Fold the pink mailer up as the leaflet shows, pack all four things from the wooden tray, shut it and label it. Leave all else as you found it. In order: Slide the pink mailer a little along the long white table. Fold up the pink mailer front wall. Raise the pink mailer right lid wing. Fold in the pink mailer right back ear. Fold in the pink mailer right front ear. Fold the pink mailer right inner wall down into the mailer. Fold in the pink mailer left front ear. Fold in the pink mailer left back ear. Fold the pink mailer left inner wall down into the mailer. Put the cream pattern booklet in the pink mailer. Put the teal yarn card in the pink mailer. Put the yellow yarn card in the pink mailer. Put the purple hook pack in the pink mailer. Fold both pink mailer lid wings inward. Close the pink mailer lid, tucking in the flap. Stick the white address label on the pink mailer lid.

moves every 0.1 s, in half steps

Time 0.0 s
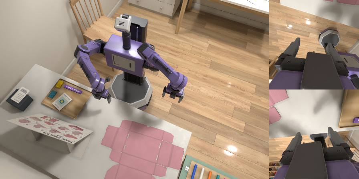C562 R454799388500600500407500536094e417764461 L567776380500600500407500536094e526743449

hold
R500496500 L500496500
R500484500e500484500 L500484500e500484500
R500466500e500466500 L500466500e500466500
R500448500e500450500 L500450500e500452500
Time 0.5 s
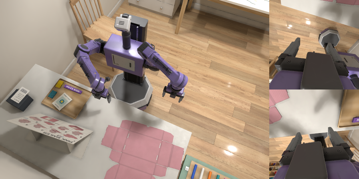C562 R454796388500600500407500536094e417761461 L567773379500600500407500536094e526741449

R499436502e504444501 L499438502e504446501
R500438500e504444501 L499436502e506446502
R500444500e503446500 L500442500e504446501
R502448501e500448500 L500446500e500448500
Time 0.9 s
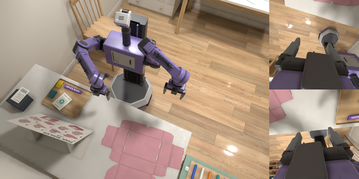C562 R454786388500600500407500536094e418751461 L567762380500600500407500536094e527731449

R500448500e500448500 L500450500e500448500
R500448500e500448500 L500448500e500448500
R500448500e500448500 L502448501e500448500
R500454500e497450500 L502452501e497450500
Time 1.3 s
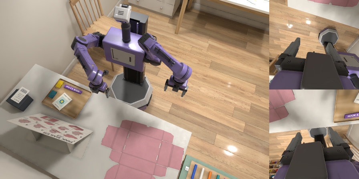C562 R454776388500600500407500536094e418742461 L567753380500600500407500536094e527722449

R500464500e491454498 L500464500e493454499
hold
hold
hold
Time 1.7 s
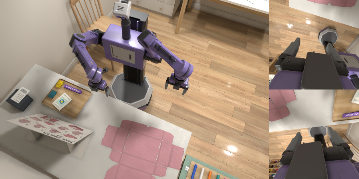C562 R454772388500600500407500536094e417736461 L567749380500600500407500536094e526716449

hold
hold
hold
B500500504
B500500511
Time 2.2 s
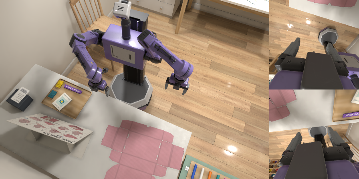C562 R454772388500600500407500536094e417737461 L567749380500600500407500536094e526716449

B500500520
B500500527
L504500501 B500500535
R503498500 B500500542
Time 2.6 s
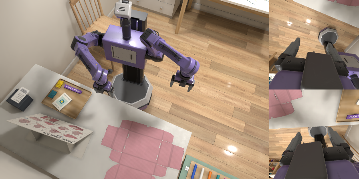C562 R464772385500600500404500529094e421737455 L577749385500600500404500529094e531716452

B500500549
B500500554
R502500501 L502500501 B500500560
R502500501 B500500566
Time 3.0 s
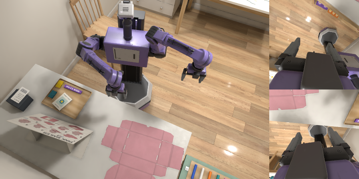C562 R484772381500600500401500513094e431737443 L596749400500600500401500513094e540716458

L500498503 B500500571
B500500575
B500500578
L502500501 B500500580
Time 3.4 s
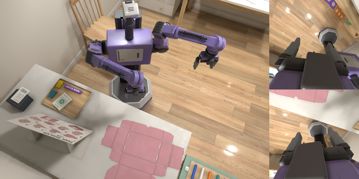C562 R513772381500600500400500491094e447737430 L618749425500600500400500491094e550716468

B500500582
B500500584
B500500585
B500500584
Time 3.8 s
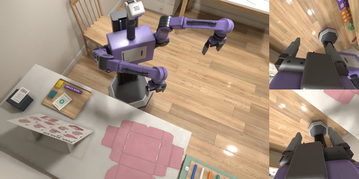C562 R544772389500600500406500466094e469737420 L635749457500600500406500466094e558716482

L499498502 B500500583
B500500581
B500500579
B500500575
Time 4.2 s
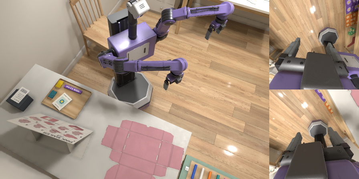C562 R572772404500600500417500445094e491737415 L644749492500600500417500445094e563716498

B500500571
B500500566
L498500499 B500500561
B500500555
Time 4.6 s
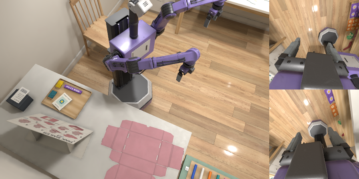C562 R592772421500600500430500429094e510737416 L644749522500600500430500429094e564716511

B500500549
B500500542
L500498497 B500500535
B500500528
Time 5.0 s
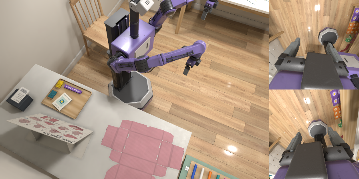C562 R602772434500600500439500420094e522737418 L641749541500600500439500420094e563716520

R497500497 B500500520
L500500497 B500500512
B501500505
B509500501
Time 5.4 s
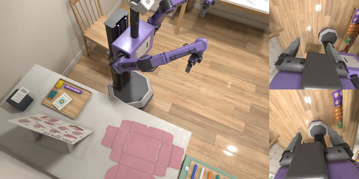C562 R605772439500600500443500418094e526736419 L640749547500600500443500418094e563716522

R500500497 B523500499
B538500499
B550500499
B557500500
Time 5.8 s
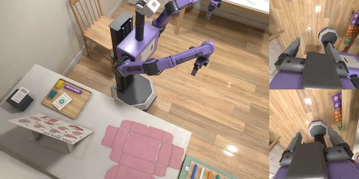C562 R617772430500600500443500418094e538736411 L652748538500600500443500418094e575716514

B558500500
B555500500
B547500500
L496498502 B536500500
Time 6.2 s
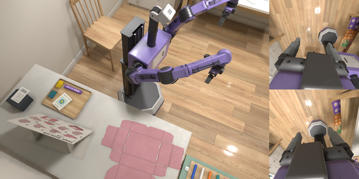C562 R637772416500600500443500418094e557736397 L672749524500600500443500418094e594716501

B521500500
B508500499
B500500493
B499500484
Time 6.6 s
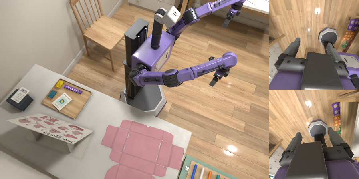C562 R640772413500600500442500418094e561737394 L676749520500600500442500418094e599716497

B499500474
L504502493 B500500465
B500500457
R497498497 B500500450
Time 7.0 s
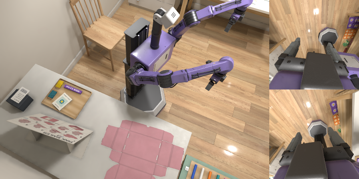C562 R633772402500600500435500424094e552736392 L679749506500600500435500424094e599716491

L498498499 B500500443
B500500436
B500500430
B500500426
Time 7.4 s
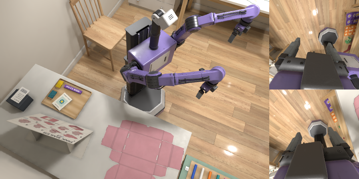C562 R616772385500600500422500438094e534736390 L681749478500600500422500438094e600716478

R497500500 B500500422
L497498500 B500500420
B500500418
B500500418
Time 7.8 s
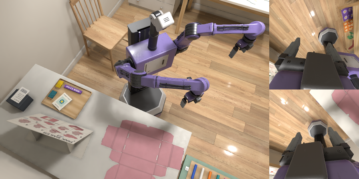C562 R590772369500600500409500458094e511736392 L675749444500600500409500458094e596716463

B500500418
B500500420
B500500423
B500500427
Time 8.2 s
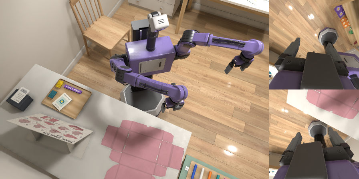C562 R560772359500600500402500481094e490736400 L661749411500600500402500481094e589716448

B500500432
B500500438
B500500445
B500500452
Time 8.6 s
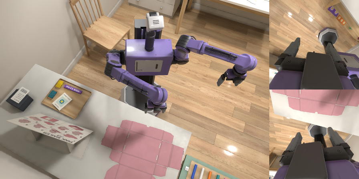C562 R536772356500600500400500500094e475736410 L645749388500600500400500500094e581716439

R503500500 L502500501 B500500460
L503500503 B500500468
B500500477
B500500487
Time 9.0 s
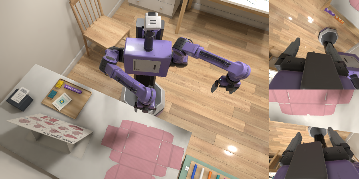C562 R523772356500600500401500510094e468737416 L634749378500600500401500510094e577716434

R504498501 L503500503
hold
hold
R500500500
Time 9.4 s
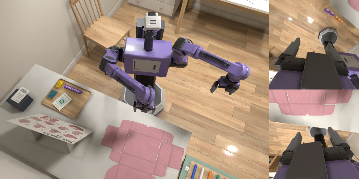C562 R523772356500600500401500511094e468736417 L634749377500600500401500511094e576716434

hold
hold
hold
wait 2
R498502496497500500500
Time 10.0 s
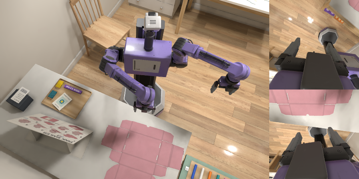C562 R523772356500600500401500511094e468737417 L634749377500600500401500511094e576716434

R496504489494500501500
R492506481490498502500
R489510473486498504500
R485512464482496506500e495498503
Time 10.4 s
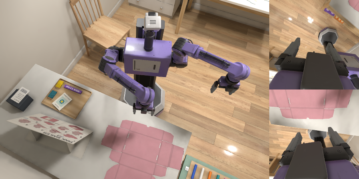C562 R521773353498600494401499510094e467737417 L634749377500600500401500511094e576716434

R482514456479496506500e493496505
R481514451474496507500e491496505
R480514442469494506500e486498501
R480514437466492506500e485498503
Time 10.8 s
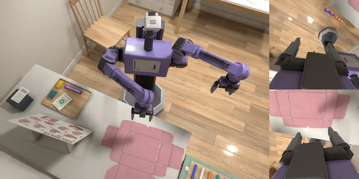C562 R518776343495597478400497507094e466736417 L634749377500600500401500511094e576716434

R479512431465490505500e485498503
R482512428462488505500e483498504
R486510426459486503500e481496505
R489508426456484503500e478498505
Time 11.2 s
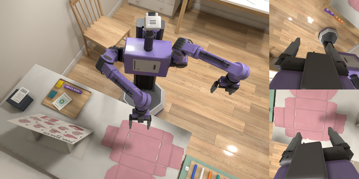C562 R515778331495590456400495501094e463736418 L634749377500600500401500511094e576716434

R493506427456482500500e476498504
R499506429456478497500e476500504
R507504435457474496500e475498505
R516504443457470493500e474498507
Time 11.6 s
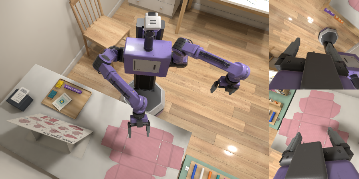C562 R515779318504575434401495489094e459736418 L634749377500600500401500511094e576716434

R524502452458466488500e474498507
R532496461459464484500e475500508
R544484466458464478500e481502505
R561462467458462473500e492502501
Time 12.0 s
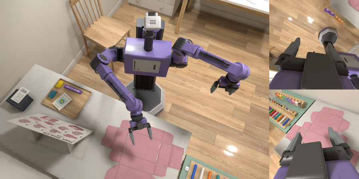C562 R522778311526555420405499469094e455736419 L634749377500600500401500511094e576716434

R578436468456460466500e504504495
R594414477458456460500e515506491
R606402491463452457500e523508488
R609402512472446456500e527508486
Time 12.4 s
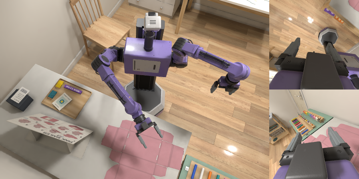C562 R538763308557526422418510444094e457737418 L634749377500600500401500511094e576716434

R600414530484444456500e523512485
R580440545503446461500e514514486
R557466550521452468500e504518485
R537486549533458475500e500516487
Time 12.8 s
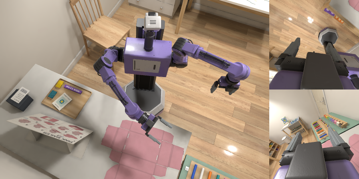C562 R551753315582511444443529423094e460738416 L634749377500600500401500511094e576716434

R524502546541464482500e497516487
R516514544546470491500e496516489
R505526541550474499500e496516489
R495536537553480505500e498514490
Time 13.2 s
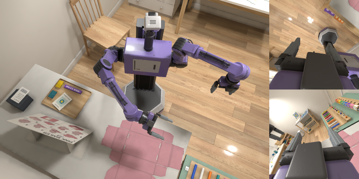C562 R554756323591520464459553426094e460741414 L634749377500600500401500511094e576716434

R485546531555486512500e496514492
R476550527556492517500e498514493
R468556523555498522500e498512493
R462558518553504523500e498512493
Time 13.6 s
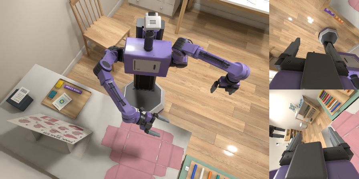C562 R549765327589540478455570444094e459743413 L634749377500600500401500511094e576716434

R456558513552510528500e498512493
R450558508550516528500e498512493
R445556504547520531500e499510494
R442554501543524530500e499510494
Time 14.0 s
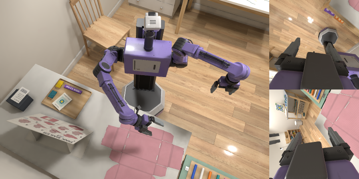C562 R540775329579560485438573471094e459745412 L634749377500600500401500511094e576716434

R439548499539526532500e499508494
R439546496534528531500e499510494
R440540494531528528500e501508496
R443536494527530524500e498508496
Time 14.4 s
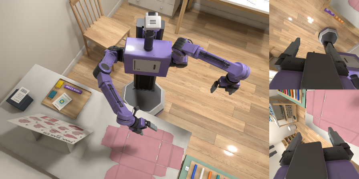C562 R530783328564576487423564497094e458747411 L634749377500600500401500511094e576716434

R445530494522528523500e500506497
R450526495518526522500e500506497
R455522494515524520500e501504498
R463518495513520516500e501504498
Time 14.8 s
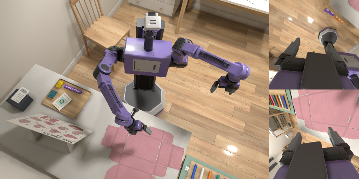C562 R521788327551585486417553517094e458748410 L634749377500600500401500511094e576716434

R468514495510518513500e501502498
R474510497508514509500e500502497
R483506499505510507500e498502499
R490502500
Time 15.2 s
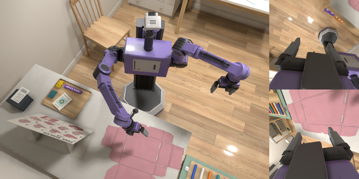C562 R517790326546588486416548526094e458749410 L634749377500600500401500511094e576716434

hold
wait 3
L500506500503502500500
L498516499507504501500e507500498
L498532496512506502500e514498496
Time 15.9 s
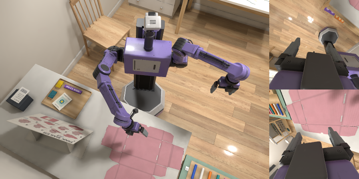C562 R516790326545588486416547526094e458749410 L634750377500600502401500512094e577716433

L497546495517510501500e519498495
L495560493523514503500e523498491
L489570494527520502500e527498489
L485578493530526501500e533498488
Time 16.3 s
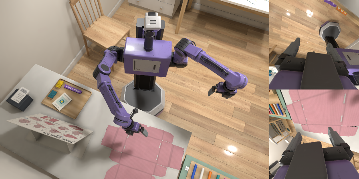C562 R517790326545588486416547526094e458749410 L633759376499599514402496519094e581716432

L479584491533534501500e539500488
L472586490533540501500e544500487
L466586488533546498500e547502487
L457586483528552497500e549502488
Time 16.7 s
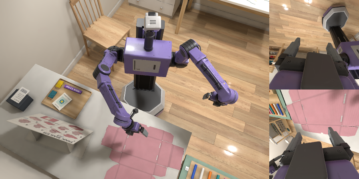C562 R517790326545588486416547526094e458749410 L629774374504594534409490540094e588716430

L445592475521554497500e552506484
L429600467514550499500e556510479
L411604463506548499500e562516476
L395598460495546503500e564520475
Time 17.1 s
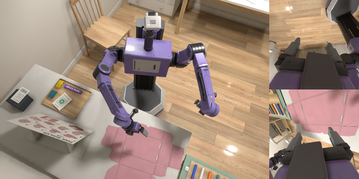C562 R516790326545588486416547526094e458749410 L617792369518590541425485565094e597718426

L379582458485548509500e566522477
L367560457476548514500e566524479
L357538457468548517500e566524482
L351516460461546522500e568528486
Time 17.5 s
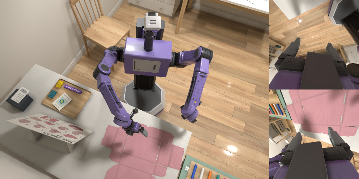C562 R516790326545588486416547526094e458749410 L595804361522594524448490585094e608722422

L348498468456544528500e568532486
L352486482458542532500e569536489
L370482504463548529500e570542488
L397484524468556520500e571548486
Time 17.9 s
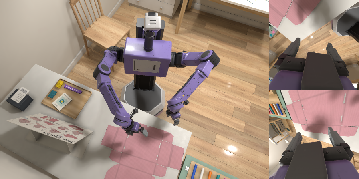C562 R516790326545588486416547526094e458749410 L570803357509599495474507596094e620728420

L423486537469562513500e571552489
L441480537467558509500e568552493
L453470531467552509500e559550497
L465464523466542506500e552544499
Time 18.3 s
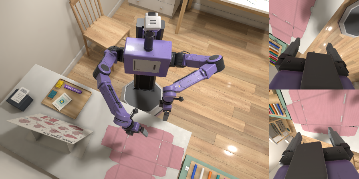C562 R517790326545588486416547526094e458749410 L557799363497597474508526596094e631736419

L473462517469534506500e543538502
L480466512472526506500e534532502
L485470509478520505500e527526504
L492478506483514504500e517518504
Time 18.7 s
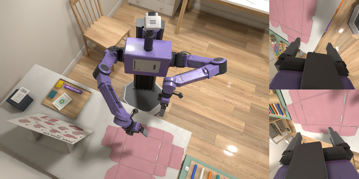C562 R516790326545588486416547526094e458749410 L553793366488590459524543587094e638742419

L495488503e512510502
Le504504501
L499498502
hold
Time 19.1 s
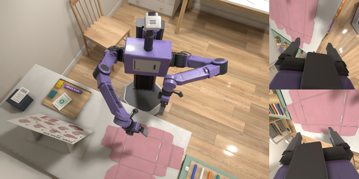C562 R516790326545588486416547526094e458749410 L553792366486588456526547585094e639744419

L500498500498500499500
L500500500
R500520500499500502460 L500516500500500500481
R498562499499500502460 L500546500500500500500
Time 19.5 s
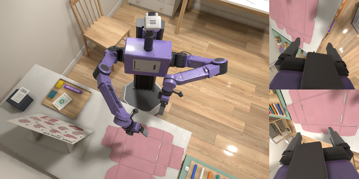C562 R517790326545588486416547526086e458749410 L553792366486588455526547584089e639743419

R495600493500500500460 L500574500500500500467
R491618480502500501460 L501588498e502528478
R489612470500500500460 L500578500e501526480
R486594463500500500483 L500548500e501518486
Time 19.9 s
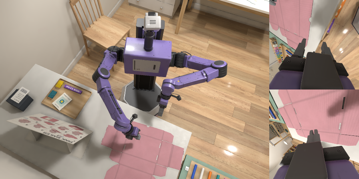C562 R515808323545588486415547526002e457755407 L553805366486588455526547584056e640748416

R488566467
R492534481
R498512493
R498502499
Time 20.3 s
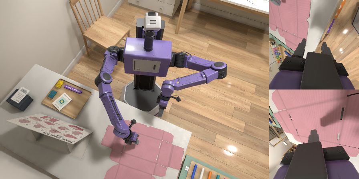C562 R514817319545588486416547526000e459762405 L553808366486588455526547584056e640748415

hold
hold
R499526492
R497550487
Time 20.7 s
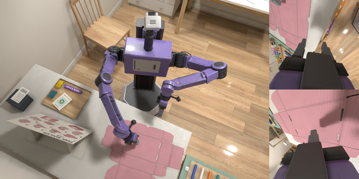C562 R514819318545588486416547526000e459762404 L553808366486588455526547584056e640748415

R499558489
R501544496
R507524516
R514510537
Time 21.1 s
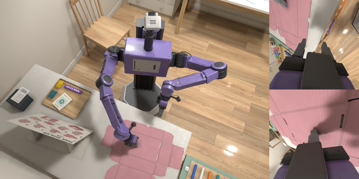C562 R514826318545588486416547526000e460766403 L553808366486588455526547584056e640748415

R523506560e456462518
R531508572e455458523
R535508583e460452527
R537508587e467452527 L499502502
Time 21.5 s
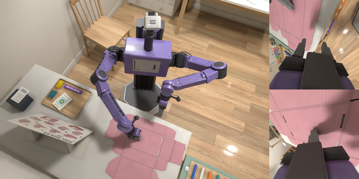C562 R519826330545588485416547526000e453758407 L553808366486588455526547584056e640749415

R536508589e476454527 L498512509
R535508586e482458524 L496524517
R533508576e489466520 L495532522
R527508564 L494536523
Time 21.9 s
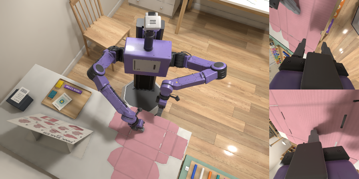C562 R524826344545588485416547526000e449750412 L552812369486588455526547584056e640749415

R517510542 L494536523
R509512523 L492532522
L496522515
hold
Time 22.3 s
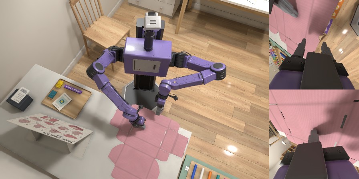C562 R526826347545588485416547526000e448748413 L551817372486588455526547584056e638749414

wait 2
L500500500
L500504497
L506520487500506500500
L512538476500514500500
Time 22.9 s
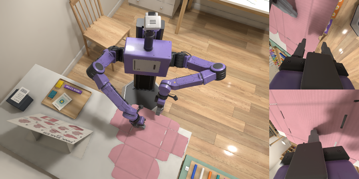C562 R526826347545588485416547526000e448748413 L551818372486588455527547584056e639750413

L515552469500520500500
L515556466500520500500
L507550467500514500500e510542488
L499538470e500528484
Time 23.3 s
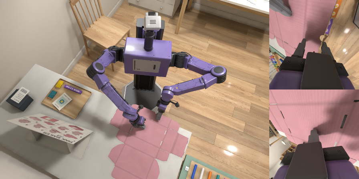C562 R526826347545588485416547526000e448748413 L553827366481588457536547581056e642757412

L494520479e493512486
L493500486
L495482493499500502500
L499470494
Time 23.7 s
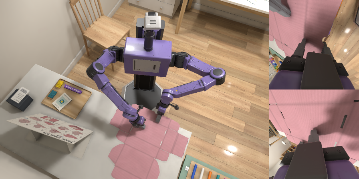C562 R526826347545588485416547526000e448748413 L552829364481588457537547580057e641758410

L498466493
L498464490497500500493
L498464490
R502512504 L496466489496500502487
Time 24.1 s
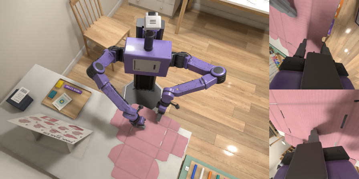C562 R526826347545588485416547526000e448748413 L552823363480588456537548579051e641756412

L496470492
L495474491499498502488
L495474491499498502500
L495478488499498502495
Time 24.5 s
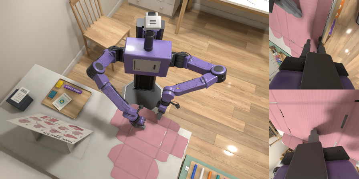C562 R526826347545588485416547526000e448748413 L552819362480587455536549579027e641754412

L494478485
R502508504 L493480484497500500488
R502498504 L495488491
R498480506 L498496499499500502489
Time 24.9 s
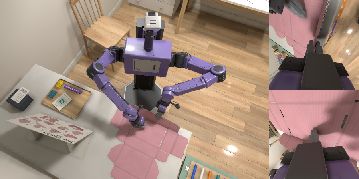C562 R526826347545588485416547526000e448748413 L551816360480587454536550579012e640753412

R474448515 L503502505
R445422522498502496510 L505506509
R413416514492508488509e408478564
R392430502485512477510
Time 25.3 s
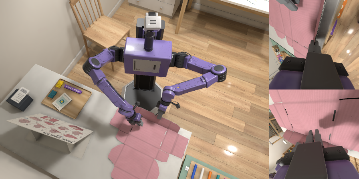C562 R518815350547587483417550526009e440743420 L551816361479586453536551578003e641754413

R379448483480518468500 L499498502506500499500
R374462471475522461510 L498494499510500500500
R373470465472524459500 L503488500513502503500
R373474465470524457510 L507484501513504506500
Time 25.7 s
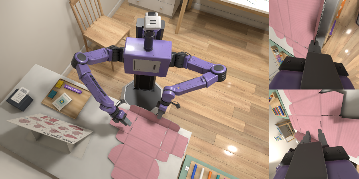C562 R496807346561571465434570527029e418750434 L551815361479588457536548580003e641753413

R374472464470524457500 L510480503515508510500
R372474464470524457510 L512476505517510511500
R371480461470526457500 L513476506517514511500
R378492462473524460500 L514476509517516511500
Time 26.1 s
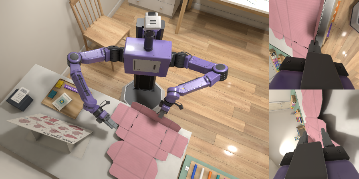C562 R474803339570546445458589521049e405767446 L553811361472589465539544581003e645755416

R415520468480518471500 L514478509518516510500
R459542477488510483500 L514480509516514508500
R490540487 L511486506516514506500
R501522493498502499500 L508490506513514503500e504512498
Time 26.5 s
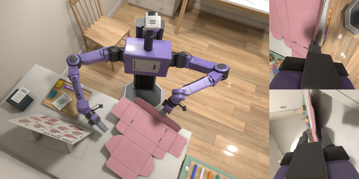C562 R463808335571531436473595515049e402776449 L556807363465590475544539581003e648758419

R501506498 L503496505513512500500
L502498504510508498500
hold
hold
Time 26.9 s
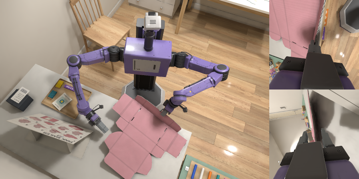C562 R463808334570531436472595515049e402776449 L556806363465592481549535580003e647758418

L499502502
hold
hold
hold
R526512472500500500497
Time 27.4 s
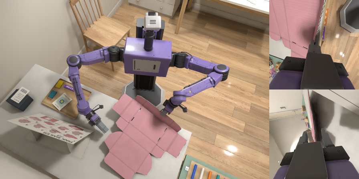C562 R464808334570531436472595515048e402776449 L556806363465592481549535580003e647758417

R550524448500498497491
R555526446
R539518462500500500480
R518504481
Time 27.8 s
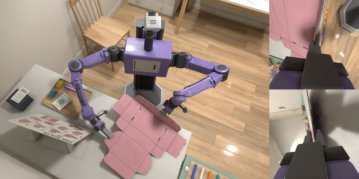C562 R472812326571530436473595515020e406777440 L556806363465592482549535580003e647758418

R507492495500500500480e504504493
R501488498500500500500
R500488500
hold
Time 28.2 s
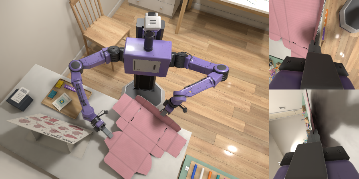C562 R472810326571530436473595515002e407777439 L556806363464592482549535580003e647759418

R500490500496498502500
R506462502479494516500
R513430503458488532500
R525408508441484547500
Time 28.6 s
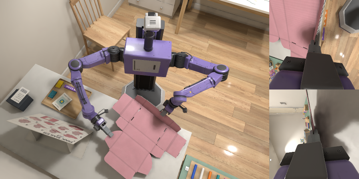C562 R474803326570528434462592499002e406776440 L556806363463591483549535580003e647759418

R533406514434482552500
R538414523434484552500
R539426532438484547500 L500502500500498497500
R540442543437484542500 L496508502499498494500
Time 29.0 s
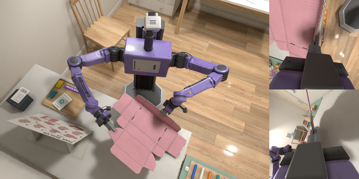C562 R480788330568522430439569462002e405772443 L556807364464592483550534579003e647759417

R539460556435482537500 L495512503496496492500
R538482567433480531500 L492518504492496491500
R534498572433478525500 L489522504489496488500
R529514575437478520500e486592543 L491524505486496489500
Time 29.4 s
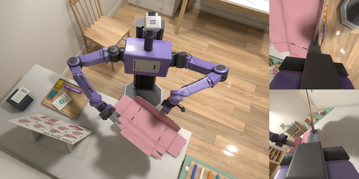C562 R486785341572506431434535434002e402781449 L555810365471593479552534578003e645757416

R524526574442480517500e490588546 L492526506483496489500
R526530576445482517500e494570545 L494526508479496493500
R532532578445482522500 L498524509476496498500
R539530581443482528500 L501520508475496505500
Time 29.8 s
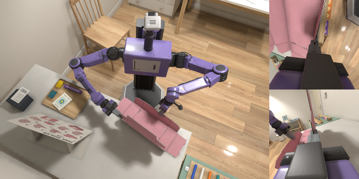C562 R491789354579492439439502421002e401794457 L554815366474591468554541574003e645757416

R548526581444484537500 L504514508477498509500
R551524576444484542500 L505510507479496513500
R551528570449484543500 L505510507483496512500
R544536563452484543500 L503508505488498511500
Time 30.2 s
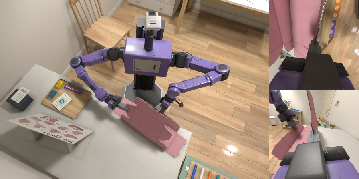C562 R500793368586494449451460423002e400797461 L555816368468584455550555567003e650761420

R538542555456486541500 L502506501494498508500
R533546548458488538500
R527548540464490535500
R520544529470492527500
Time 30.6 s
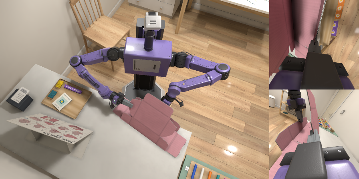C562 R506799377589501454467431435002e400796463 L555817368467581452548558565003e652763422

R509530515483494517500
R494512498500496503518 L499504494506500499500
R478488477522500482500 L499502494509500495500
R464468462538502467523 L498498493513500490500
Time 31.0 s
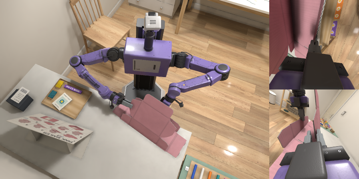C562 R505800376589501454467433434035e400796463 L555817368468583455549555567003e651763421

R452460458546506460500e499488502 L495496493517498488500
R438464462547508459500e494474513 L495496493519498487500
R420472471546510460500e490458531 L495496493519498487500
R411480476545510462500e489454538 L495496493519498487500
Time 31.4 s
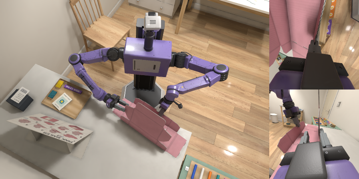C562 R494794370586493449451464421040e399792465 L554816367475590464553544573003e646758417

R411486476545512462500 L495496493517498488500
R420494471548514464495 L495496493516500490500
R440506463555514471500 L498498496511500493500
R455514460562514478495 L498500499
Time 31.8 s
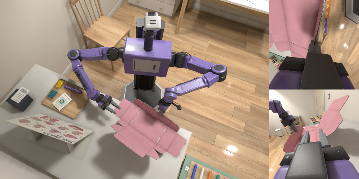C562 R481793364580494440440500420030e398786471 L553815366480594471555535576003e641754414

R463518459565514481500 L496500502505498497500
R465520458566516482495 L491500505508494496500
R463520459568516481500 L484500510509490495500
R462520458568516481495 L477500515511486493500
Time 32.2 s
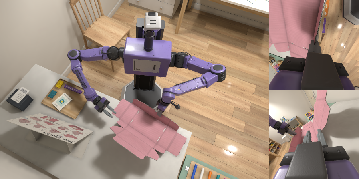C562 R474797357575511435436537433020e398786469 L551815367483595473552531579003e639752412

R462520461569516482500 L475500518511484493500
R464522462569516482495 L471500520509482495500e458476481
R464522462569516482500 L468500523509480495500e457476483
R464522462569518482495 L467500522511478496500
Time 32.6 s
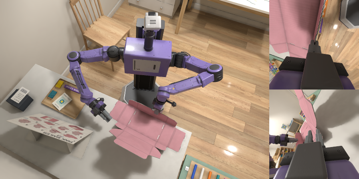C562 R468800350571530437437567460009e398785464 L546815370489597477543526586003e632747409

R464522465569516482500 L467500522511478496500
R464520465569516482500 L469500521511480496500
R466520466569516482500e514498442 L472500518511484496500
R467518468568516484491 L476500514511486496500
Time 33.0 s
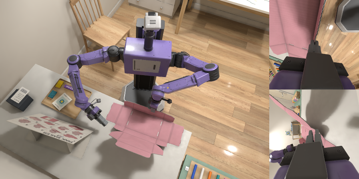C562 R462804344570548447443582498000e400784455 L541814373494598481533520592003e623742407

R467518468568516484500 L482500509513490497500
R472516471560514484500 L489500504510492498500
R483510483537510489500
hold
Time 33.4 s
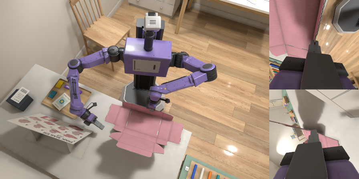C562 R457807339571557458451582528000e404783445 L539814374496599485529515594003e619741406

hold
hold
hold
hold
R515532497
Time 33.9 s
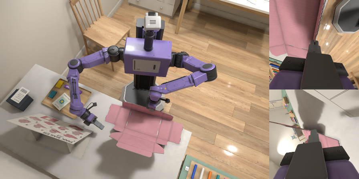C562 R457807340571557458451582529000e404782445 L539814374496599485529515594003e619741406

R529564496
R548582493500498500500
R559576491e512528476
R576548490502498501500
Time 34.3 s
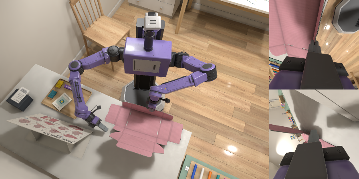C562 R464818338571557459451582528000e405786443 L539814374496599485529515594003e619741406

R588518497502498501500
R582486521503496505500
R567468548505496509500
R563458559507490516500 L499500502
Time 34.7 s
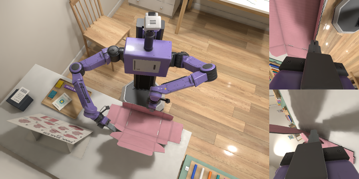C562 R478818341570560461448580529000e406785440 L539815374496599486529515595003e619741406

R568456553509484520500
R578462528511478522500e528474450
R583472506510480519500
R573486490509488515500
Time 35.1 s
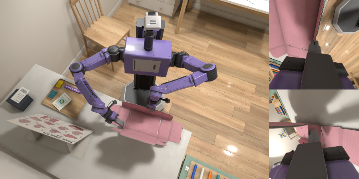C562 R491812348566570472435571527000e410779434 L539814374495599486529515595003e619740406

R553496486504496511500
R514496499500500503500
R477494515498502496500
R443492528495506488500
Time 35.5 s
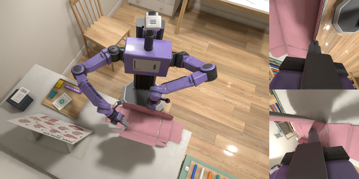C562 R496811347563573474432569527000e412777430 L539814374496599485528515595003e619740406

R422492534491512482500
R411496533491520480500
R406502529491522480500e452524603
R403508521491516482500e465524590
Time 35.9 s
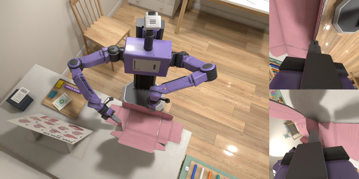C562 R481810353568564464444577529000e403780446 L539814374496599485529515595003e619740406

R408516520493508484500
R446516546495498491500
R492518579498490496500
R527516605498484499500
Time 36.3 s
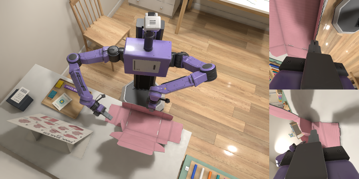C562 R470813360572557460450582527000e399783460 L539814374496599485529515595003e619741406

R538516614500482500500
R540516616500482500500
R540516616503482500500
R541516617503482500500
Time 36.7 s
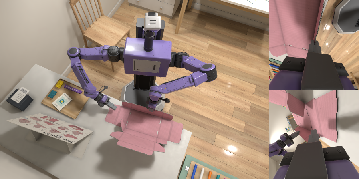C562 R476816380575557467447582522000e398782473 L539814374496599485529515594003e619741406

R543516611502482501500
R563512581500484500500
R579508539500488500500
R572500482503494503500
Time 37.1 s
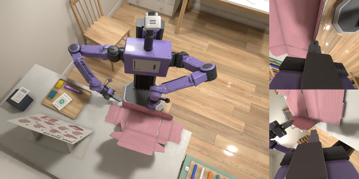C562 R486818395578557474446582517000e398782480 L539814374496599485529515594003e619741406

R551494435504498508500
R528488406506498515500e509502373 Le497500497
R521486396505500519500
R538488404506500521500
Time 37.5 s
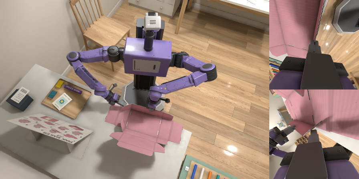C562 R493817382574564478439577518000e399783459 L539814374496599485529515595003e619740406

R559492419505502522500 L502502501503502500500
R569496448506502521500
R560498472503502515500
R519498490501502506500
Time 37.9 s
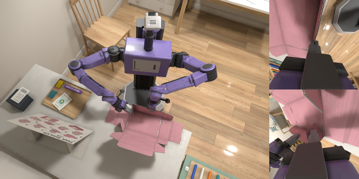C562 R504816371565573480430568521000e406780439 L539814374496599486529515595003e619741406

R474498500498500496500
R435498506496500486500e469520563
R416498514494500482500e461522585
R407498525492500478500e464520603
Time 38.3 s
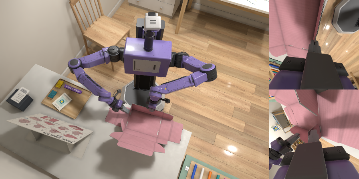C562 R496815372569569479434572520000e403782447 L539815374496599486529515595003e619741406

R406498532492500478500
R409502544494500479500
R418504546496500483500
R442502535
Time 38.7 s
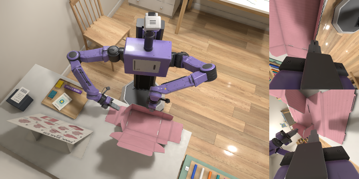C562 R480815378577559476444581517000e398783466 L539814374496599486529515595003e619741406

hold
hold
hold
R500502500500500500500
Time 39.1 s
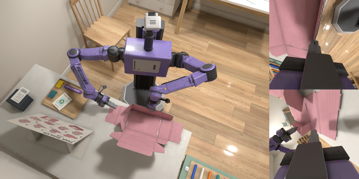C562 R476815380578558476445582517000e398783470 L539814374496599486529515594003e619741406

hold
hold
R465488489 L503492503496500507500
R430476478502498501500 L507484504493500515500
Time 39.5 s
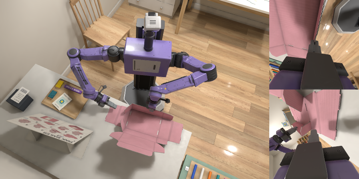C562 R475815380578557476445582517000e398783470 L539814374495599485529516594003e620741406

R410464477 L511476506489500522500
R413460486498500499500 L512476507485498524500
R429472496497500495500 L512480507485498524500
R446488500496500489500 L511482509485498521500
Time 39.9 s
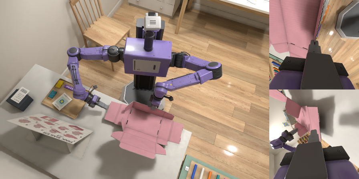C562 R460809377579557476446582516000e398782472 L541810375482595476526528592003e630743411

R472516500497500487500 L509486508488496518500
R498534496497500487500 L506490505489496514500
R541538485 L506496502494498511500
R577526476498500496500
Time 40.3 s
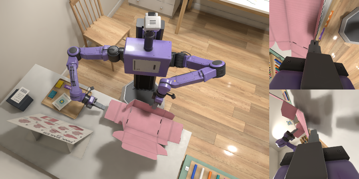C562 R458813376583550475452586515000e398783473 L542808376475591468522538590003e636745415

R580496475 L502502501502500501500
R562466481500500503500 L497506500501500498500e496502492
R543446486501500506500 L496508502499500494500e489498488
R536444491502500507500 L492510504498500496500
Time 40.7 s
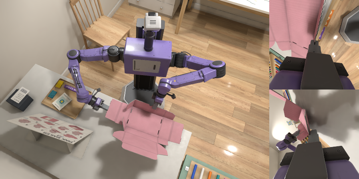C562 R470810373582551475451586515000e398782466 L543809376477592468523537590003e635744415

R536454485502500507500 L490512502499500494500
R536462478500500503500e505502463 L489516501499500492500e488494490
R532476464498500493500 L487520500500500487500e462484484
R524490452493498484512 L486522501501502486500
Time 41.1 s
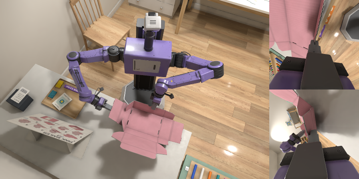C562 R475803369581553475449585516000e399782460 L541812377483593466524537590003e631743412

R511502455481490485500 L487518500506502487500
R501510464469482493524 L493514499509504489500
R496516476464478499500 L494510498510504490500
R494518482462476502513 L497508497512504492500
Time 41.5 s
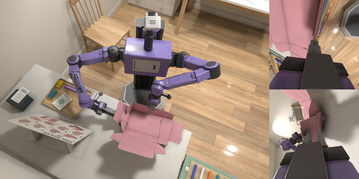C562 R477804362586544476454589499024e400783454 L540814376490595470527532591003e624740410

R493520484462476502500e507522482 L497506495515504491500
R491520482460474501512 L496502492519502492500
R491520482460474501500 L496498492519502492500
R493520484462474502512 L498498490521502494500
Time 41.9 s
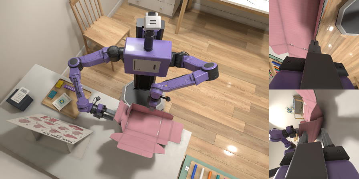C562 R475807359590539480456585470049e402787451 L539815375494598479528522593003e621740407

R493522484462474502500 L498498490521502494500
R495518481459474503516 L498500490522500492500
R505508463452472505500 L496500492522500492500
R516494443445468507517 L496500492519500492500
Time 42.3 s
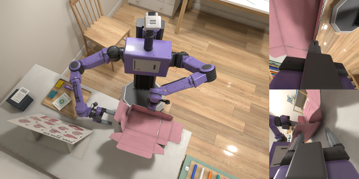C562 R474810356592536485462573443077e404790445 L539814373497600492529508595003e617741405

R527484429447470508500 L498500493514500496500
R531480427451476506500
R537482445463484504500
R541484466475490502500 L500502503501502498500
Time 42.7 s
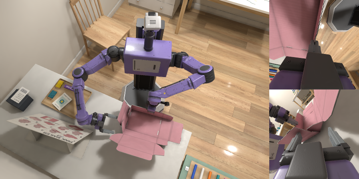C562 R479807344593535490472551419094e412792432 L538814372499600497529503596003e615741404

R545486480482492500500e522508474
R543486486486494501500e519508477
R530490491490496500500
R517494496
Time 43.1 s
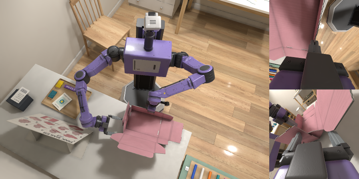C562 R486805341593535491475543413094e415793427 L538814373499600497528503596003e615741404

R506498499
hold
hold
R519492515487504503500
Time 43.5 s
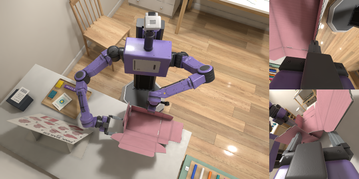C562 R487805341593535490475542413094e415793427 L538814373499600497527503596003e615741404

R533484532472508506500
R538476552461512509500
R530476561459516513500
R526482547466526513500
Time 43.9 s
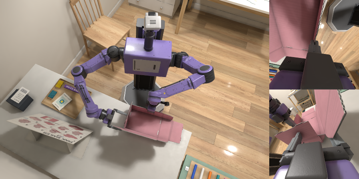C562 R492801349590536475466520408094e409792437 L538814373499600498529503596003e615742404

R526490529473536514497
R528496513477544515500
R531498507477544515500 L501500498
R530504504478538521503e493470512
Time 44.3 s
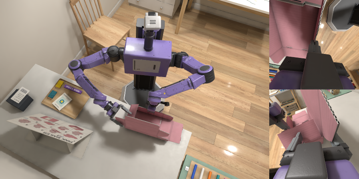C562 R497801352576539448443503418091e403786446 L539814373500600498530502595003e615742404

R526512500478534526500e501478496 Le500502500
R518520494479532532500e507488482 Le497502497
R513522490483532533500
R504520493502536525500
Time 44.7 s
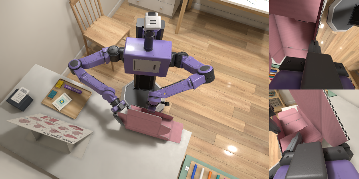C562 R500804352557544431430482431094e404784444 L539814373499600498529502596003e615742404

R495518496524542515500
R490518502540542507500
R488520505549544504500
R490524515557554503500
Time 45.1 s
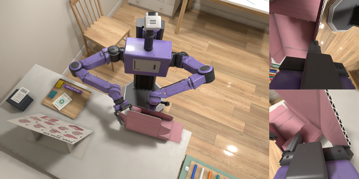C562 R498806352538561431415494448094e407781438 L539814373499600498529503596003e616742404

R491526526568566502493
R494526536577574498500e560442427
R497524539579576495500e563442433
R505516535567564498500e560450443
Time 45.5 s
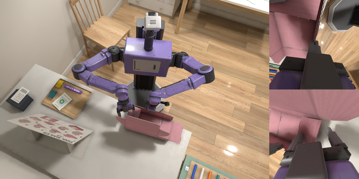C562 R498810358515587453401511489087e416772427 L538814373499600498529503596003e615742404

R514512530554552503480
R521508525548548508500
R522508521546548510481
R517510514535536508500
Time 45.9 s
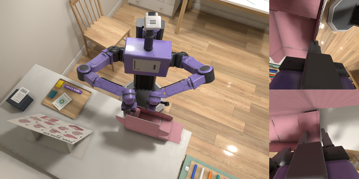C562 R501811363501598478402506521048e427762419 L538814373499600497530503595003e615742404

R508514509521518507492
R503516505512506505500
R502518504506500505500
R501524496492498509500e506510492
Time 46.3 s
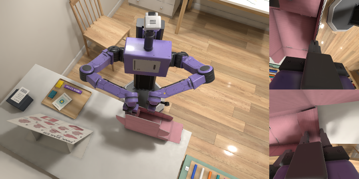C562 R502813364496599485404501527040e432760416 L538814373499600498530503595003e615742404

R499530489476498514500e498512496
R497534485463498516500e497512497
R495536481458498517500e496510499
R494546479458498517500e498516496
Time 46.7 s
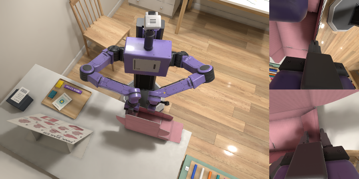C562 R501817362487593464404496526041e432760416 L539814373499600497529503596003e615742403

R495552478460498514500
R499502494500500500500 L499504494500500500500
hold
hold
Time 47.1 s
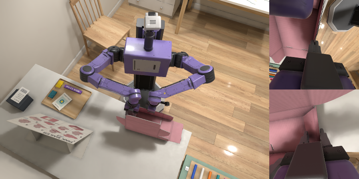C562 R501817361487593465404496527041e432760416 L539814372499600497529503596003e616742404

L500502500
hold
hold
R496498502497500503500
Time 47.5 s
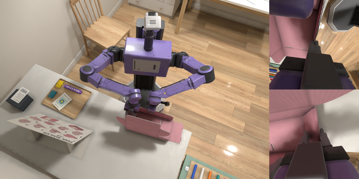C562 R501817361487593465404497526041e432760416 L539814372499600497529503596003e616742404

R493500505496502505500
R490508502489502507500
R493518496484502507500
R494526492478500508500
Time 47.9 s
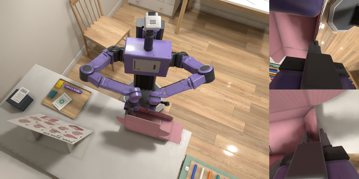C562 R500818361484589458404495528040e432760416 L538814372499600497529503596003e615742404

R495528491478498508500
R492522494485498506500
R491516498e496512499
Re496512499
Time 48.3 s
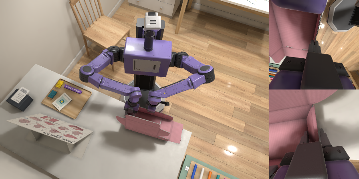C562 R499822360482585450404495527040e431761416 L538814372499600497529503596003e616742404

hold
hold
R499502502499500502490
R497502500
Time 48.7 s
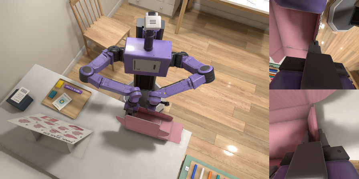C562 R499822361482585450404495527033e431762416 L538814373499600497529503595003e615742404

hold
R496502499
R496502499502502501497
R496502499502502501490
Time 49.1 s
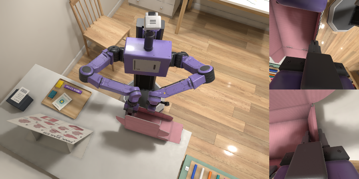C562 R499822361482585450404496528029e430762416 L538814373499600497529503595003e616742404

R496502499502500504490
R498502499502500504490
R498502499502500507490
R498504499502500507490
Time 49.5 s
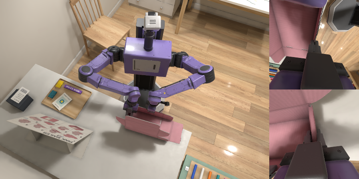C562 R498822361484585450404498528020e429763417 L539814372499600497529503596003e616742404

R500504500502500507490
R501504498502500507491
R503504500502500507491
hold
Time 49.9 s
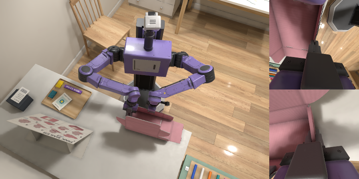C562 R498822361483585450404497527014e429763417 L539814372500600497529503596003e616742404

hold
R503508500502500507497
R503512500
R503520500
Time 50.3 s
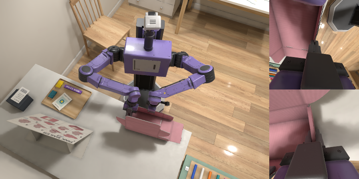C562 R498822361482585450404496527015e430762417 L539814372500600497529503596003e616742404

R504528501502500504505
R504536501
R504538501
R503538500502500504500
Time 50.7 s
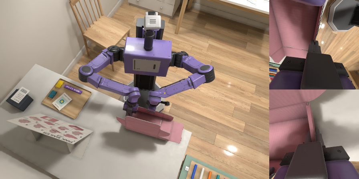C562 R498824361483585450404497527015e430763416 L539814373500600496528504596003e616742404

hold
hold
hold
R503534497
R503538497
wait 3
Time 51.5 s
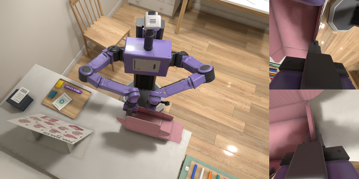C562 R498824361484586452404498527014e429763416 L539814373499600496528504596003e616742404

R501538496
hold
R501540496
Re510516488
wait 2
R501538496
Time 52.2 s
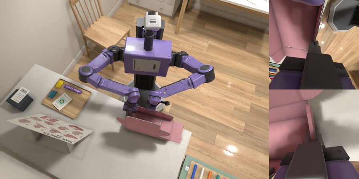C562 R498824361484586452404498527014e429764416 L539814373499600496528504596003e616742404

hold
hold
R497538497
hold
R496538499
hold
hold
R497538497495500509509
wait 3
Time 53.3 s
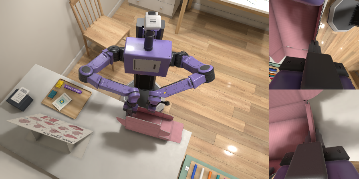C562 R498824361484586452404498527014e429764416 L539814373499600496528504596003e616742404

hold
hold
hold
R496522499494500511510
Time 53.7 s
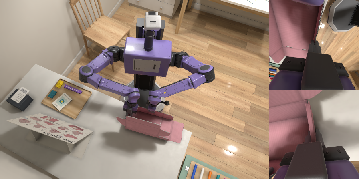C562 R498825361484587453404497527015e429764416 L539814373499600496528504596003e616742404

R496508499496500515500
R496494499496500515500
R496486499494500513484
R498488499e511490496
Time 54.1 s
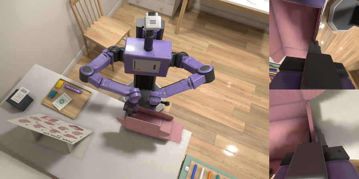C562 R497824361479586454404491527025e431761416 L539814372500600497529503596003e615742404

Re505496497
R500496500496500505500
hold
hold
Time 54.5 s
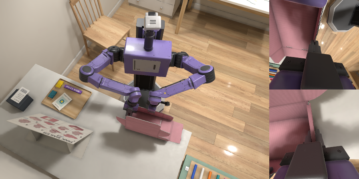C562 R497822361479585452404492527015e431761416 L539814372499600497529504596003e616742404

hold
R500508500498500509500
R501514498498502512500
R500522500
R501526498500502510504
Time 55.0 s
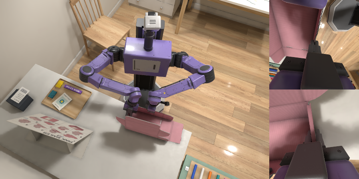C562 R497823361478585452404491527016e431761416 L539814372500600497529503596003e616742404

R500532500
R500536500
R500536500
hold
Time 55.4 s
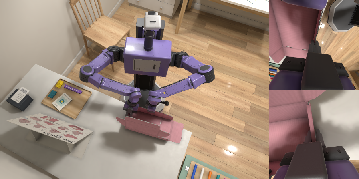C562 R497824361478584451404491528016e432761416 L539814372500600496529504596003e615742403

R500534500
hold
hold
L501502496500500500500
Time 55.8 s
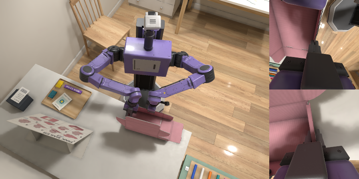C562 R497824361478585451404491528016e432761415 L539814372500600496529504596003e615742404

hold
hold
hold
R500524500498500506500 L501502496500500500510
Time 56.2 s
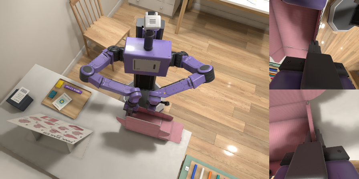C562 R497824361478585451404491528016e432762415 L539814372500600496528504596003e615742404

R501516498497500503490 L501502496500500500520
R501508498497500500500
R501502498497498500500 L501496498503498500500
R501500498 L510470503510492503500
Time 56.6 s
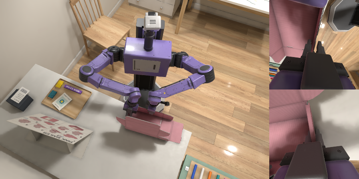C562 R497824361481585451404495529015e430762416 L539814372500600496528504596023e616742404

L521444507516480508494
L536446509525466513500
L548468511530454517491
R497502500499500507500 L554490510536448519500
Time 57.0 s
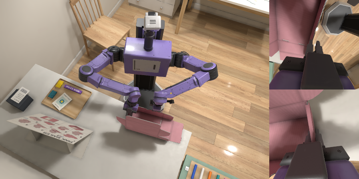C562 R497823361482585450404496528014e430762417 L544806374492599508511492599012e622740408

R497504500 L555500509537446518497e572532520
L554502510539446519500
L554502510537446518500
L555502509537446518500
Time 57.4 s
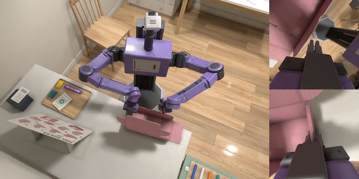C562 R497823361482584449404496528014e430761417 L554806376475593525481470593008e634746412

L555502506536446519492
L553506502536446519500
R498504499 L551510498537444521500
L550516492539446519500
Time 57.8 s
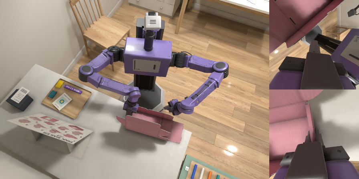C562 R497823361482584449404496528014e430761417 L563807376454583532457447574000e646753419

L551522488539446519500
L551530480537446518500
L549534475537446518500
L549538473536446519500
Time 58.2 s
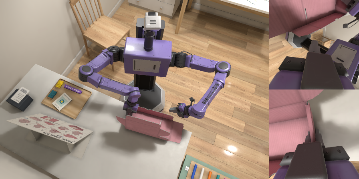C562 R497823361482584449404496528014e430762417 L572811373434568531445428542000e654762426

L543538470534448518500
L505532468522464511500
L464522465510482500500e481498466
R497504500 L442510447501494493500e457472439
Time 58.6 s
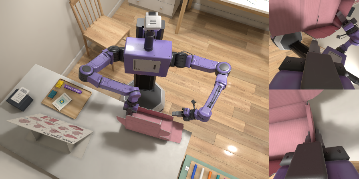C562 R498823361482584449404496528014e430762417 L574817368422558524444419517000e656767427

L442502432497498487500e442464426
L438496428494500482500
L427496440492500481500
L415496468491500480500
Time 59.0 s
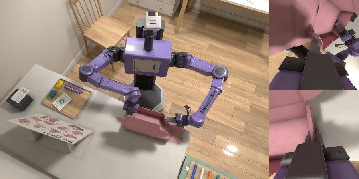C562 R498823361482584450404496529014e430761417 L563817357428566522437425518000e645760414

L412498497492500478500
L426500527492500475500
L443502547490498474500
L467502556491498477500
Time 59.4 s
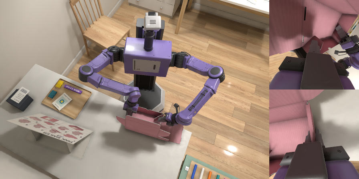C562 R498824361482584450404496529014e430761417 L550817359439577519426436522000e636751410

L484502551494500482500
L496502533
hold
hold
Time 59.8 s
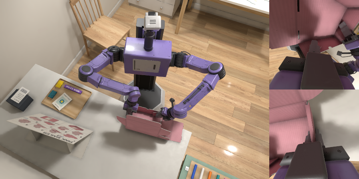C562 R498823361483584449404496527014e430762417 L548817365445582516421443523000e635746412

L502502504
hold
L503502500
L509500476504500508500
L519498448506500515500
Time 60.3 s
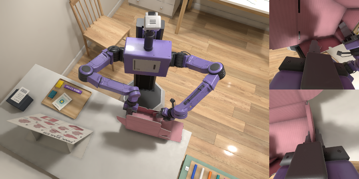C562 R498823362483584449404496527014e430762417 L548817364443581517423441523000e635747412

L545498426508500525500e522560482
L572500422510500532500
L597500435510500535500
L612500452509500533500
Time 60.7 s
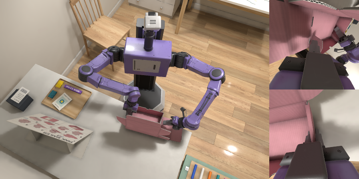C562 R498823361483585449404497527014e429762417 L561816351430568522435426519000e640758410

L619500471507500526500
L616502485506500521500
L583502493504500514500
hold
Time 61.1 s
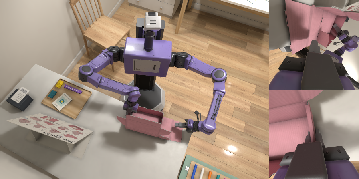C562 R498823361483584449404497527014e429762417 L580816349422558523445418516000e646765414

hold
hold
R497504497501502508500
hold
L498500499
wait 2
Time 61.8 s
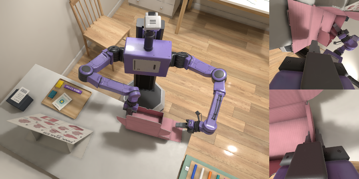C562 R498823361483585449404497527014e429762417 L580816349422558524445418516000e646765414

L487502459497492500500
L477504421496484502500
L468504391494478501500
L466506384494476501500
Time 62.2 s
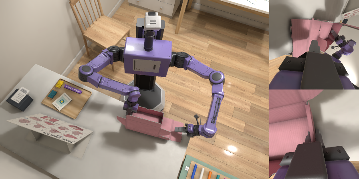C562 R498823361483585449404497527014e430762417 L577817338420557517444418514000e641765408

L466504384492474501500
L463504391492476501500
L445504419493480502500
L426502457494486501500
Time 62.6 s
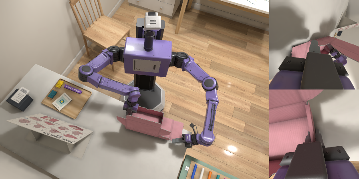C562 R498823361483585449404497527014e429762417 L570817320418558504443418509000e629768398

L430500510497492497500e504482508
L447496555496498492500
L472494588492504488500
L483492600487510484500
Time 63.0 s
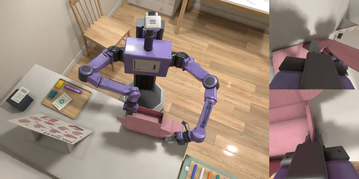C562 R498824361483585450404497527014e429762417 L560817326420561500440421510000e632763402

L472496594480516483500
L459498578473518483500
L443500554466514485500
L434500533463506488500
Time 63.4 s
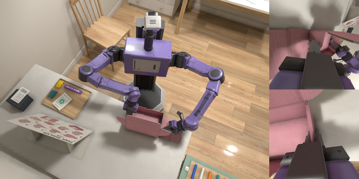C562 R498823361483584449404497527014e430762417 L553816340427568497434430527000e637755409

L434502508465496486500
L441502487466490485500
L452502471471488484500
L462502464480490486500
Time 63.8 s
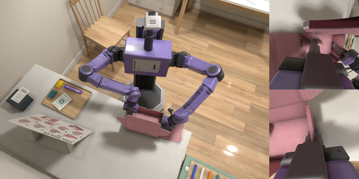C562 R498823361483585450404497527014e430762417 L543817339434572479427444538000e631747409

L477500471489494491500
hold
L498500493
hold
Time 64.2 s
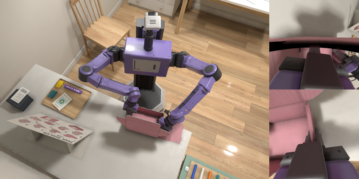C562 R498823361482585450404496528014e430762417 L540817336438574474423448538000e626744407

hold
L503500500
L515500513507504504500
L531500525516508508500
L550498534528510513500e561548511
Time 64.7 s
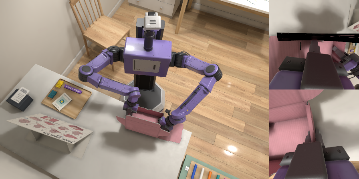C562 R498824361482585450404496528014e430762417 L542817338436573478425446538000e629746408

L565498531534510515500
L578498518537506518500
L586500503537498521500
L591500487536490522500
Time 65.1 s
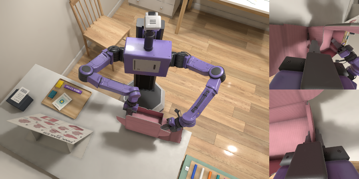C562 R498823361482585450404496528014e430761417 L554816342428569495433431527000e639755411

L596500475533484522500
L600500461525486520500
L598502451516490518500
L570502462
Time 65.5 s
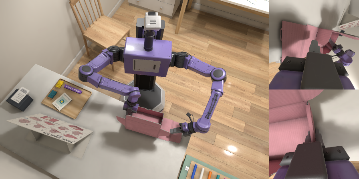C562 R498823361482584450404496528014e430762417 L571816336420559500441420510000e644762412

L535502480503498505500
hold
hold
hold
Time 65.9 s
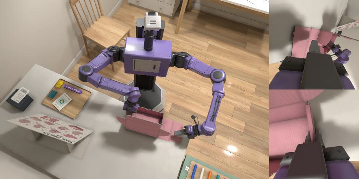C562 R498823361482585450404496528014e430761417 L576816333418557500443418508000e644763411

R496504499499500502500 L529492503507526498500
R496504499497500497500 L560484506514548496500
R496502499496500492500e481516510 L581474505512546495500e445506450
R496502499496500489500 L581474505
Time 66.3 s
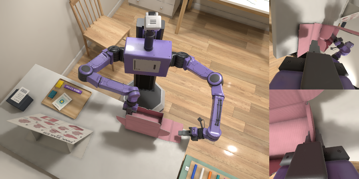C562 R497824361484585450404499528013e428762418 L584814334421558519444419514000e637765405

R494502501493500486500 L571478504501510498500
R496500502492498488500 L561490504500504503500
R497502500493498489500 L543518502504502508500
R498502499495498491500 L520540498505500512500
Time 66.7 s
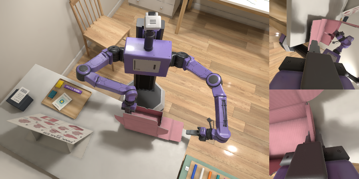C562 R497823362491584447404507528013e424765420 L595812335421557523445418516000e637766404

L475544508
R498502499497500497500 L432532519
L417504525
L428478521
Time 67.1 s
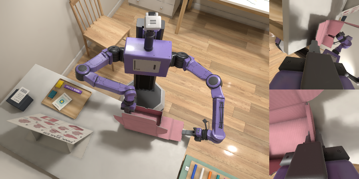C562 R496824362492585448404509528013e423765421 L588818337419554524448416514000e638767405

R505502497496500502500 L444458518
R507502495497498503500 L459450513500502503500
R507500495498498506500 L471452510504502508500
R509500495500498510500 L481462505504500514534
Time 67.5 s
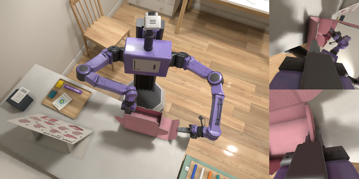C562 R496824362488585449404504528013e425764419 L580810339418552524450415515000e639763407

R509500495500500516500 L487490503506500518500
R508500496503500518500 L494518501504500517540
R504500498501500514500 L497538500504500517540
R500502497 L497544500504500514540
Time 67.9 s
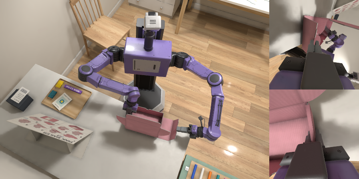C562 R497823361483585450404497528013e429762417 L579810340413543525458410512022e639766406

R498504499500500510500 L497534500504500511540
R498504499 L498518499501500506527
L500504500500500503500
hold
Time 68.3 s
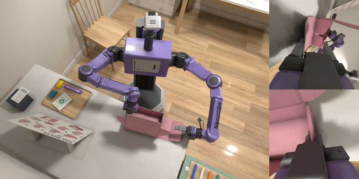C562 R497823361483585449404497527013e429762417 L579815340411539526463408511067e639769405

hold
hold
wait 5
L536488491500500497500
L572474482499500494469
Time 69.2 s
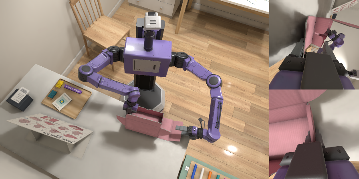C562 R497823361483585449404497527014e429762417 L582813339412539526462408511067e639769405

L600466473498500493500
R498502499499502507500 L600472473498500493460
R498504499498502499500e494508501 L575502479498500490464
R496504499496502489500e478518511 L544534487497500487500
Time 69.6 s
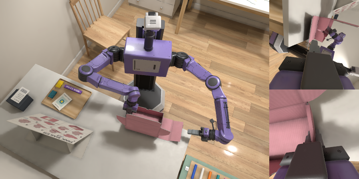C562 R497824361484585449404498528013e429762417 L597810335414544525458410512000e637770404

R494502501494500482500 L515554494497500487500
R494500501491500477500 L497554500497500487500
R494500501489500478500 L493536502
R497500500492500481500
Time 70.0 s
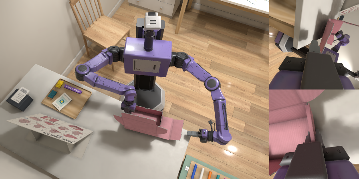C562 R497824362494584446405511528013e423765421 L598819335417550525452413513000e636772403

L500506500498500499500
L500502500
R498502499
hold
hold
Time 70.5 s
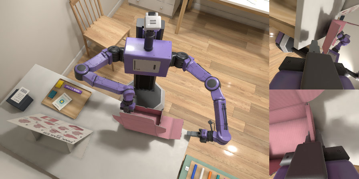C562 R497824362497584445405515528013e421767423 L598819335417550524452413514000e637771403

hold
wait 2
L497498500
hold
hold
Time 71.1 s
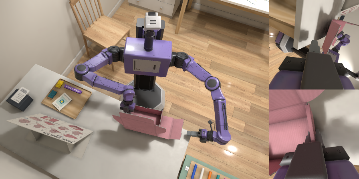C562 R496824362497584446405515528013e421767423 L598819335417550524452413514000e637771403

hold
L467500509
R501500498497500503500 L435498519
R501500498501500508500 L414492525502500504500
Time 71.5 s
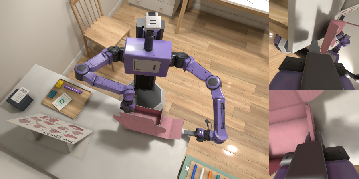C562 R497824362496584446405514528013e421767422 L591819337417550524452413514000e637770404

R501500498501500514500 L420486525502500507524
R501502498503500518500 L438482519504500511500
R503502497503500521500e533488475 L456480513504500514540
R504502498505500519500 L470484509506500515540e506512502
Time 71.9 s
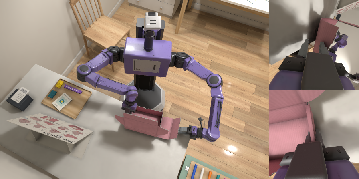C562 R497824361487585448404503528013e426764419 L580816340414544525458410512054e639767405

R503502497503500518500 L479492506504500514527
R501502498 L489496504
hold
hold
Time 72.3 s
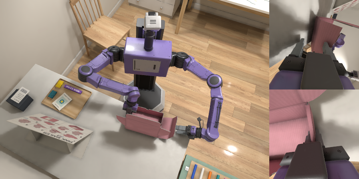C562 R497824361484584449404498528013e428763417 L578815340412539526462408511067e639769406

R498502499501500506500
hold
hold
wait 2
L486500504
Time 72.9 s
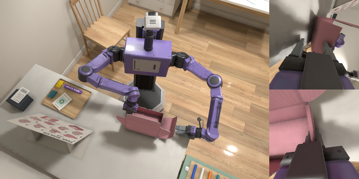C562 R497824361484585449404498528013e429763417 L578815341412539526462408511067e639769406

L471498507502500501500
L456496513
L446496515
L438494519500500500503
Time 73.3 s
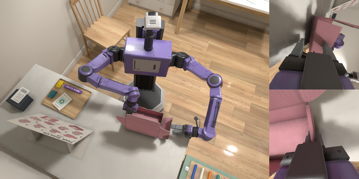C562 R497824361484585449404498528013e429763417 L572814342411538526463408510067e639768406

L432492519498500499500
L432488519498500493500
L435484519495500488494
L442482517496500486500
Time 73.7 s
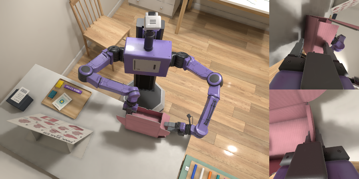C562 R497824361483585450404498528013e429763417 L560812346412541525460409511064e638764406

L450484516496500486497
L460488511496500483500
L468494510493500476500
L475498508490500468500
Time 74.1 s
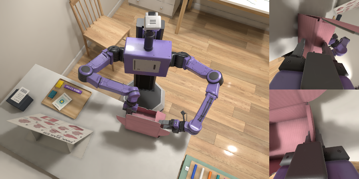C562 R497824361483585449404498528013e429763417 L552810348417551524451414514062e635758406

L481502508486498460500
L485508509481496453500
L488512508478492451500
L493516505473490454500
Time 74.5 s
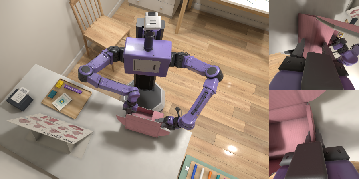C562 R497824361483585449404498528013e429763417 L549811349433572516430431520061e630746408

L496520502469488459495
L500522500468488463500
L500526497469486469490
L504528493465486471490
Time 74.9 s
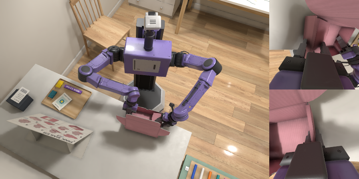C562 R497824361484585450404498528013e428763417 L549814349452587496415454525048e623735413

L502528491460488467493
L503528490453490456495
L503526490448494450500
L506522489455496457500
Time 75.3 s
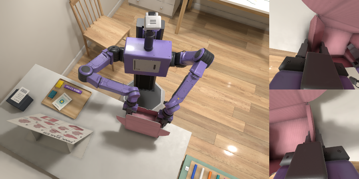C562 R497824361483585450404498528013e429763417 L550818348475592469405484528042e605721421

L506518489463498472500
L506516489471498484500
L505518491476500488496
L508514494483500489500
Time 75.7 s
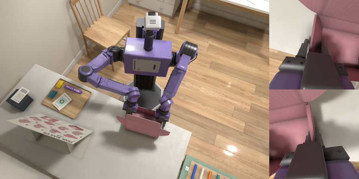C562 R497824361483585449404498528013e429763417 L551821346488586451404503528042e584717429

L512510495490500490493
L518506494495500491500
L518504494499500492473
hold
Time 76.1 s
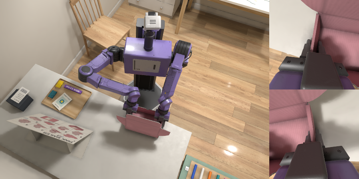C562 R497824361483585449404498528013e429763417 L553822345492585447404509528019e578717430

L504500498
hold
hold
L501500498498498493500
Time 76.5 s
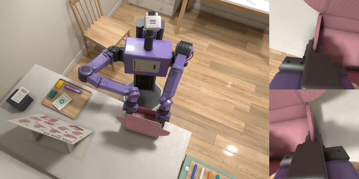C562 R497824361483585449404498528013e429763417 L553822345491585448404508528015e580717430

hold
hold
L501500498
hold
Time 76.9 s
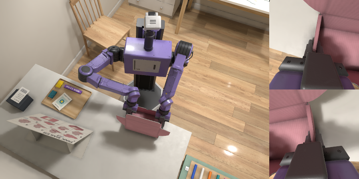C562 R497824361483585449404498528013e429763417 L553822345492585448404508528015e579717430

hold
L501508498
L501514498
L503522500
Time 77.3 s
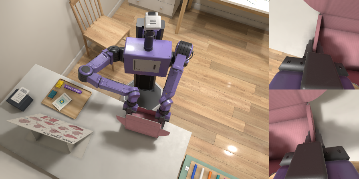C562 R497824361483585450404498528013e429763417 L553823345492585448405508529015e579717429

L503530500497498495505
L503536500
L503540500
hold
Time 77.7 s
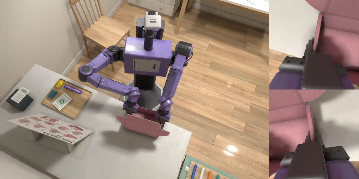C562 R497824361483585450404498529013e429763417 L553823345491585448405508529016e579718428

hold
L503534500
hold
hold
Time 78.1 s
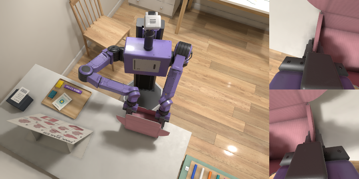C562 R497824362483585450404498529013e429763417 L553824345492585448404508528016e578718428

R500500497498498506517 L503524500498500499514
L501516498499500502500
L500510500501500506500
R503498500 L500494500499500507500
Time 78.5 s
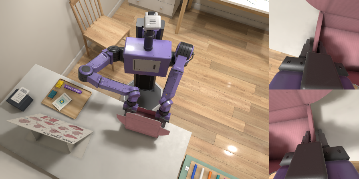C562 R497823362482584449404496528030e429762417 L553824345491586450404506528030e581718427

R507468514 L503462513e535482526
R513434531 L508428528
R517408545e503444521 L515402538
R518402551e507442524 L521400546499500502500e612478559
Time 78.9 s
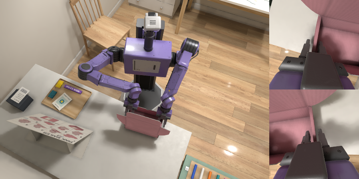C562 R499815366482584449404496528030e430756419 L554815349489586449404504528030e589714435

R503410544501502498503e496450530 L539404537e682510528
R475422531505504497500e476464542 L565408522e733554503
R434442526509508495507e444488558 L590416507e732590495
R392466530514512493500e415516578 L599428499e696608495
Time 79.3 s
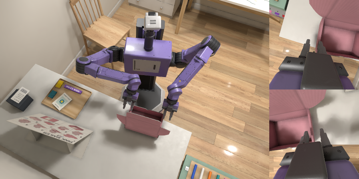C562 R496800372482585451404497529040e426750426 L564798354488586450404503529030e624720439

R360486538516516490507e401540595 L579450498e633592499
R345498543519516490500e401554608 L545474498e570556500
R342504544519516490507e411564614 Le524522499
R342506544519516490500e427566616
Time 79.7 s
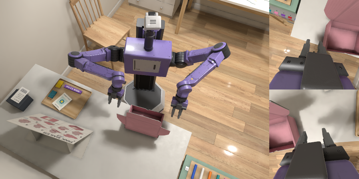C562 R471798379484591461407499537054e408758444 L574792354488585449404503529030e641731439

R344508542518518491507e441570612
R345510541518518491500
R343516536518518491507
R341522532519516490500
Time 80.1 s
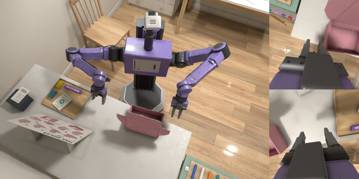C562 R444799386486595472411501546068e399770463 L574792354488586450404504528030e641731439

R341526530519516490507
R342528528519516490500
R343528526518516491507
R343530526518516491500
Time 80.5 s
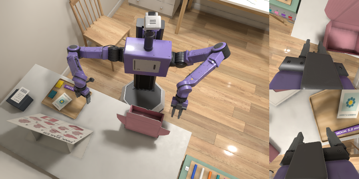C562 R416804390491598483416501554082e398779474 L574792354488586450404504528030e641731439

R343530526518516491507
R342530528518518491500
R352528526516516493505
R367526526515514494500
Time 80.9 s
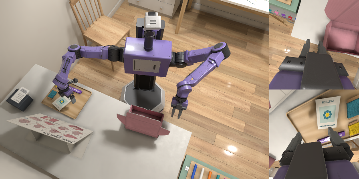C562 R390808394496600494421500562094e398781477 L574792354488586450404504528030e641731439

R402518518511510496500
R444510511
hold
R493502502502502501500
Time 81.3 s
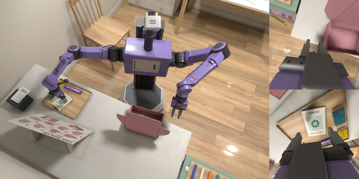C562 R377811396498600499424499565094e398780475 L574792354488586450404504528030e641731439

hold
hold
hold
R491534498500500497500
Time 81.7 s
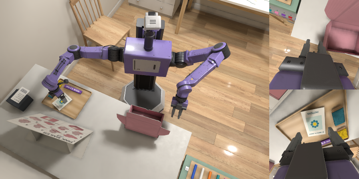C562 R377811397497600500424498565094e398780475 L574792354488586450404504528030e641731439

R483566496501502496500
R483586496501502496500
R488582498
R496554499
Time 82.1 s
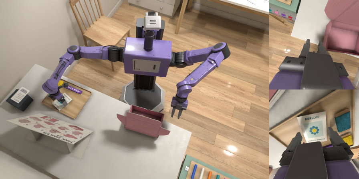C562 R374823396500600500425500566094e398781475 L574792354488586450404504528030e641731439

hold
hold
R500500500500500500496
hold
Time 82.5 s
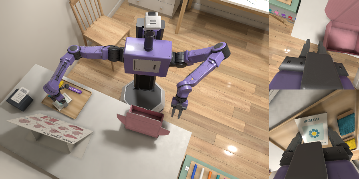C562 R374826396500600500425500566090e398782476 L574792354488586450404504528030e641731439

R500500500500500500496
hold
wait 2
R504458501500498500500
R514422499500494500500
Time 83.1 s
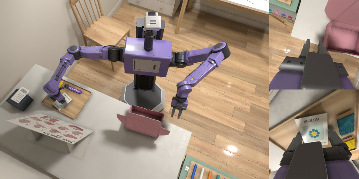C562 R374825396500600500425500566090e398781476 L574792354488586450404504528030e641731439

R553404492500476500500
R595416488500456500500
R631438483500442500500
R645454482501434498500
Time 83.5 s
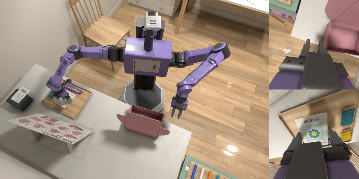C562 R388810394499600499413500549090e398779474 L574792354488586450404504528030e641731439

R652464483501432498500
R653466481501430498500
R656468481501432498500
R656468481501432498500e508464447
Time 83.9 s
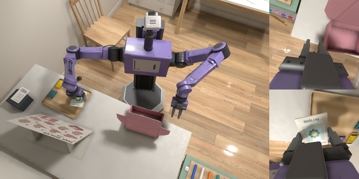C562 R414804391499600500400499509090e398775469 L574792354488586450404504528030e641731439

R655470482501430498500e511464439
R654472479501430498500e517458429
R652476475500430497500e525456419
R652482470500430497500e533452413
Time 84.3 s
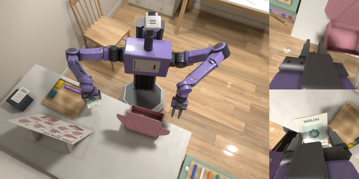C562 R441799387499600500405499468090e401767457 L574792354488586449404504528030e641731439

R649490464500432497500e542462402
R647496460498432499500
R647500457498432499500
R646500455498430499500
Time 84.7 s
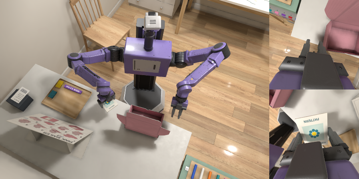C562 R466797381499600500426500432090e410761440 L574792354488586450404504528030e641731439

R646500455500430497500e582490391
R648500453500432497500e592496395
R650502450500442497500e605500398
R651502446498454499500e619498406
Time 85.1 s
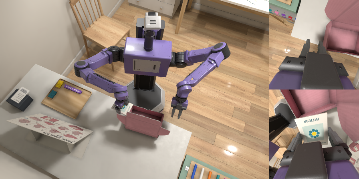C562 R491797373500600501459500409090e425758421 L574792354489586450404504528030e641731439

R652502441498472499500e630498415
R647506438498486499500e637500429
R633530436e631516439
R612564439e610540451 L500500500
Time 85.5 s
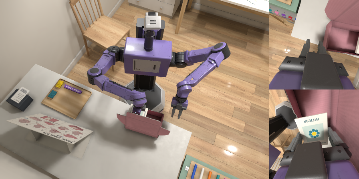C562 R517798362499600501470501404090e449758408 L574792354488586449404504528030e641731439

R572604450e569562464
R533630463e529578474
R508628475e501574486
R499606486e494560492
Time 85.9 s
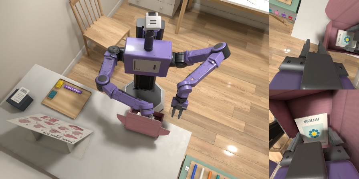C562 R526818355500600500470500404090e458770403 L574792354488586450404504528030e641731439

R499566494e495538496
R500532500
hold
hold
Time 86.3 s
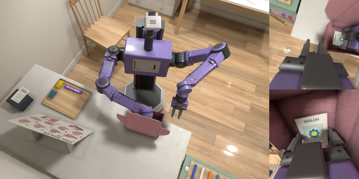C562 R526826354500600500470500404090e457775402 L574792354488586450404504528030e641732439

hold
R500500500500500500510
hold
hold
hold
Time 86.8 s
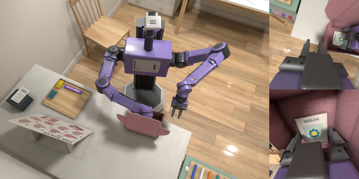C562 R526826354500600500470500404094e457775402 L574792354488586450404504528030e641732439

R502478504
R504438511
R501396521e498442509
R493368531e492428516
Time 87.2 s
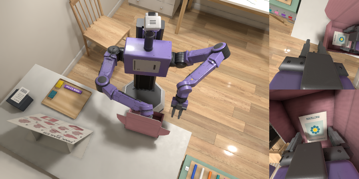C562 R526818356500600500470500404094e457769403 L574792354488586450404504528030e641731439

R465374539e466430526
R422402547e424444539
R384440552502502501500e391464550
R359472555502504501500e372490561
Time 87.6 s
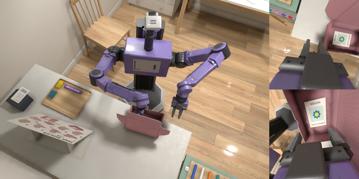C562 R516799363500600499470499405094e446759409 L575792354488586450404503528030e641732439

R349492554e369506571
R346502555503504500500e371518581
R346504555503504500497e381520591
R345506556e393524598
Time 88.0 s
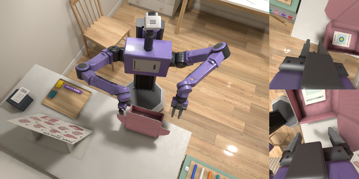C562 R489798373501600499468499405093e423761422 L574792354488586450404504528030e641731439

R345504556502504501500e404526607
R343504555e414530613
R345506553502504501500e427536614
R344510550e440538614
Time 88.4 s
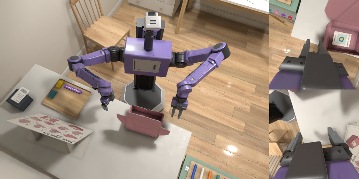C562 R462799382501600499466499406091e407766442 L574792354488586450404504528030e641732439

R346516549502504501500e452540611
R345520546502504501497e463542607
R344522545
R342524544502504501500
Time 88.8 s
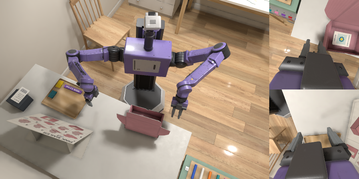C562 R435801390501600499464500407088e399774461 L574792354488586450404504528030e641732439

R342524541
R342526541502504501500
R342526541
R341526542500504503500
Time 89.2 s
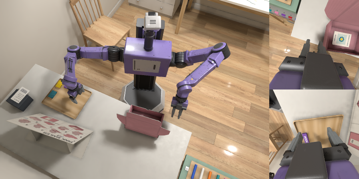C562 R408805396501600500463500407088e398779475 L574792354488586450404504528030e641732439

R341526542500504503497
R342526544500504503500
R344526542
R344526542500504503500
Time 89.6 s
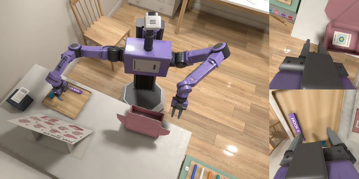C562 R380810403501600499461500408085e398782481 L574792354488586450404504528030e641732439

R350524540
R367522536500504503500
R400516527
R443510515
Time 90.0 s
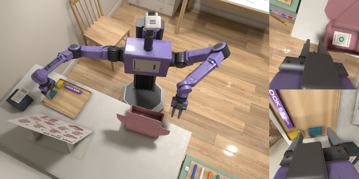C562 R357813409501600499459500409085e398781479 L574792354488586449404504528030e641732439

hold
R495500503
R499500502502500501500
R499500502
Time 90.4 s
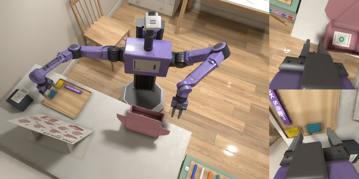C562 R354814410500600500459500409085e398781478 L574792354488586450404504528030e641732439

hold
hold
R497528500500502500500
R494554501
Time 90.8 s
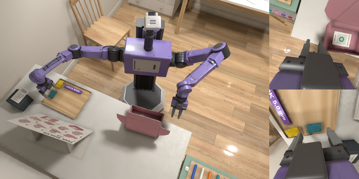C562 R354815410500600500459500409085e398781478 L574792354488586450404504528030e641731439

R493570502
R494562501
R497540500
hold
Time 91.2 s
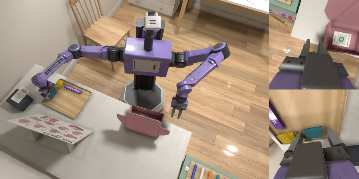C562 R353826410500600500458500409085e398783480 L574792354488586450404504528030e641732439

hold
R502500501500502500496
hold
R500500500500500500496
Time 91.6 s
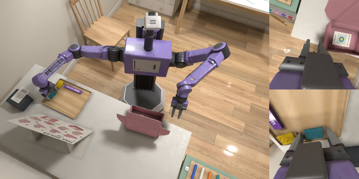C562 R353826410500600500457500410081e398783480 L574792354488586450404504528030e641732439

hold
hold
hold
R503460500500500500496
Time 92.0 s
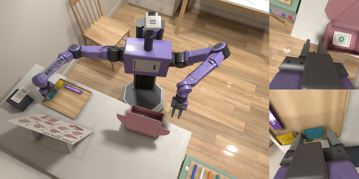C562 R353826410500600500458500409079e398783480 L574792354488586450404504528030e641732439

R515422497
R553406486
R594420477502498501500
R626442469502496501500
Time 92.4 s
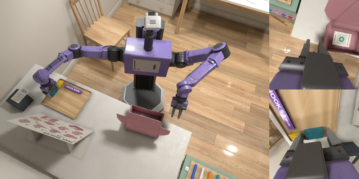C562 R364812407499600500458500409079e398782480 L574792354488586450404504528030e641731439

R643460465
R650470463500496497500
R653474463500496497500
R654474464500494497500
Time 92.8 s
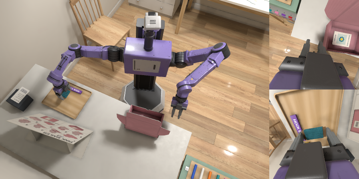C562 R389806401499600499460499408079e398782480 L574792354488586450404504528030e641731439

R654474464
R654474464501496498500
R654474464501496498500
R654474464501496498500e503472427
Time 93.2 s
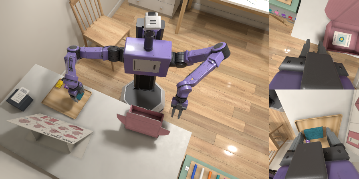C562 R416801395499600500463499407079e398778472 L574792354488586450404504528030e641731439

R654476461500496497500
R655482459500496497500
R654486458500496497500
R655492457501496498500
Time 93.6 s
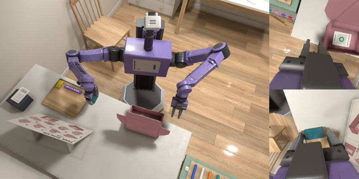C562 R442798388499600500465500406079e400772457 L574792354488586449404504528030e641731439

R655496454501496498500e541468391
R655500454500494497500
R653502453
R653502453498496499500
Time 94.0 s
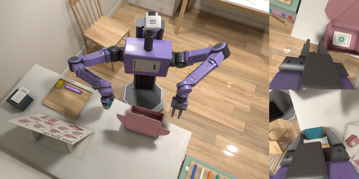C562 R469798380500600500468500405079e409766438 L574792354488586450404504528030e641731439

R653502453498496499500e588474394
R654500451498496499500e598482397
R654502451e607484404
R653502447498496499500e618484413
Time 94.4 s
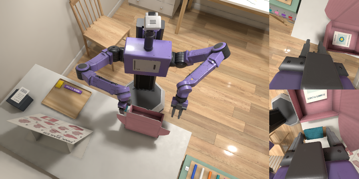C562 R495797371499600501470500405079e426761420 L574792354488586449404504528030e641731439

R650502444498498499500e628486424
R649500442e636494433
R646504439e642502444
R637526437e642516454
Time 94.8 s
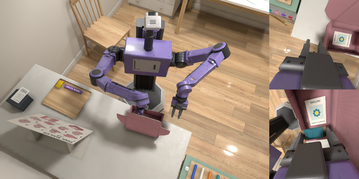C562 R521798361499600501470501405079e450759408 L574792354488586449404504528030e641731439

R619554440e629534463
R579594448e585558472
R537622461e539576478
R510624475
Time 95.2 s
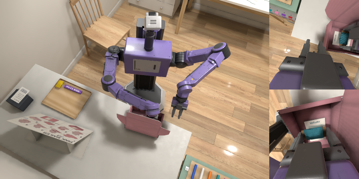C562 R534814353499600501470500405079e467767402 L575792354488586450404504528030e641731439

R500604487
R499564494
R498530499
R500508500
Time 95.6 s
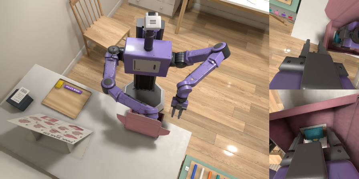C562 R534825352500600500470500405079e466774401 L574792354488586450404504528030e641731439

hold
hold
R500500500500500500511
hold
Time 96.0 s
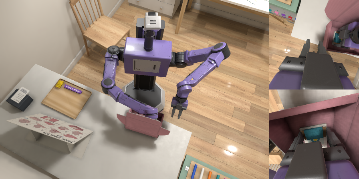C562 R534825352500600500470500405090e466775401 L574792354488586450404504528030e641731439

hold
hold
R500494503
R502460507
R503422515e501460506
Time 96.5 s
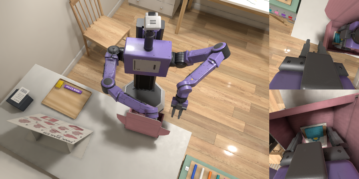C562 R534821352500600500470500405090e466773401 L574792354488586450404504528030e641731439

R497386526500502500500e493438512
R482374537500506500497e478428518
R445392551500516500500e437430526
R406426560502526501500e398446535
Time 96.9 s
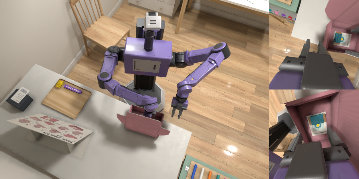C562 R529801359500600499465499406087e462762404 L575792354488586450404504528030e641732439

R374464565503534500500e369464545
R361486564503538500496e359482558
R356500565503540500500e362490570
R357502566502540501497e371494581
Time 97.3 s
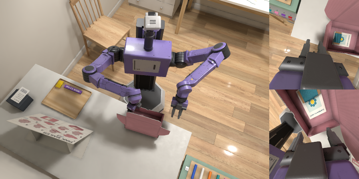C562 R505798370501600499445500417080e438757413 L574792354488586450404504528030e641731439

R356504565502540501500e378502591
R356504565502540501500e387510599
R356504565503540500500e397516607
R356504565504538501496e407522613
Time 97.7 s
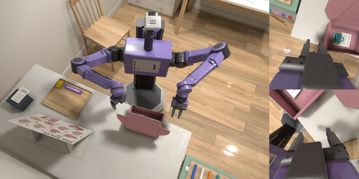C562 R480799381501600499427500432076e417759430 L574792354488586450404504528030e641732439

R357504566504538501500e418530619
R357506566502538501500e429538623
R358510565502540501500e439550624
R357514563502540501495
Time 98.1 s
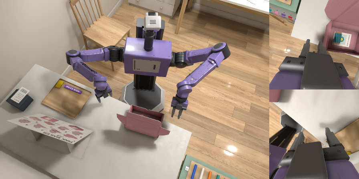C562 R455800392501600499413500451071e403765452 L574792354488586450404504528030e641731439

R357518563503540503500
R358520565502538501500
R358520565502538501500
R358522565502540501496
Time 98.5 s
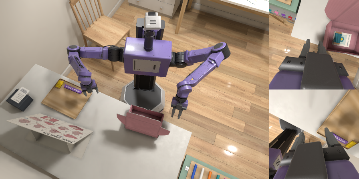C562 R430803403501600499404500472067e398777472 L574792354488586450404504528030e641731439

R357520563502540501500
R357522563502540501500
R357522563502538501500e516540575
R357522566503538503496e517518571
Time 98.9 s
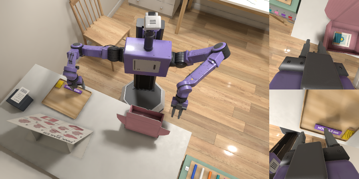C562 R405806414501600499400501496063e399788488 L574792354488586450404504528030e641731439

R357520566503540503500e518500566
R356520565502540501497e517492558
R356518565502540501500e514490543
R358520565502538501500e510498526
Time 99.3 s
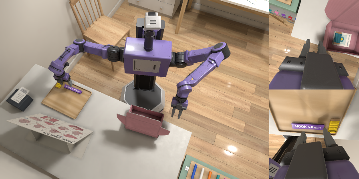C562 R380809424501600500402501519060e402787498 L574792354488586450404504528030e641731439

R371518559502534501500
R391516550500530503500
R431512534
R468506517500510503500
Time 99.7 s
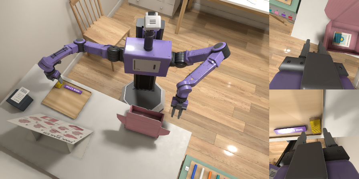C562 R363812432501600500406501534060e403788499 L574792354488586450404504528030e641731439

hold
hold
hold
R497528500502500501496
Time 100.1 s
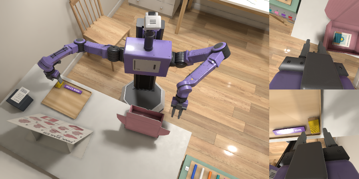C562 R363812432500600500406500535060e403788500 L574792354488586450404504528030e641731439

R496554499
R497570500502498501496
R498562499500500500500
R508540496500506500496
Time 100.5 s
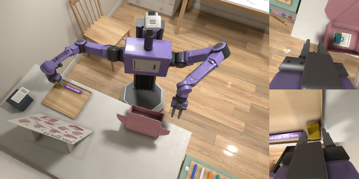C562 R362823432500600501406499535049e404792501 L574792354488586450404504528030e641731439

R516520493500512500500
R515510494500510500497
R508512496
hold
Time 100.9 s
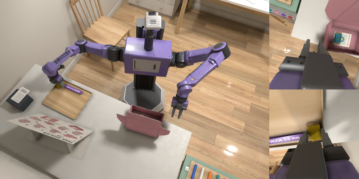C562 R364824431499600501408498540047e404792502 L575792354488585449404504528030e641731439

R500512500500500497496
hold
R500512500500500497496
hold
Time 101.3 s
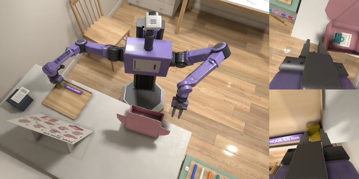C562 R365825431498600501408498540043e404793501 L575792354488585449404504528030e641731439

R500512500500500497496
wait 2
R504470498
R515432494
R552408475
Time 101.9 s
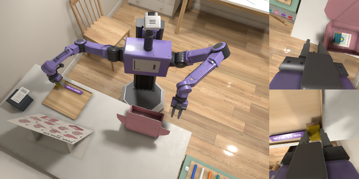C562 R366818431500600500408499540042e404791501 L574792354489586450404504528030e641731439

R594414455500498500500
R626436441500496500500
R640454434501496498500
R643464434501496498500
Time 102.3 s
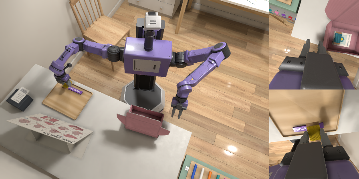C562 R387807421499600501408499538042e402784498 L574792354488586450404504528030e641731439

R646468433500496497500
R647468432500496497500
R648468430500496497500
R647466432501496498500
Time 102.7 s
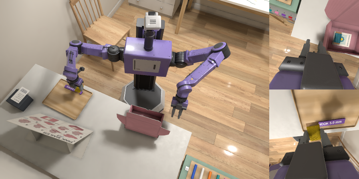C562 R413801409499600501407499536042e399779487 L574792354488586449404504528030e641731439

R647468432500496497500
R647472432498496499500
R650480432498496499500
R651488430500496500500
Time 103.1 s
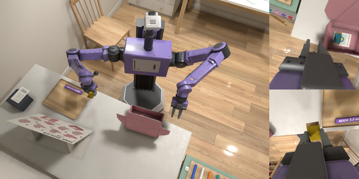C562 R438797397499600501406499534042e398777465 L574792354488586449404504528030e641731439

R651494430498496499500
R651498430498496499500
R651500430498496499500
R650500432498496499500
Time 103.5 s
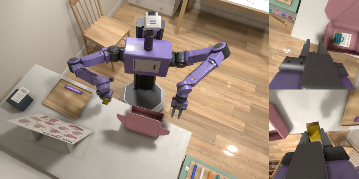C562 R465796385499600501405499532042e406772441 L574792354489586449404504528030e641731439

R651500430498496499500e587484375
R651500430498496499500e600488382
R651502430e612492390
R651502430e623488402
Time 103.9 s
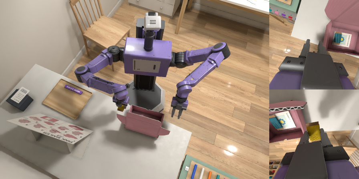C562 R491796373499600502405499530042e423769420 L574792354488586449404504528030e641731439

R648504430e627494415
R641520430e631508426
R627546431e622530440
R587588442e583564459
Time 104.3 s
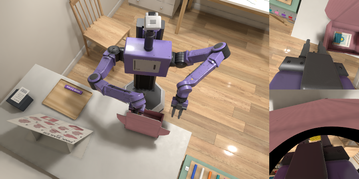C562 R515801362499600502404498530042e446769406 L574792354488586449404504528030e641731439

R544622456e543588476
R512628473e509594492 Le498500499
R499610486e497580500
R498568493
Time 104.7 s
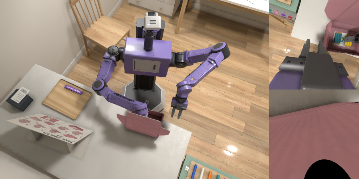C562 R518821357500600501405499530042e451784403 L574792354488586450404504528030e641731439

hold
hold
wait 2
R498500499
hold
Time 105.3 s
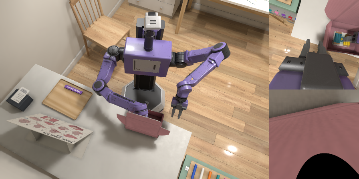C562 R518823357499600501405499530042e451786404 L574792354488586449404504528030e641732439

hold
hold
R500500500500500500511
hold
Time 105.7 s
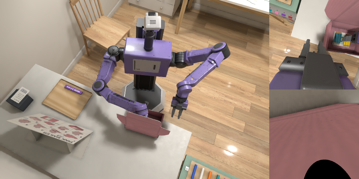C562 R518823357500600501405499530053e451786404 L574792354488586450404504528030e641732439

hold
R500500500
R500486503
R504450511
R499410523500498500500e493438502
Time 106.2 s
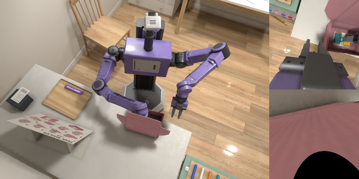C562 R518818358500600501404500530053e451784404 L574792354488586450404504528030e641732439

R486380535500492500500e482424509
R458384548500482500497e458430520
R418416559500470500500e421456536
R381454565500462500500e386482556
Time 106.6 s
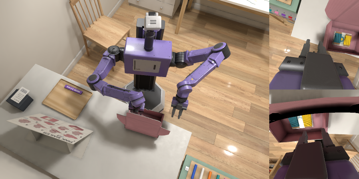C562 R509800366500600500402500518050e444772407 L575792354488586450404504528030e641731439

R359482570503456500500e372496573
R352496570503454500497
R353502571502452501500
R353504571502452501500
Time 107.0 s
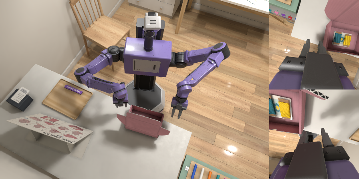C562 R484799378501600499401500490047e421773421 L574792354488586450404504528030e641732439

R352506570503452503500
R352508570503452503497
R352514570503452503500
R353520571502452501500
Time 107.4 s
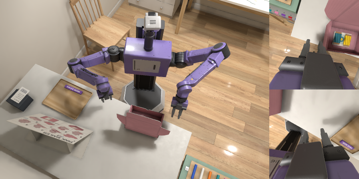C562 R458801390500600500408500462044e405777442 L574792354488586450404504528030e641732439

R353526571502452501500
R352528570502452501497
R353530568502452501500
R353530568502452501500
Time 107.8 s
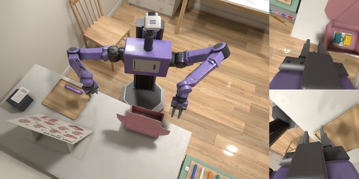C562 R432805402501600500422500437041e398779469 L574792354488586450404504528030e641732439

R355530569502452501500
R353530571502452501497
R355530569502454501500
R360530566500456503500
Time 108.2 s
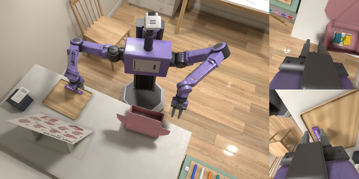C562 R407810413501600500443501418038e400779492 L574792354488586450404504528030e641732439

R374526559500460503500
R400522549500468503500
R439514530502480501500
hold
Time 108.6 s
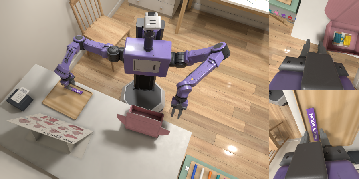C562 R391814421500600500459500409038e403782500 L574792354488586450404504528030e641732439

hold
hold
hold
R503526500
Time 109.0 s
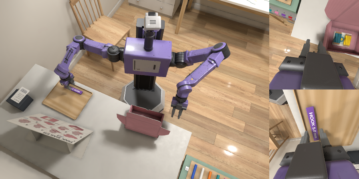C562 R391814421500600501459500409038e403782500 L574792354488586450404504528030e641732439

R505554497499500502500
R505568497
R501560498
R502540501
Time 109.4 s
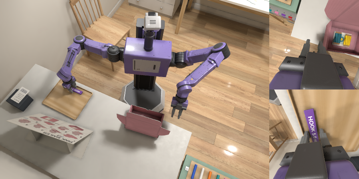C562 R391825421499600500459500409038e404784502 L574792354488586450404504528030e641732439

hold
hold
R500500500500500500496
hold
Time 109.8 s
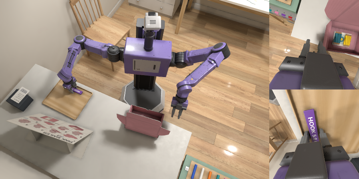C562 R392826421499600500459500409034e404784503 L574792354488586450404504528030e641732439

hold
R500498500500500500496
hold
R501500498500500500496
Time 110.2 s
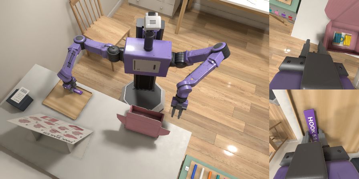C562 R391826421499600500459500409026e404784503 L574792354488586450404504528030e641732439

hold
R500500500500500500496
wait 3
R500500500500500500496
hold
hold
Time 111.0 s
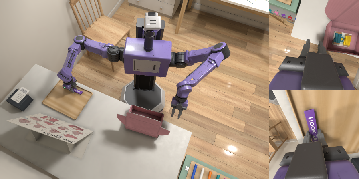C562 R391826421499600500459500409025e404784503 L574792354488586450404504528030e641732439

R504460498
R512424495
R546406479500498500500
R584416461500496500500
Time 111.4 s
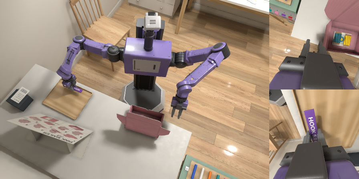C562 R396814419499600500460499408025e403782500 L574792354488586449404504528030e641731439

R617438446
R631454439501496498500
R637464437501496498500
R639466436501494498500
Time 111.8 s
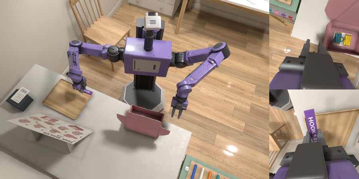C562 R419806408499600500462500407025e399779487 L574792354488586449404504528030e641731439

R639468436
R639468436498496499500
R639470436498496499500
R639472436498496499500
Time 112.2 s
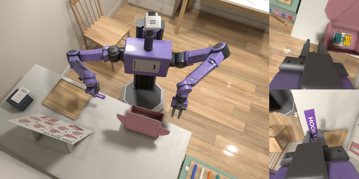C562 R443800397499600500465500406025e399778463 L574792354488586449404504528030e641731439

R642478435498496499500
R642486435498496499500
R642494435498496499500
R640498434498496499500e577480375
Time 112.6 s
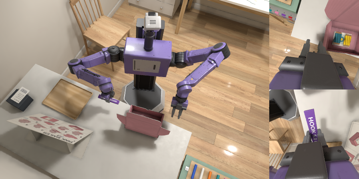C562 R468798386499600500467500406025e407774439 L574792354488586449404504528030e641731439

R641500432498496499500e589486379
R641500432498496499500e597492388
R641502432498496499500e608492397
R641502432498496499500e618494408
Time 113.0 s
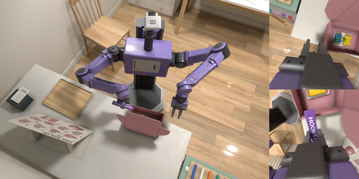C562 R493798374499600501470500405025e424771419 L574792354488586450404504528030e641731439

R641502432e627494418
R641504432e633498430
R637514431e635508443
R624534431e631522455
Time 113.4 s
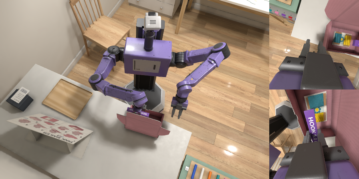C562 R518799363499600501471501404025e447770406 L574792354488586449404504528030e641731439

R586572439e596554468
R545606452e551580482
R511616468e516584493
R497602482e497572500
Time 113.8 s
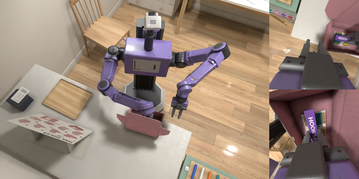C562 R526816355499600501470500404025e460781402 L574792354488586450404504528030e641731439

R495564491
R498530496
hold
hold
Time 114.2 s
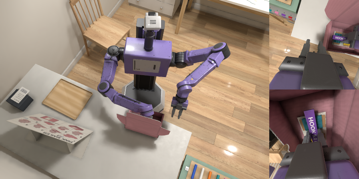C562 R526822354499600500470500404025e460786402 L574792354488586450404504528030e641731439

hold
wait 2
R499500502500500500511 L497486495500520497500e524532483
R499494502 L495474488501540493500e540558468
R502464507 L496464483502554491500e544572459
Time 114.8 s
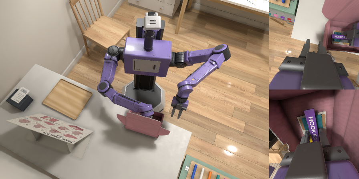C562 R526821355500600500470500404036e460786402 L574790353485586451408505538030e644736436

R506428515 L500462482502558491503e532564461
R501394524498500499500 L498462483502560494500e517546467
R490380534497500495500 L497460485501560493500e504528473
R461386538493504484500 L496462486502560491500
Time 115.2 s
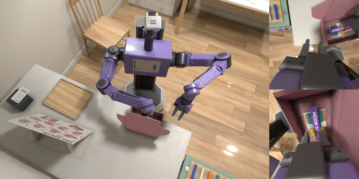C562 R526806358501600499470499404036e458776402 L574783350473588460427508568033e648745430

R432404542488506474500e392482533 L494462485502560491500
R403426542482508465500e367518546 L494462485502560491500
R389440541481508461500e359542560 L494460485502560491500
R383448541479508459500 L497462485502560491500
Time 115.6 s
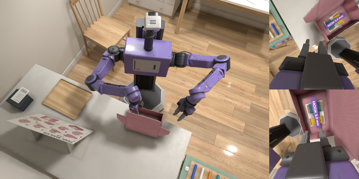C562 R512791365519598489466496406036e437776409 L573776348465590473457510590033e645745425

R383450541481508461500e360530600 L497462485502560491503e477494478
R382450543479510462500e363508625 L498462483501560493500e458490460
R382448540479510462500e372490649 L495462481502560491500e449488455
R380446526478508461500e394486654 L492462472502558491500
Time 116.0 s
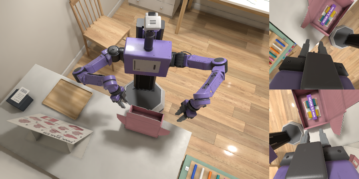C562 R491782372540588475459493409036e413779429 L573770345462592488493510599033e638743418

R388446501479508462500e424486637 L486464463502556491500
R413458452484506472500e468492564 L473472436502546494500
R447474410493504484500 L456486415501534496500
R487506399 L448520418500520497500
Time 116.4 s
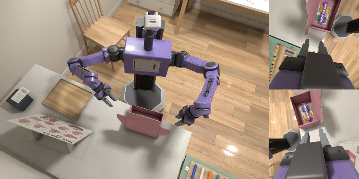C562 R475774367554576465455492411036e404777443 L568764335464593500524509597036e621741406

R516530415 L450548438
R521530453 L467542468
L486520489
hold
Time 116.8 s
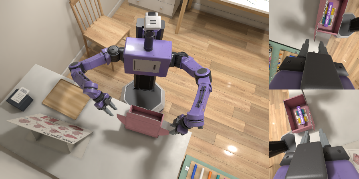C562 R477778356555576465454492411036e408778436 L562770327465594502528508596036e611744400

R503500500
hold
hold
hold
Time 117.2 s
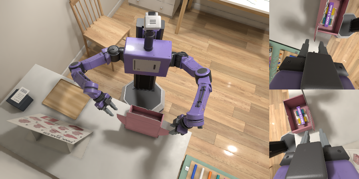C562 R477778356555576465454492411036e408778436 L562771327465594501527509596036e611744401

hold
L502500501
L502500501
hold
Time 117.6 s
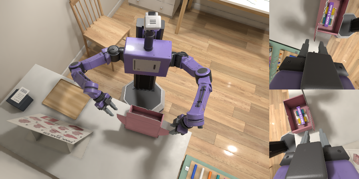C562 R478778356555576465454492411036e408778436 L562770327465594501527509596036e612744401

hold
R514520496498500499496 L489528504502500501496
R527540489498500499488 L476554507502500501488
R535552482 L474568507
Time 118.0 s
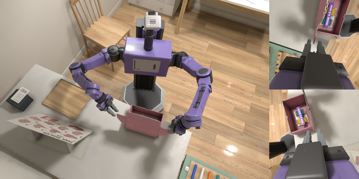C562 R480782355555576464454492411024e408779436 L559776328465594502527508596024e613745400

R532546480500500500492 L479558503502500501492e514520496
R521530487 L486536501e507518495
R509514495498500499484 L493516502500500500484
hold
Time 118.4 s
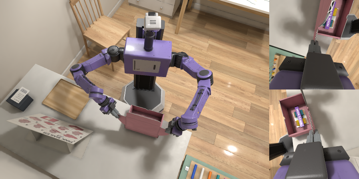C562 R484787352555575464454492411006e410782434 L557782328465593502527508596002e615747400

hold
hold
R503500500500504500500 L499502502500496500500
R506502508500522497500 L501502508502476501500
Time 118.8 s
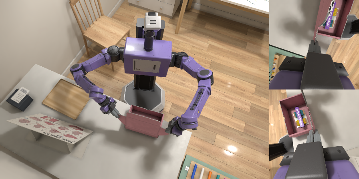C562 R484787353555575463453492412006e409782434 L557782328464593501526508596002e615747400

R511502515498544496500 L500502518500454503500
R518504520498558496500e484490526 L501502527501436506500
R520504519497562495500e491492514 L500504528501430506500
R521504509497562495500 L495504522499428507500e541472544
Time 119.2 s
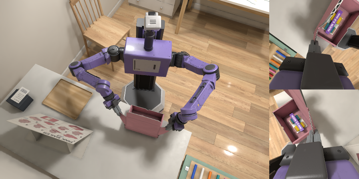C562 R486787356541573446426492433006e407780438 L558783332463592488489509599002e624743407

R521506497494562495500 L491504514499426507500e527472540
R519506480494560495500 L486504504498426509500
R520506467491560495500 L483506496497424510500
R518508456489558494500 L476506488497424510500
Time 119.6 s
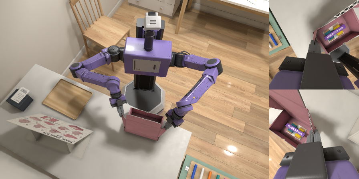C562 R490788353521569431407492464006e410778434 L556783333468590470446508583002e627738413

R517508452489558494500 L473506483495422512500
R516508446488558493500 L471508479494422513500
R516510443486558491500 L468508476493424515500e435452516
R517510444485556490500 L468508476493424515500e423454514
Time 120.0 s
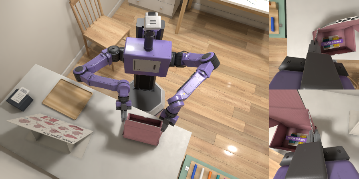C562 R492789344498563423400496499006e419774423 L551784330479586454413505549002e619729417

R519510448485556490500 L467508478492424516500
R521510455483558489500e578486440 L467510483492426519500
R521512465480556489500e577488447 L469510487489430520500
R517518483474540494500e552500465 L479516501480452518500
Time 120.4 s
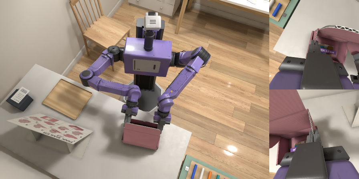C562 R496790337475556421405504532006e431771413 L545786327493581442400497507002e603721421

R510524500469520500500e520512485 L493522512470476514500
R504528514464502506500 L502526523464496509500
R500528518465494510500 L507528526462506505500
R499524517471490510500 L508524522470510501500e397476581
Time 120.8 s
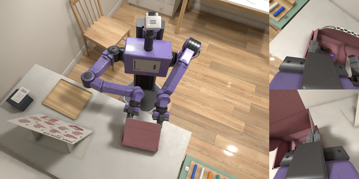C562 R497795339471537412406508534006e432773412 L546791330491566425400492505002e590715433

R497520513480490509500 L509520518478510498500e411490561
R497516510484490510500 L511516512485508496500e459496528
R498514506487490510500 L510516510487510497500e510498500
R499512507488490511500 L508514509487510497500
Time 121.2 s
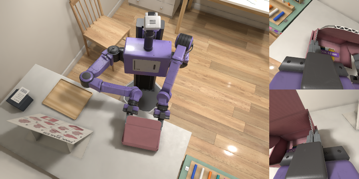C562 R496797341476526407404506527006e429775414 L547793332488558420401496512002e580713440

R498512506491492508500 L503510505488510498500
L500506503493506499500
hold
hold
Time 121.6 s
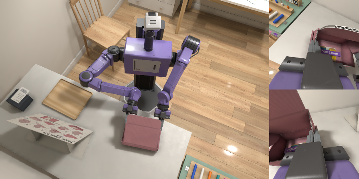C562 R496799341478522405403504524006e428776415 L548794333486555417401497515002e589713436

R500502500500500500500
hold
hold
L500500500500502500514
hold
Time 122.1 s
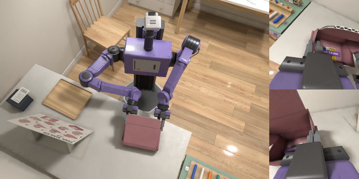C562 R496799341478522405403504524006e428776415 L548794333485554417401497515016e589713436

L500500500
R500500500
L507486511501504496503
L518460528500512484500e565492528
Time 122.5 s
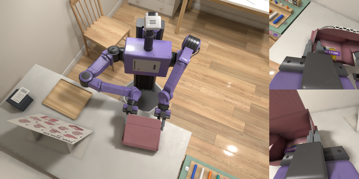C562 R496799341478522405403504524006e428776415 L548793334485555418401498517019e590713436

L532440540500524474506e644506517
L541436526502536460500e676526497
L545440498502546450506e664550477
L538446479503554440500e641568458
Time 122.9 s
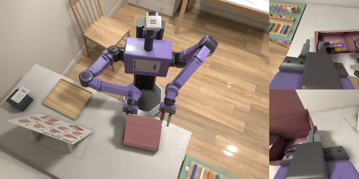C562 R496798342478522405403504524006e428776415 L555782337481559422410521538031e615716438

L528444469502558437505e618580442
L515442463501558436500e576576433
L500440459501558436506e528552435
L484440456501558436500e482526441
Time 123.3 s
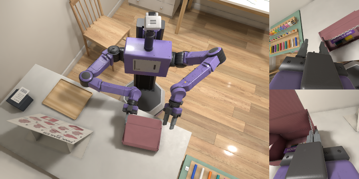C562 R496798342478522405403504524006e428776415 L557772331480568430442550565042e630729427

L466438456501558436506e452506445
L438446472500558438500e425494449
L409458487500556440503e406488454
L379476512500550446500e390484461
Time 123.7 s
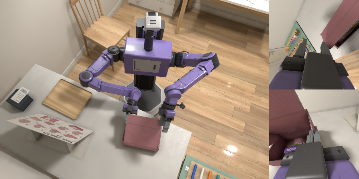C562 R496798342478522405403504524006e428776415 L546763326484576437489562578051e619729418

L360490532500542453500e381484472
L350506550500530469500e385482485
L361518562500518482500e399484500
L406532560e441486509
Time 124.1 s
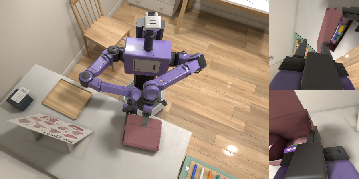C562 R496798342478522405403504524006e428776415 L521764335488579440515561578051e599726414

L460542552
L495550537
L505558525
L504564511500500500503
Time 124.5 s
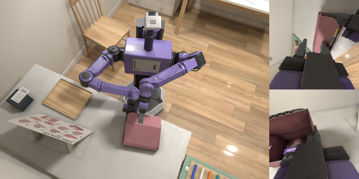C562 R496799341478522405403504524006e428776415 L518772341488579440515562577051e597724416

L500568497
L497564485
L498552477502500501500e495520475
L501514493
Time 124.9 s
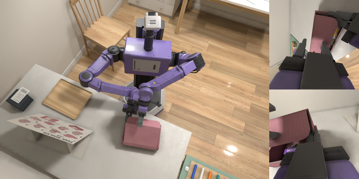C562 R496799341478522405403504524006e428776415 L518781339488579440516561577053e596725414

L504474511
L504438514
L496424507
L466438506
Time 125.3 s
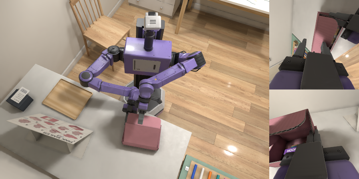C562 R496798341478522405403504524006e428776415 L517771341488579440515561578053e597724416

R500502500500500500510 L439464512e448500501
R498502499500500500508 L443486513
R499500504 L467496509
R508494525 L490498502
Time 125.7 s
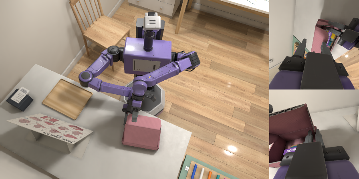C562 R496799342478522405403504524014e428776415 L509768343488579440515561578053e590724416

R516488547
R519484565e498506499
R515484567502498501500e493506502
R492490550508492499500
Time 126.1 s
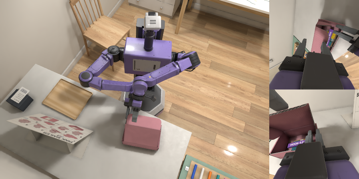C562 R498796352479523405403503523014e427777415 L509768343488579440515561578053e589724416

R465496530517484496500
R444500518522480495500
R440500513526476493495
R448506494537474484500
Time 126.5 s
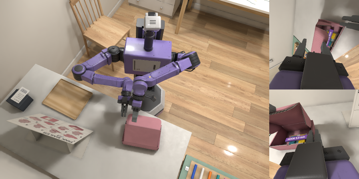C562 R489796356491536407401504511008e415774427 L509768343488579440515561577053e589724416

R459512471547470474500
R466514456555468468500
R471514450561468464492e482500532
R478512438563474464500e505498491
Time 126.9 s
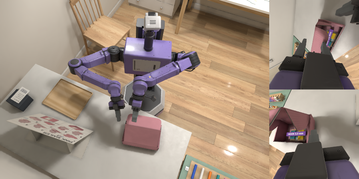C562 R483799348516565426402521498000e407773438 L509768343488579440515561577053e589724416

R487514427565482468500e531494450
R498516418570488472500e560486415
R507518413570494478500e587482395
R520518416565496481500e606484390
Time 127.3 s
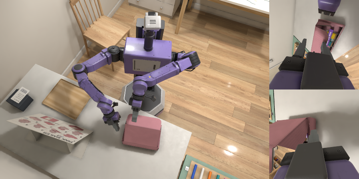C562 R483802334532585459407537504000e416772426 L509768343488579440515561578053e589724416

R528520419560498484500e626492391
R529518436546500488500
R521512463526500493500
hold
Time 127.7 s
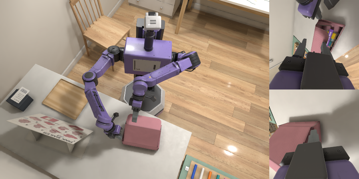C562 R487804323539591482410541513000e436770411 L509768342488579440515561578053e589724416

hold
R497500500500502500500
hold
hold
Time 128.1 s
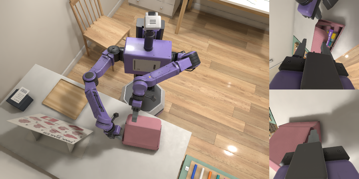C562 R487804323539591482410541513000e436770410 L509768343488579440515561578053e589724416

R507514498502498501500 L498500490500500500504
R514528496 L498498480500498500509
R514542496502498501500 L496498473
R508544496 L496502473
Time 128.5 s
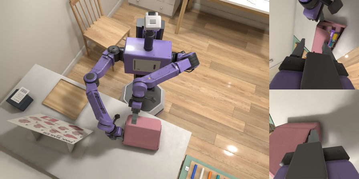C562 R489809323538591483409541513000e438772409 L509768340488579440514561578062e588725415

R503532500 L497522482
L498542490
L497562485
L497570482500498500497e496518483
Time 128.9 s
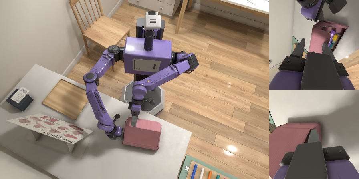C562 R489809323539590482410542513000e437772410 L508774338488579440514561578062e587726413

L501578498e502514488
L505584522500500500492
L506584534
L506578531500500500496
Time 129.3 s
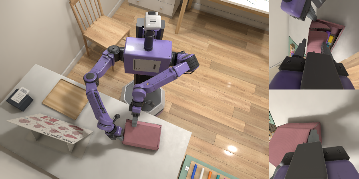C562 R489809323540590482410542513000e437773410 L509788342488579439514562577050e588727412

L505572522
L503568515
L502564510e492506494
L502558510501500498504e495506493
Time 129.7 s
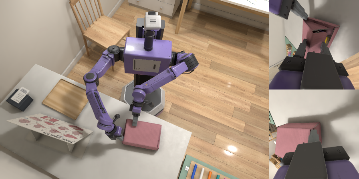C562 R489809323540590482410542513000e437773410 L510799346489579439514562577051e587727413

L505544522
L508534535
L508534535500500500497
L506544531
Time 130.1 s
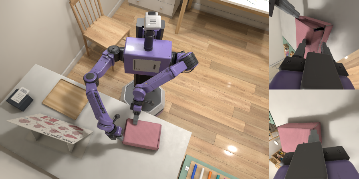C562 R489809323540590482410542513000e437772410 L511805351489578439514562577053e586725414

L502550517
L501550508
L500544500e489512488
L501534498
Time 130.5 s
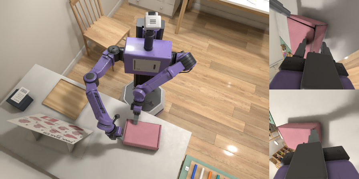C562 R489809323540590482410542513000e437772410 L511813353489578439514562577053e583726414

L500522497
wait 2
L500506497503500500500
hold
R500524500
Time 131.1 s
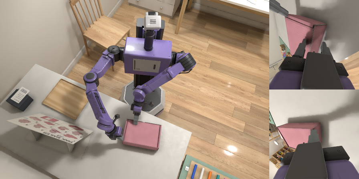C562 R489809323540590482410542513000e437773410 L511814353489578439514562577053e583727414

R500504500
R495480503501496506500
R462470524495490509500
R421464546488482511500e427492548 L500502497
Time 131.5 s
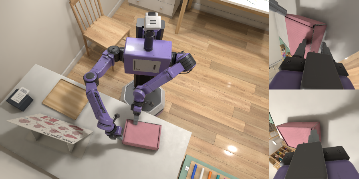C562 R487806324538591483409540510000e436771410 L511814353489578439514562577053e583727414

R379472568481474513500e395504571 L500478497
R355474578479468516500e388510592 L503454497504500501497
R345474585476466519500e392510606 L516444484515504510500
R344472589475464521500e404512613 L533454473526508519496
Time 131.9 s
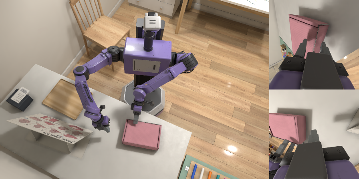C562 R464802336533592477406531490000e417772425 L512808352487580441514560579050e588726414

R342476588477464522500e417514616 L544468459535512526500
R340480584478464523500e433514613 L548474454538514529495
R336484583478466526500e444520612 L548476454538514529500
R332486582478468526500 L548474454537512531496
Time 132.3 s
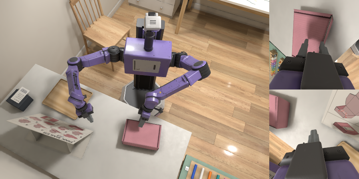C562 R436798351526592469407515466000e404775445 L520803345469587462512543589041e608736406

R330488580480468530500 L550472455537512531500
R330492577480468533500 L550470455539514532496
R330494575481470536500 L550470455538514529500
R330498575479472537510 L548470457538514529495
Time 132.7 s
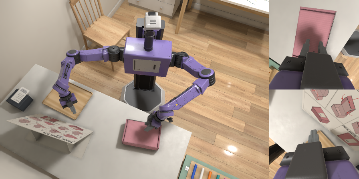C562 R407796364516591461414493449000e399777464 L528797337451586485512524596033e619748401

R331500579479474537506 L547468459538514529500
R332500584480476540500 L545468462535512529500
R337500591480480543506 L531478471525508520500
R341500595480484543511
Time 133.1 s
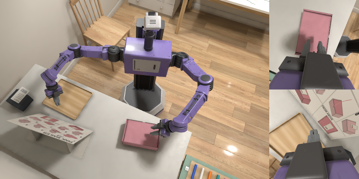C562 R377796378501587451428467439005e398780480 L536792330437578507517506598028e618757396

R346500601479486545500 L504496498505502504500
R348500608477490546506
R353502612476492548500e526526588 L499500502
R356500615478494549506
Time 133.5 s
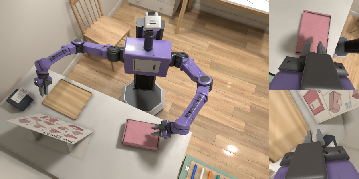C562 R350796397483577439445441441019e401784496 L537792330436576509518504598028e617757396

R358500616478494549500
R360498613479494547505
R374500603480494543500 L500500500
R395500587482496537500
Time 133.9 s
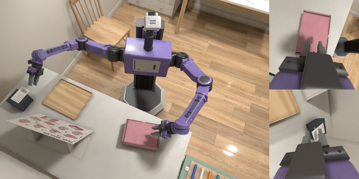C562 R325796416466561428466421449030e406790505 L537792330436576509518504598028e617758396

R433500556488498524500
R468500526
hold
hold
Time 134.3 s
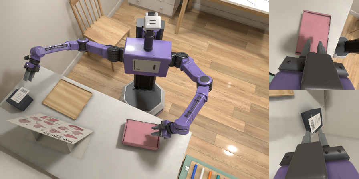C562 R317796423461553425475415453030e406793506 L537792330436576509518504598028e617758396

hold
R491518485491500505500
R480540471482500509500
R470554457476502514500
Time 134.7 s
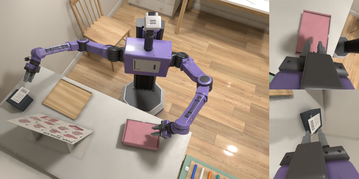C562 R315799421459549423477413457030e407795506 L537792330436576509518504598028e617758396

R469556453474502515496
R470544449472502516500
R472528449473500514500
R479514462481500510500
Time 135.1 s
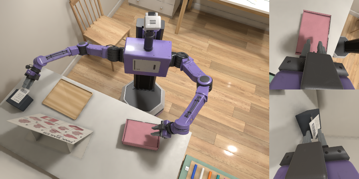C562 R310807412455532416485405472026e406801501 L537792330436576509518504598028e617758396

hold
hold
R502496501499500502474
R502498501
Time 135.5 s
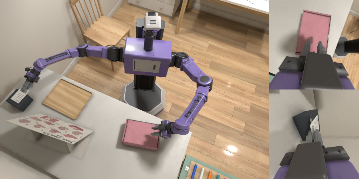C562 R308808410454527415487404476001e405802499 L537792330436576509518504598028e617758396

hold
hold
hold
hold
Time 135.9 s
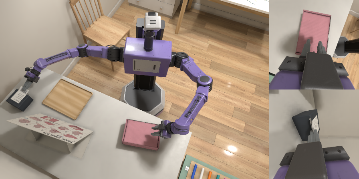C562 R308808410454527415488404476000e406803499 L537792330436576509518504598028e617758396

R500476497511500493500
R499446494520500488500
R511406483527500486500
R531386471530498486500
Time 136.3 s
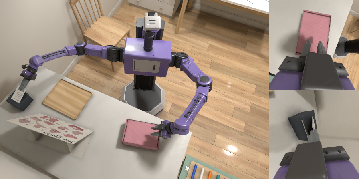C562 R309798409457539419482408465000e403795498 L536792330436576509518504598028e617758396

R573400443527498486500
R610430417524496486500
R637460400522494489500
R648474396518494491500
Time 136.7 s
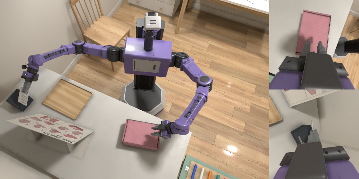C562 R328785395462554425476416451000e401788494 L537792330436576509518504598028e617758396

R654484399514494493500
R660488401512492495500
R663492406511492493500
R665496413509492495500
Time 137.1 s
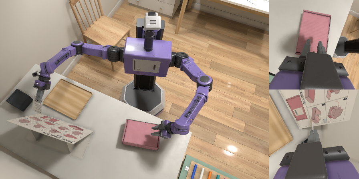C562 R356783378467561428476421444000e400785490 L537792330436576509518504598028e617758396

R669500421507492495500
R672502427504492498500
R674504431503492497500
R674504434500492497500
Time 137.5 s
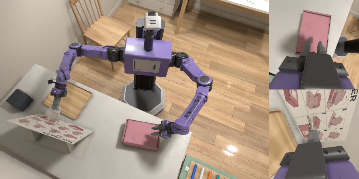C562 R386784365471563428477422441000e398782483 L537792330436576509518504598028e617758396

R676506440498490499500
R678506447494490501500
R680504454490492502500
R681504460489492504500
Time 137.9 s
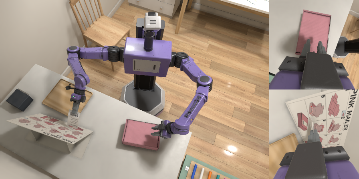C562 R418785356474560424481420443000e398778471 L537792330436576509518504598028e617758396

R681504463487492503500
R683504464487492503500
R683506464486492504500e534464380
R683508467486490504500e549466372
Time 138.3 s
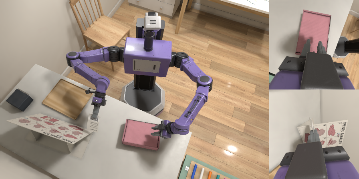C562 R450785349476553419486415449000e402772453 L537792330436576509518504598028e617758396

R683512467487490503500e565466367
R682514468489492501500e582468366
R683518470490492502500e598470368
R682520471490492502500e613478375
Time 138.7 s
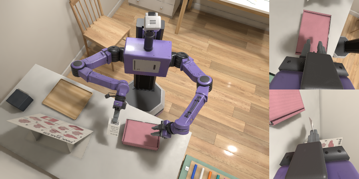C562 R482788344479547415489412454000e415766429 L537792330436576509518504598028e617758396

R679522474492492501500e623484389
R671524475492492501500e631490404
R647520479492492501500e617494428
R618516483e597500448
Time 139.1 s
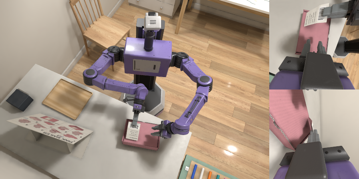C562 R511792340482543411492410458000e437763411 L537792330436576509518504598028e617758396

R571510489497496500500
hold
hold
hold
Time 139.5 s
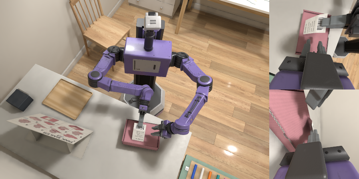C562 R517793339483542411493409458000e445764408 L537792330436576509518504598028e617758396

hold
R502512501500498500500
R503526505 L494502498
R501540511498498499500 L458514488496500499500
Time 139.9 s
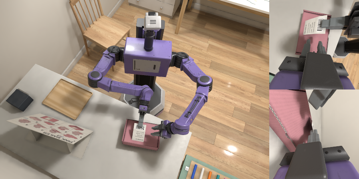C562 R518796339484542411493409458000e445764408 L536792330436576509518504598028e617758396

R503544515e498520496 L418528479493500499500
R502548517e499526494 L407538483
R501546514 L419538495
R501542511 L435536503
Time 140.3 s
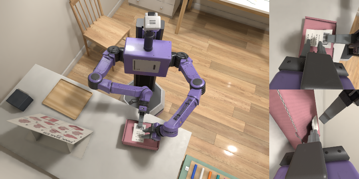C562 R518804342484542410492409459000e445768407 L521798328436577507518507598028e607760392

R504536508 L444534508
R502522504 L458534507
L472534503
L484534500
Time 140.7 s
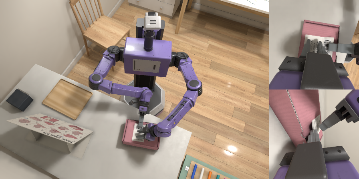C562 R518807343484541410493409459000e446769406 L514804328436577506518507598028e602761391

R500504500503500500514 L490534500e498522493
L493524499e500516497
L497512500
hold
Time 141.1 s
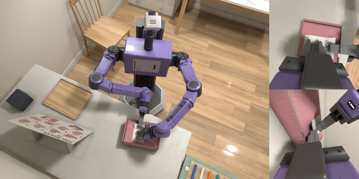C562 R518807343484541410493409459000e445769406 L514807329436576506518507598028e602764390

hold
hold
hold
hold
R501510508
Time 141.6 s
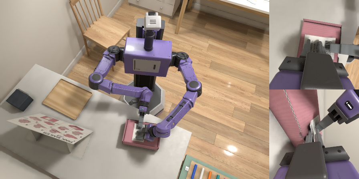C562 R518806342484540410493409460012e445769406 L514807329436576506518507598028e602764390

R506504534
R512494567e502490501 L497510500
R519478599e506478502 L499498504
R515458608503500500518e506466505 L500486513
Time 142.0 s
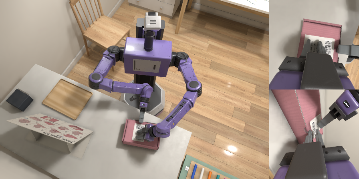C562 R520805352484542410493409459014e446768407 L514807329436577506518507598028e602764390

R481444586 L505484538
R442438558500500500519 L512490561
R413434537e411474554 L511512556
R409438526e408488559 L506526534
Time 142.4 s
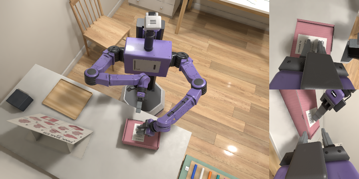C562 R513795364485542410493409459050e437761412 L515806337436577506518507598028e609760393

R435458516 L501526511
R466478506
hold
hold
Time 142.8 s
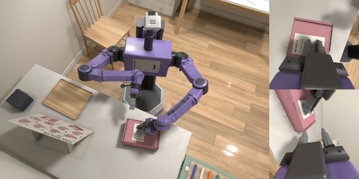C562 R504789366485542410493409459050e429761418 L515807338435576506517507598027e611760393

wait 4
R500502497
hold
hold
hold
R469488493500500500506 L500488503
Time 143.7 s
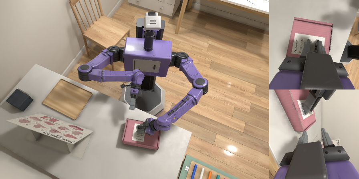C562 R504789366485542411493409459052e429761418 L515807338435576506517507598027e611760393

R441476487500500500511 L506462505501500498512
R419468485e428522560 L536438509
R413466486500500500505e429526564 L572428513500500500512
R415464487e437524567 L602432514
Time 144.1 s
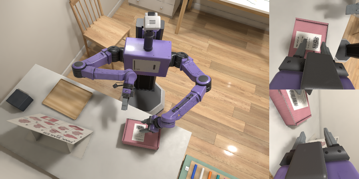C562 R490784363485542411493409458066e418764426 L523797340436576506517507598051e615756396

R417464484499500502504e443522569 L612434515500502500511
R423470483e452520564 L612436515
R431474487e463518555 L608436517501502498508
R454482493 L601440516
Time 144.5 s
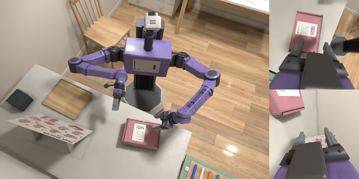C562 R477779360485542410493409459070e409768438 L542786343436577506518507598070e629754403

L589450511
R496498499 L559468507500500500500e530506520
L530486501e515506510
L507496501
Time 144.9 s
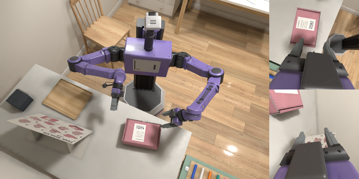C562 R476778360485542410493409459070e407768440 L552781344436576506518507598070e635754408

hold
hold
hold
hold
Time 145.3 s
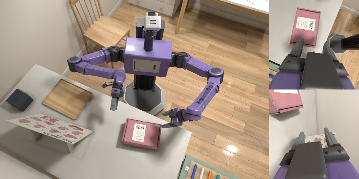C562 R476778360485542410493409459070e407768440 L552781344436577506518507598070e635753408

hold
R502500501
hold
hold
hold
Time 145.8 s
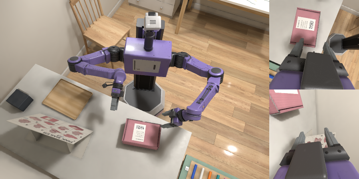C562 R476778360485542410493409459070e408768440 L552781344436577506518507598070e635753408

hold
hold
hold
hold
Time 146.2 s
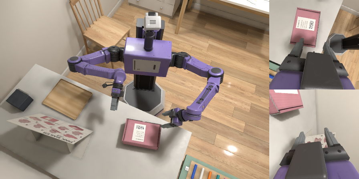C562 R476778360485542410493409459070e408768440 L552781344436577506518507598070e635753408

hold
hold
hold
hold
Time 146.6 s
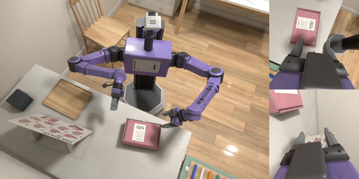C562 R476778360485542410493409459070e408768440 L552781344436577506518507598070e635753408

done
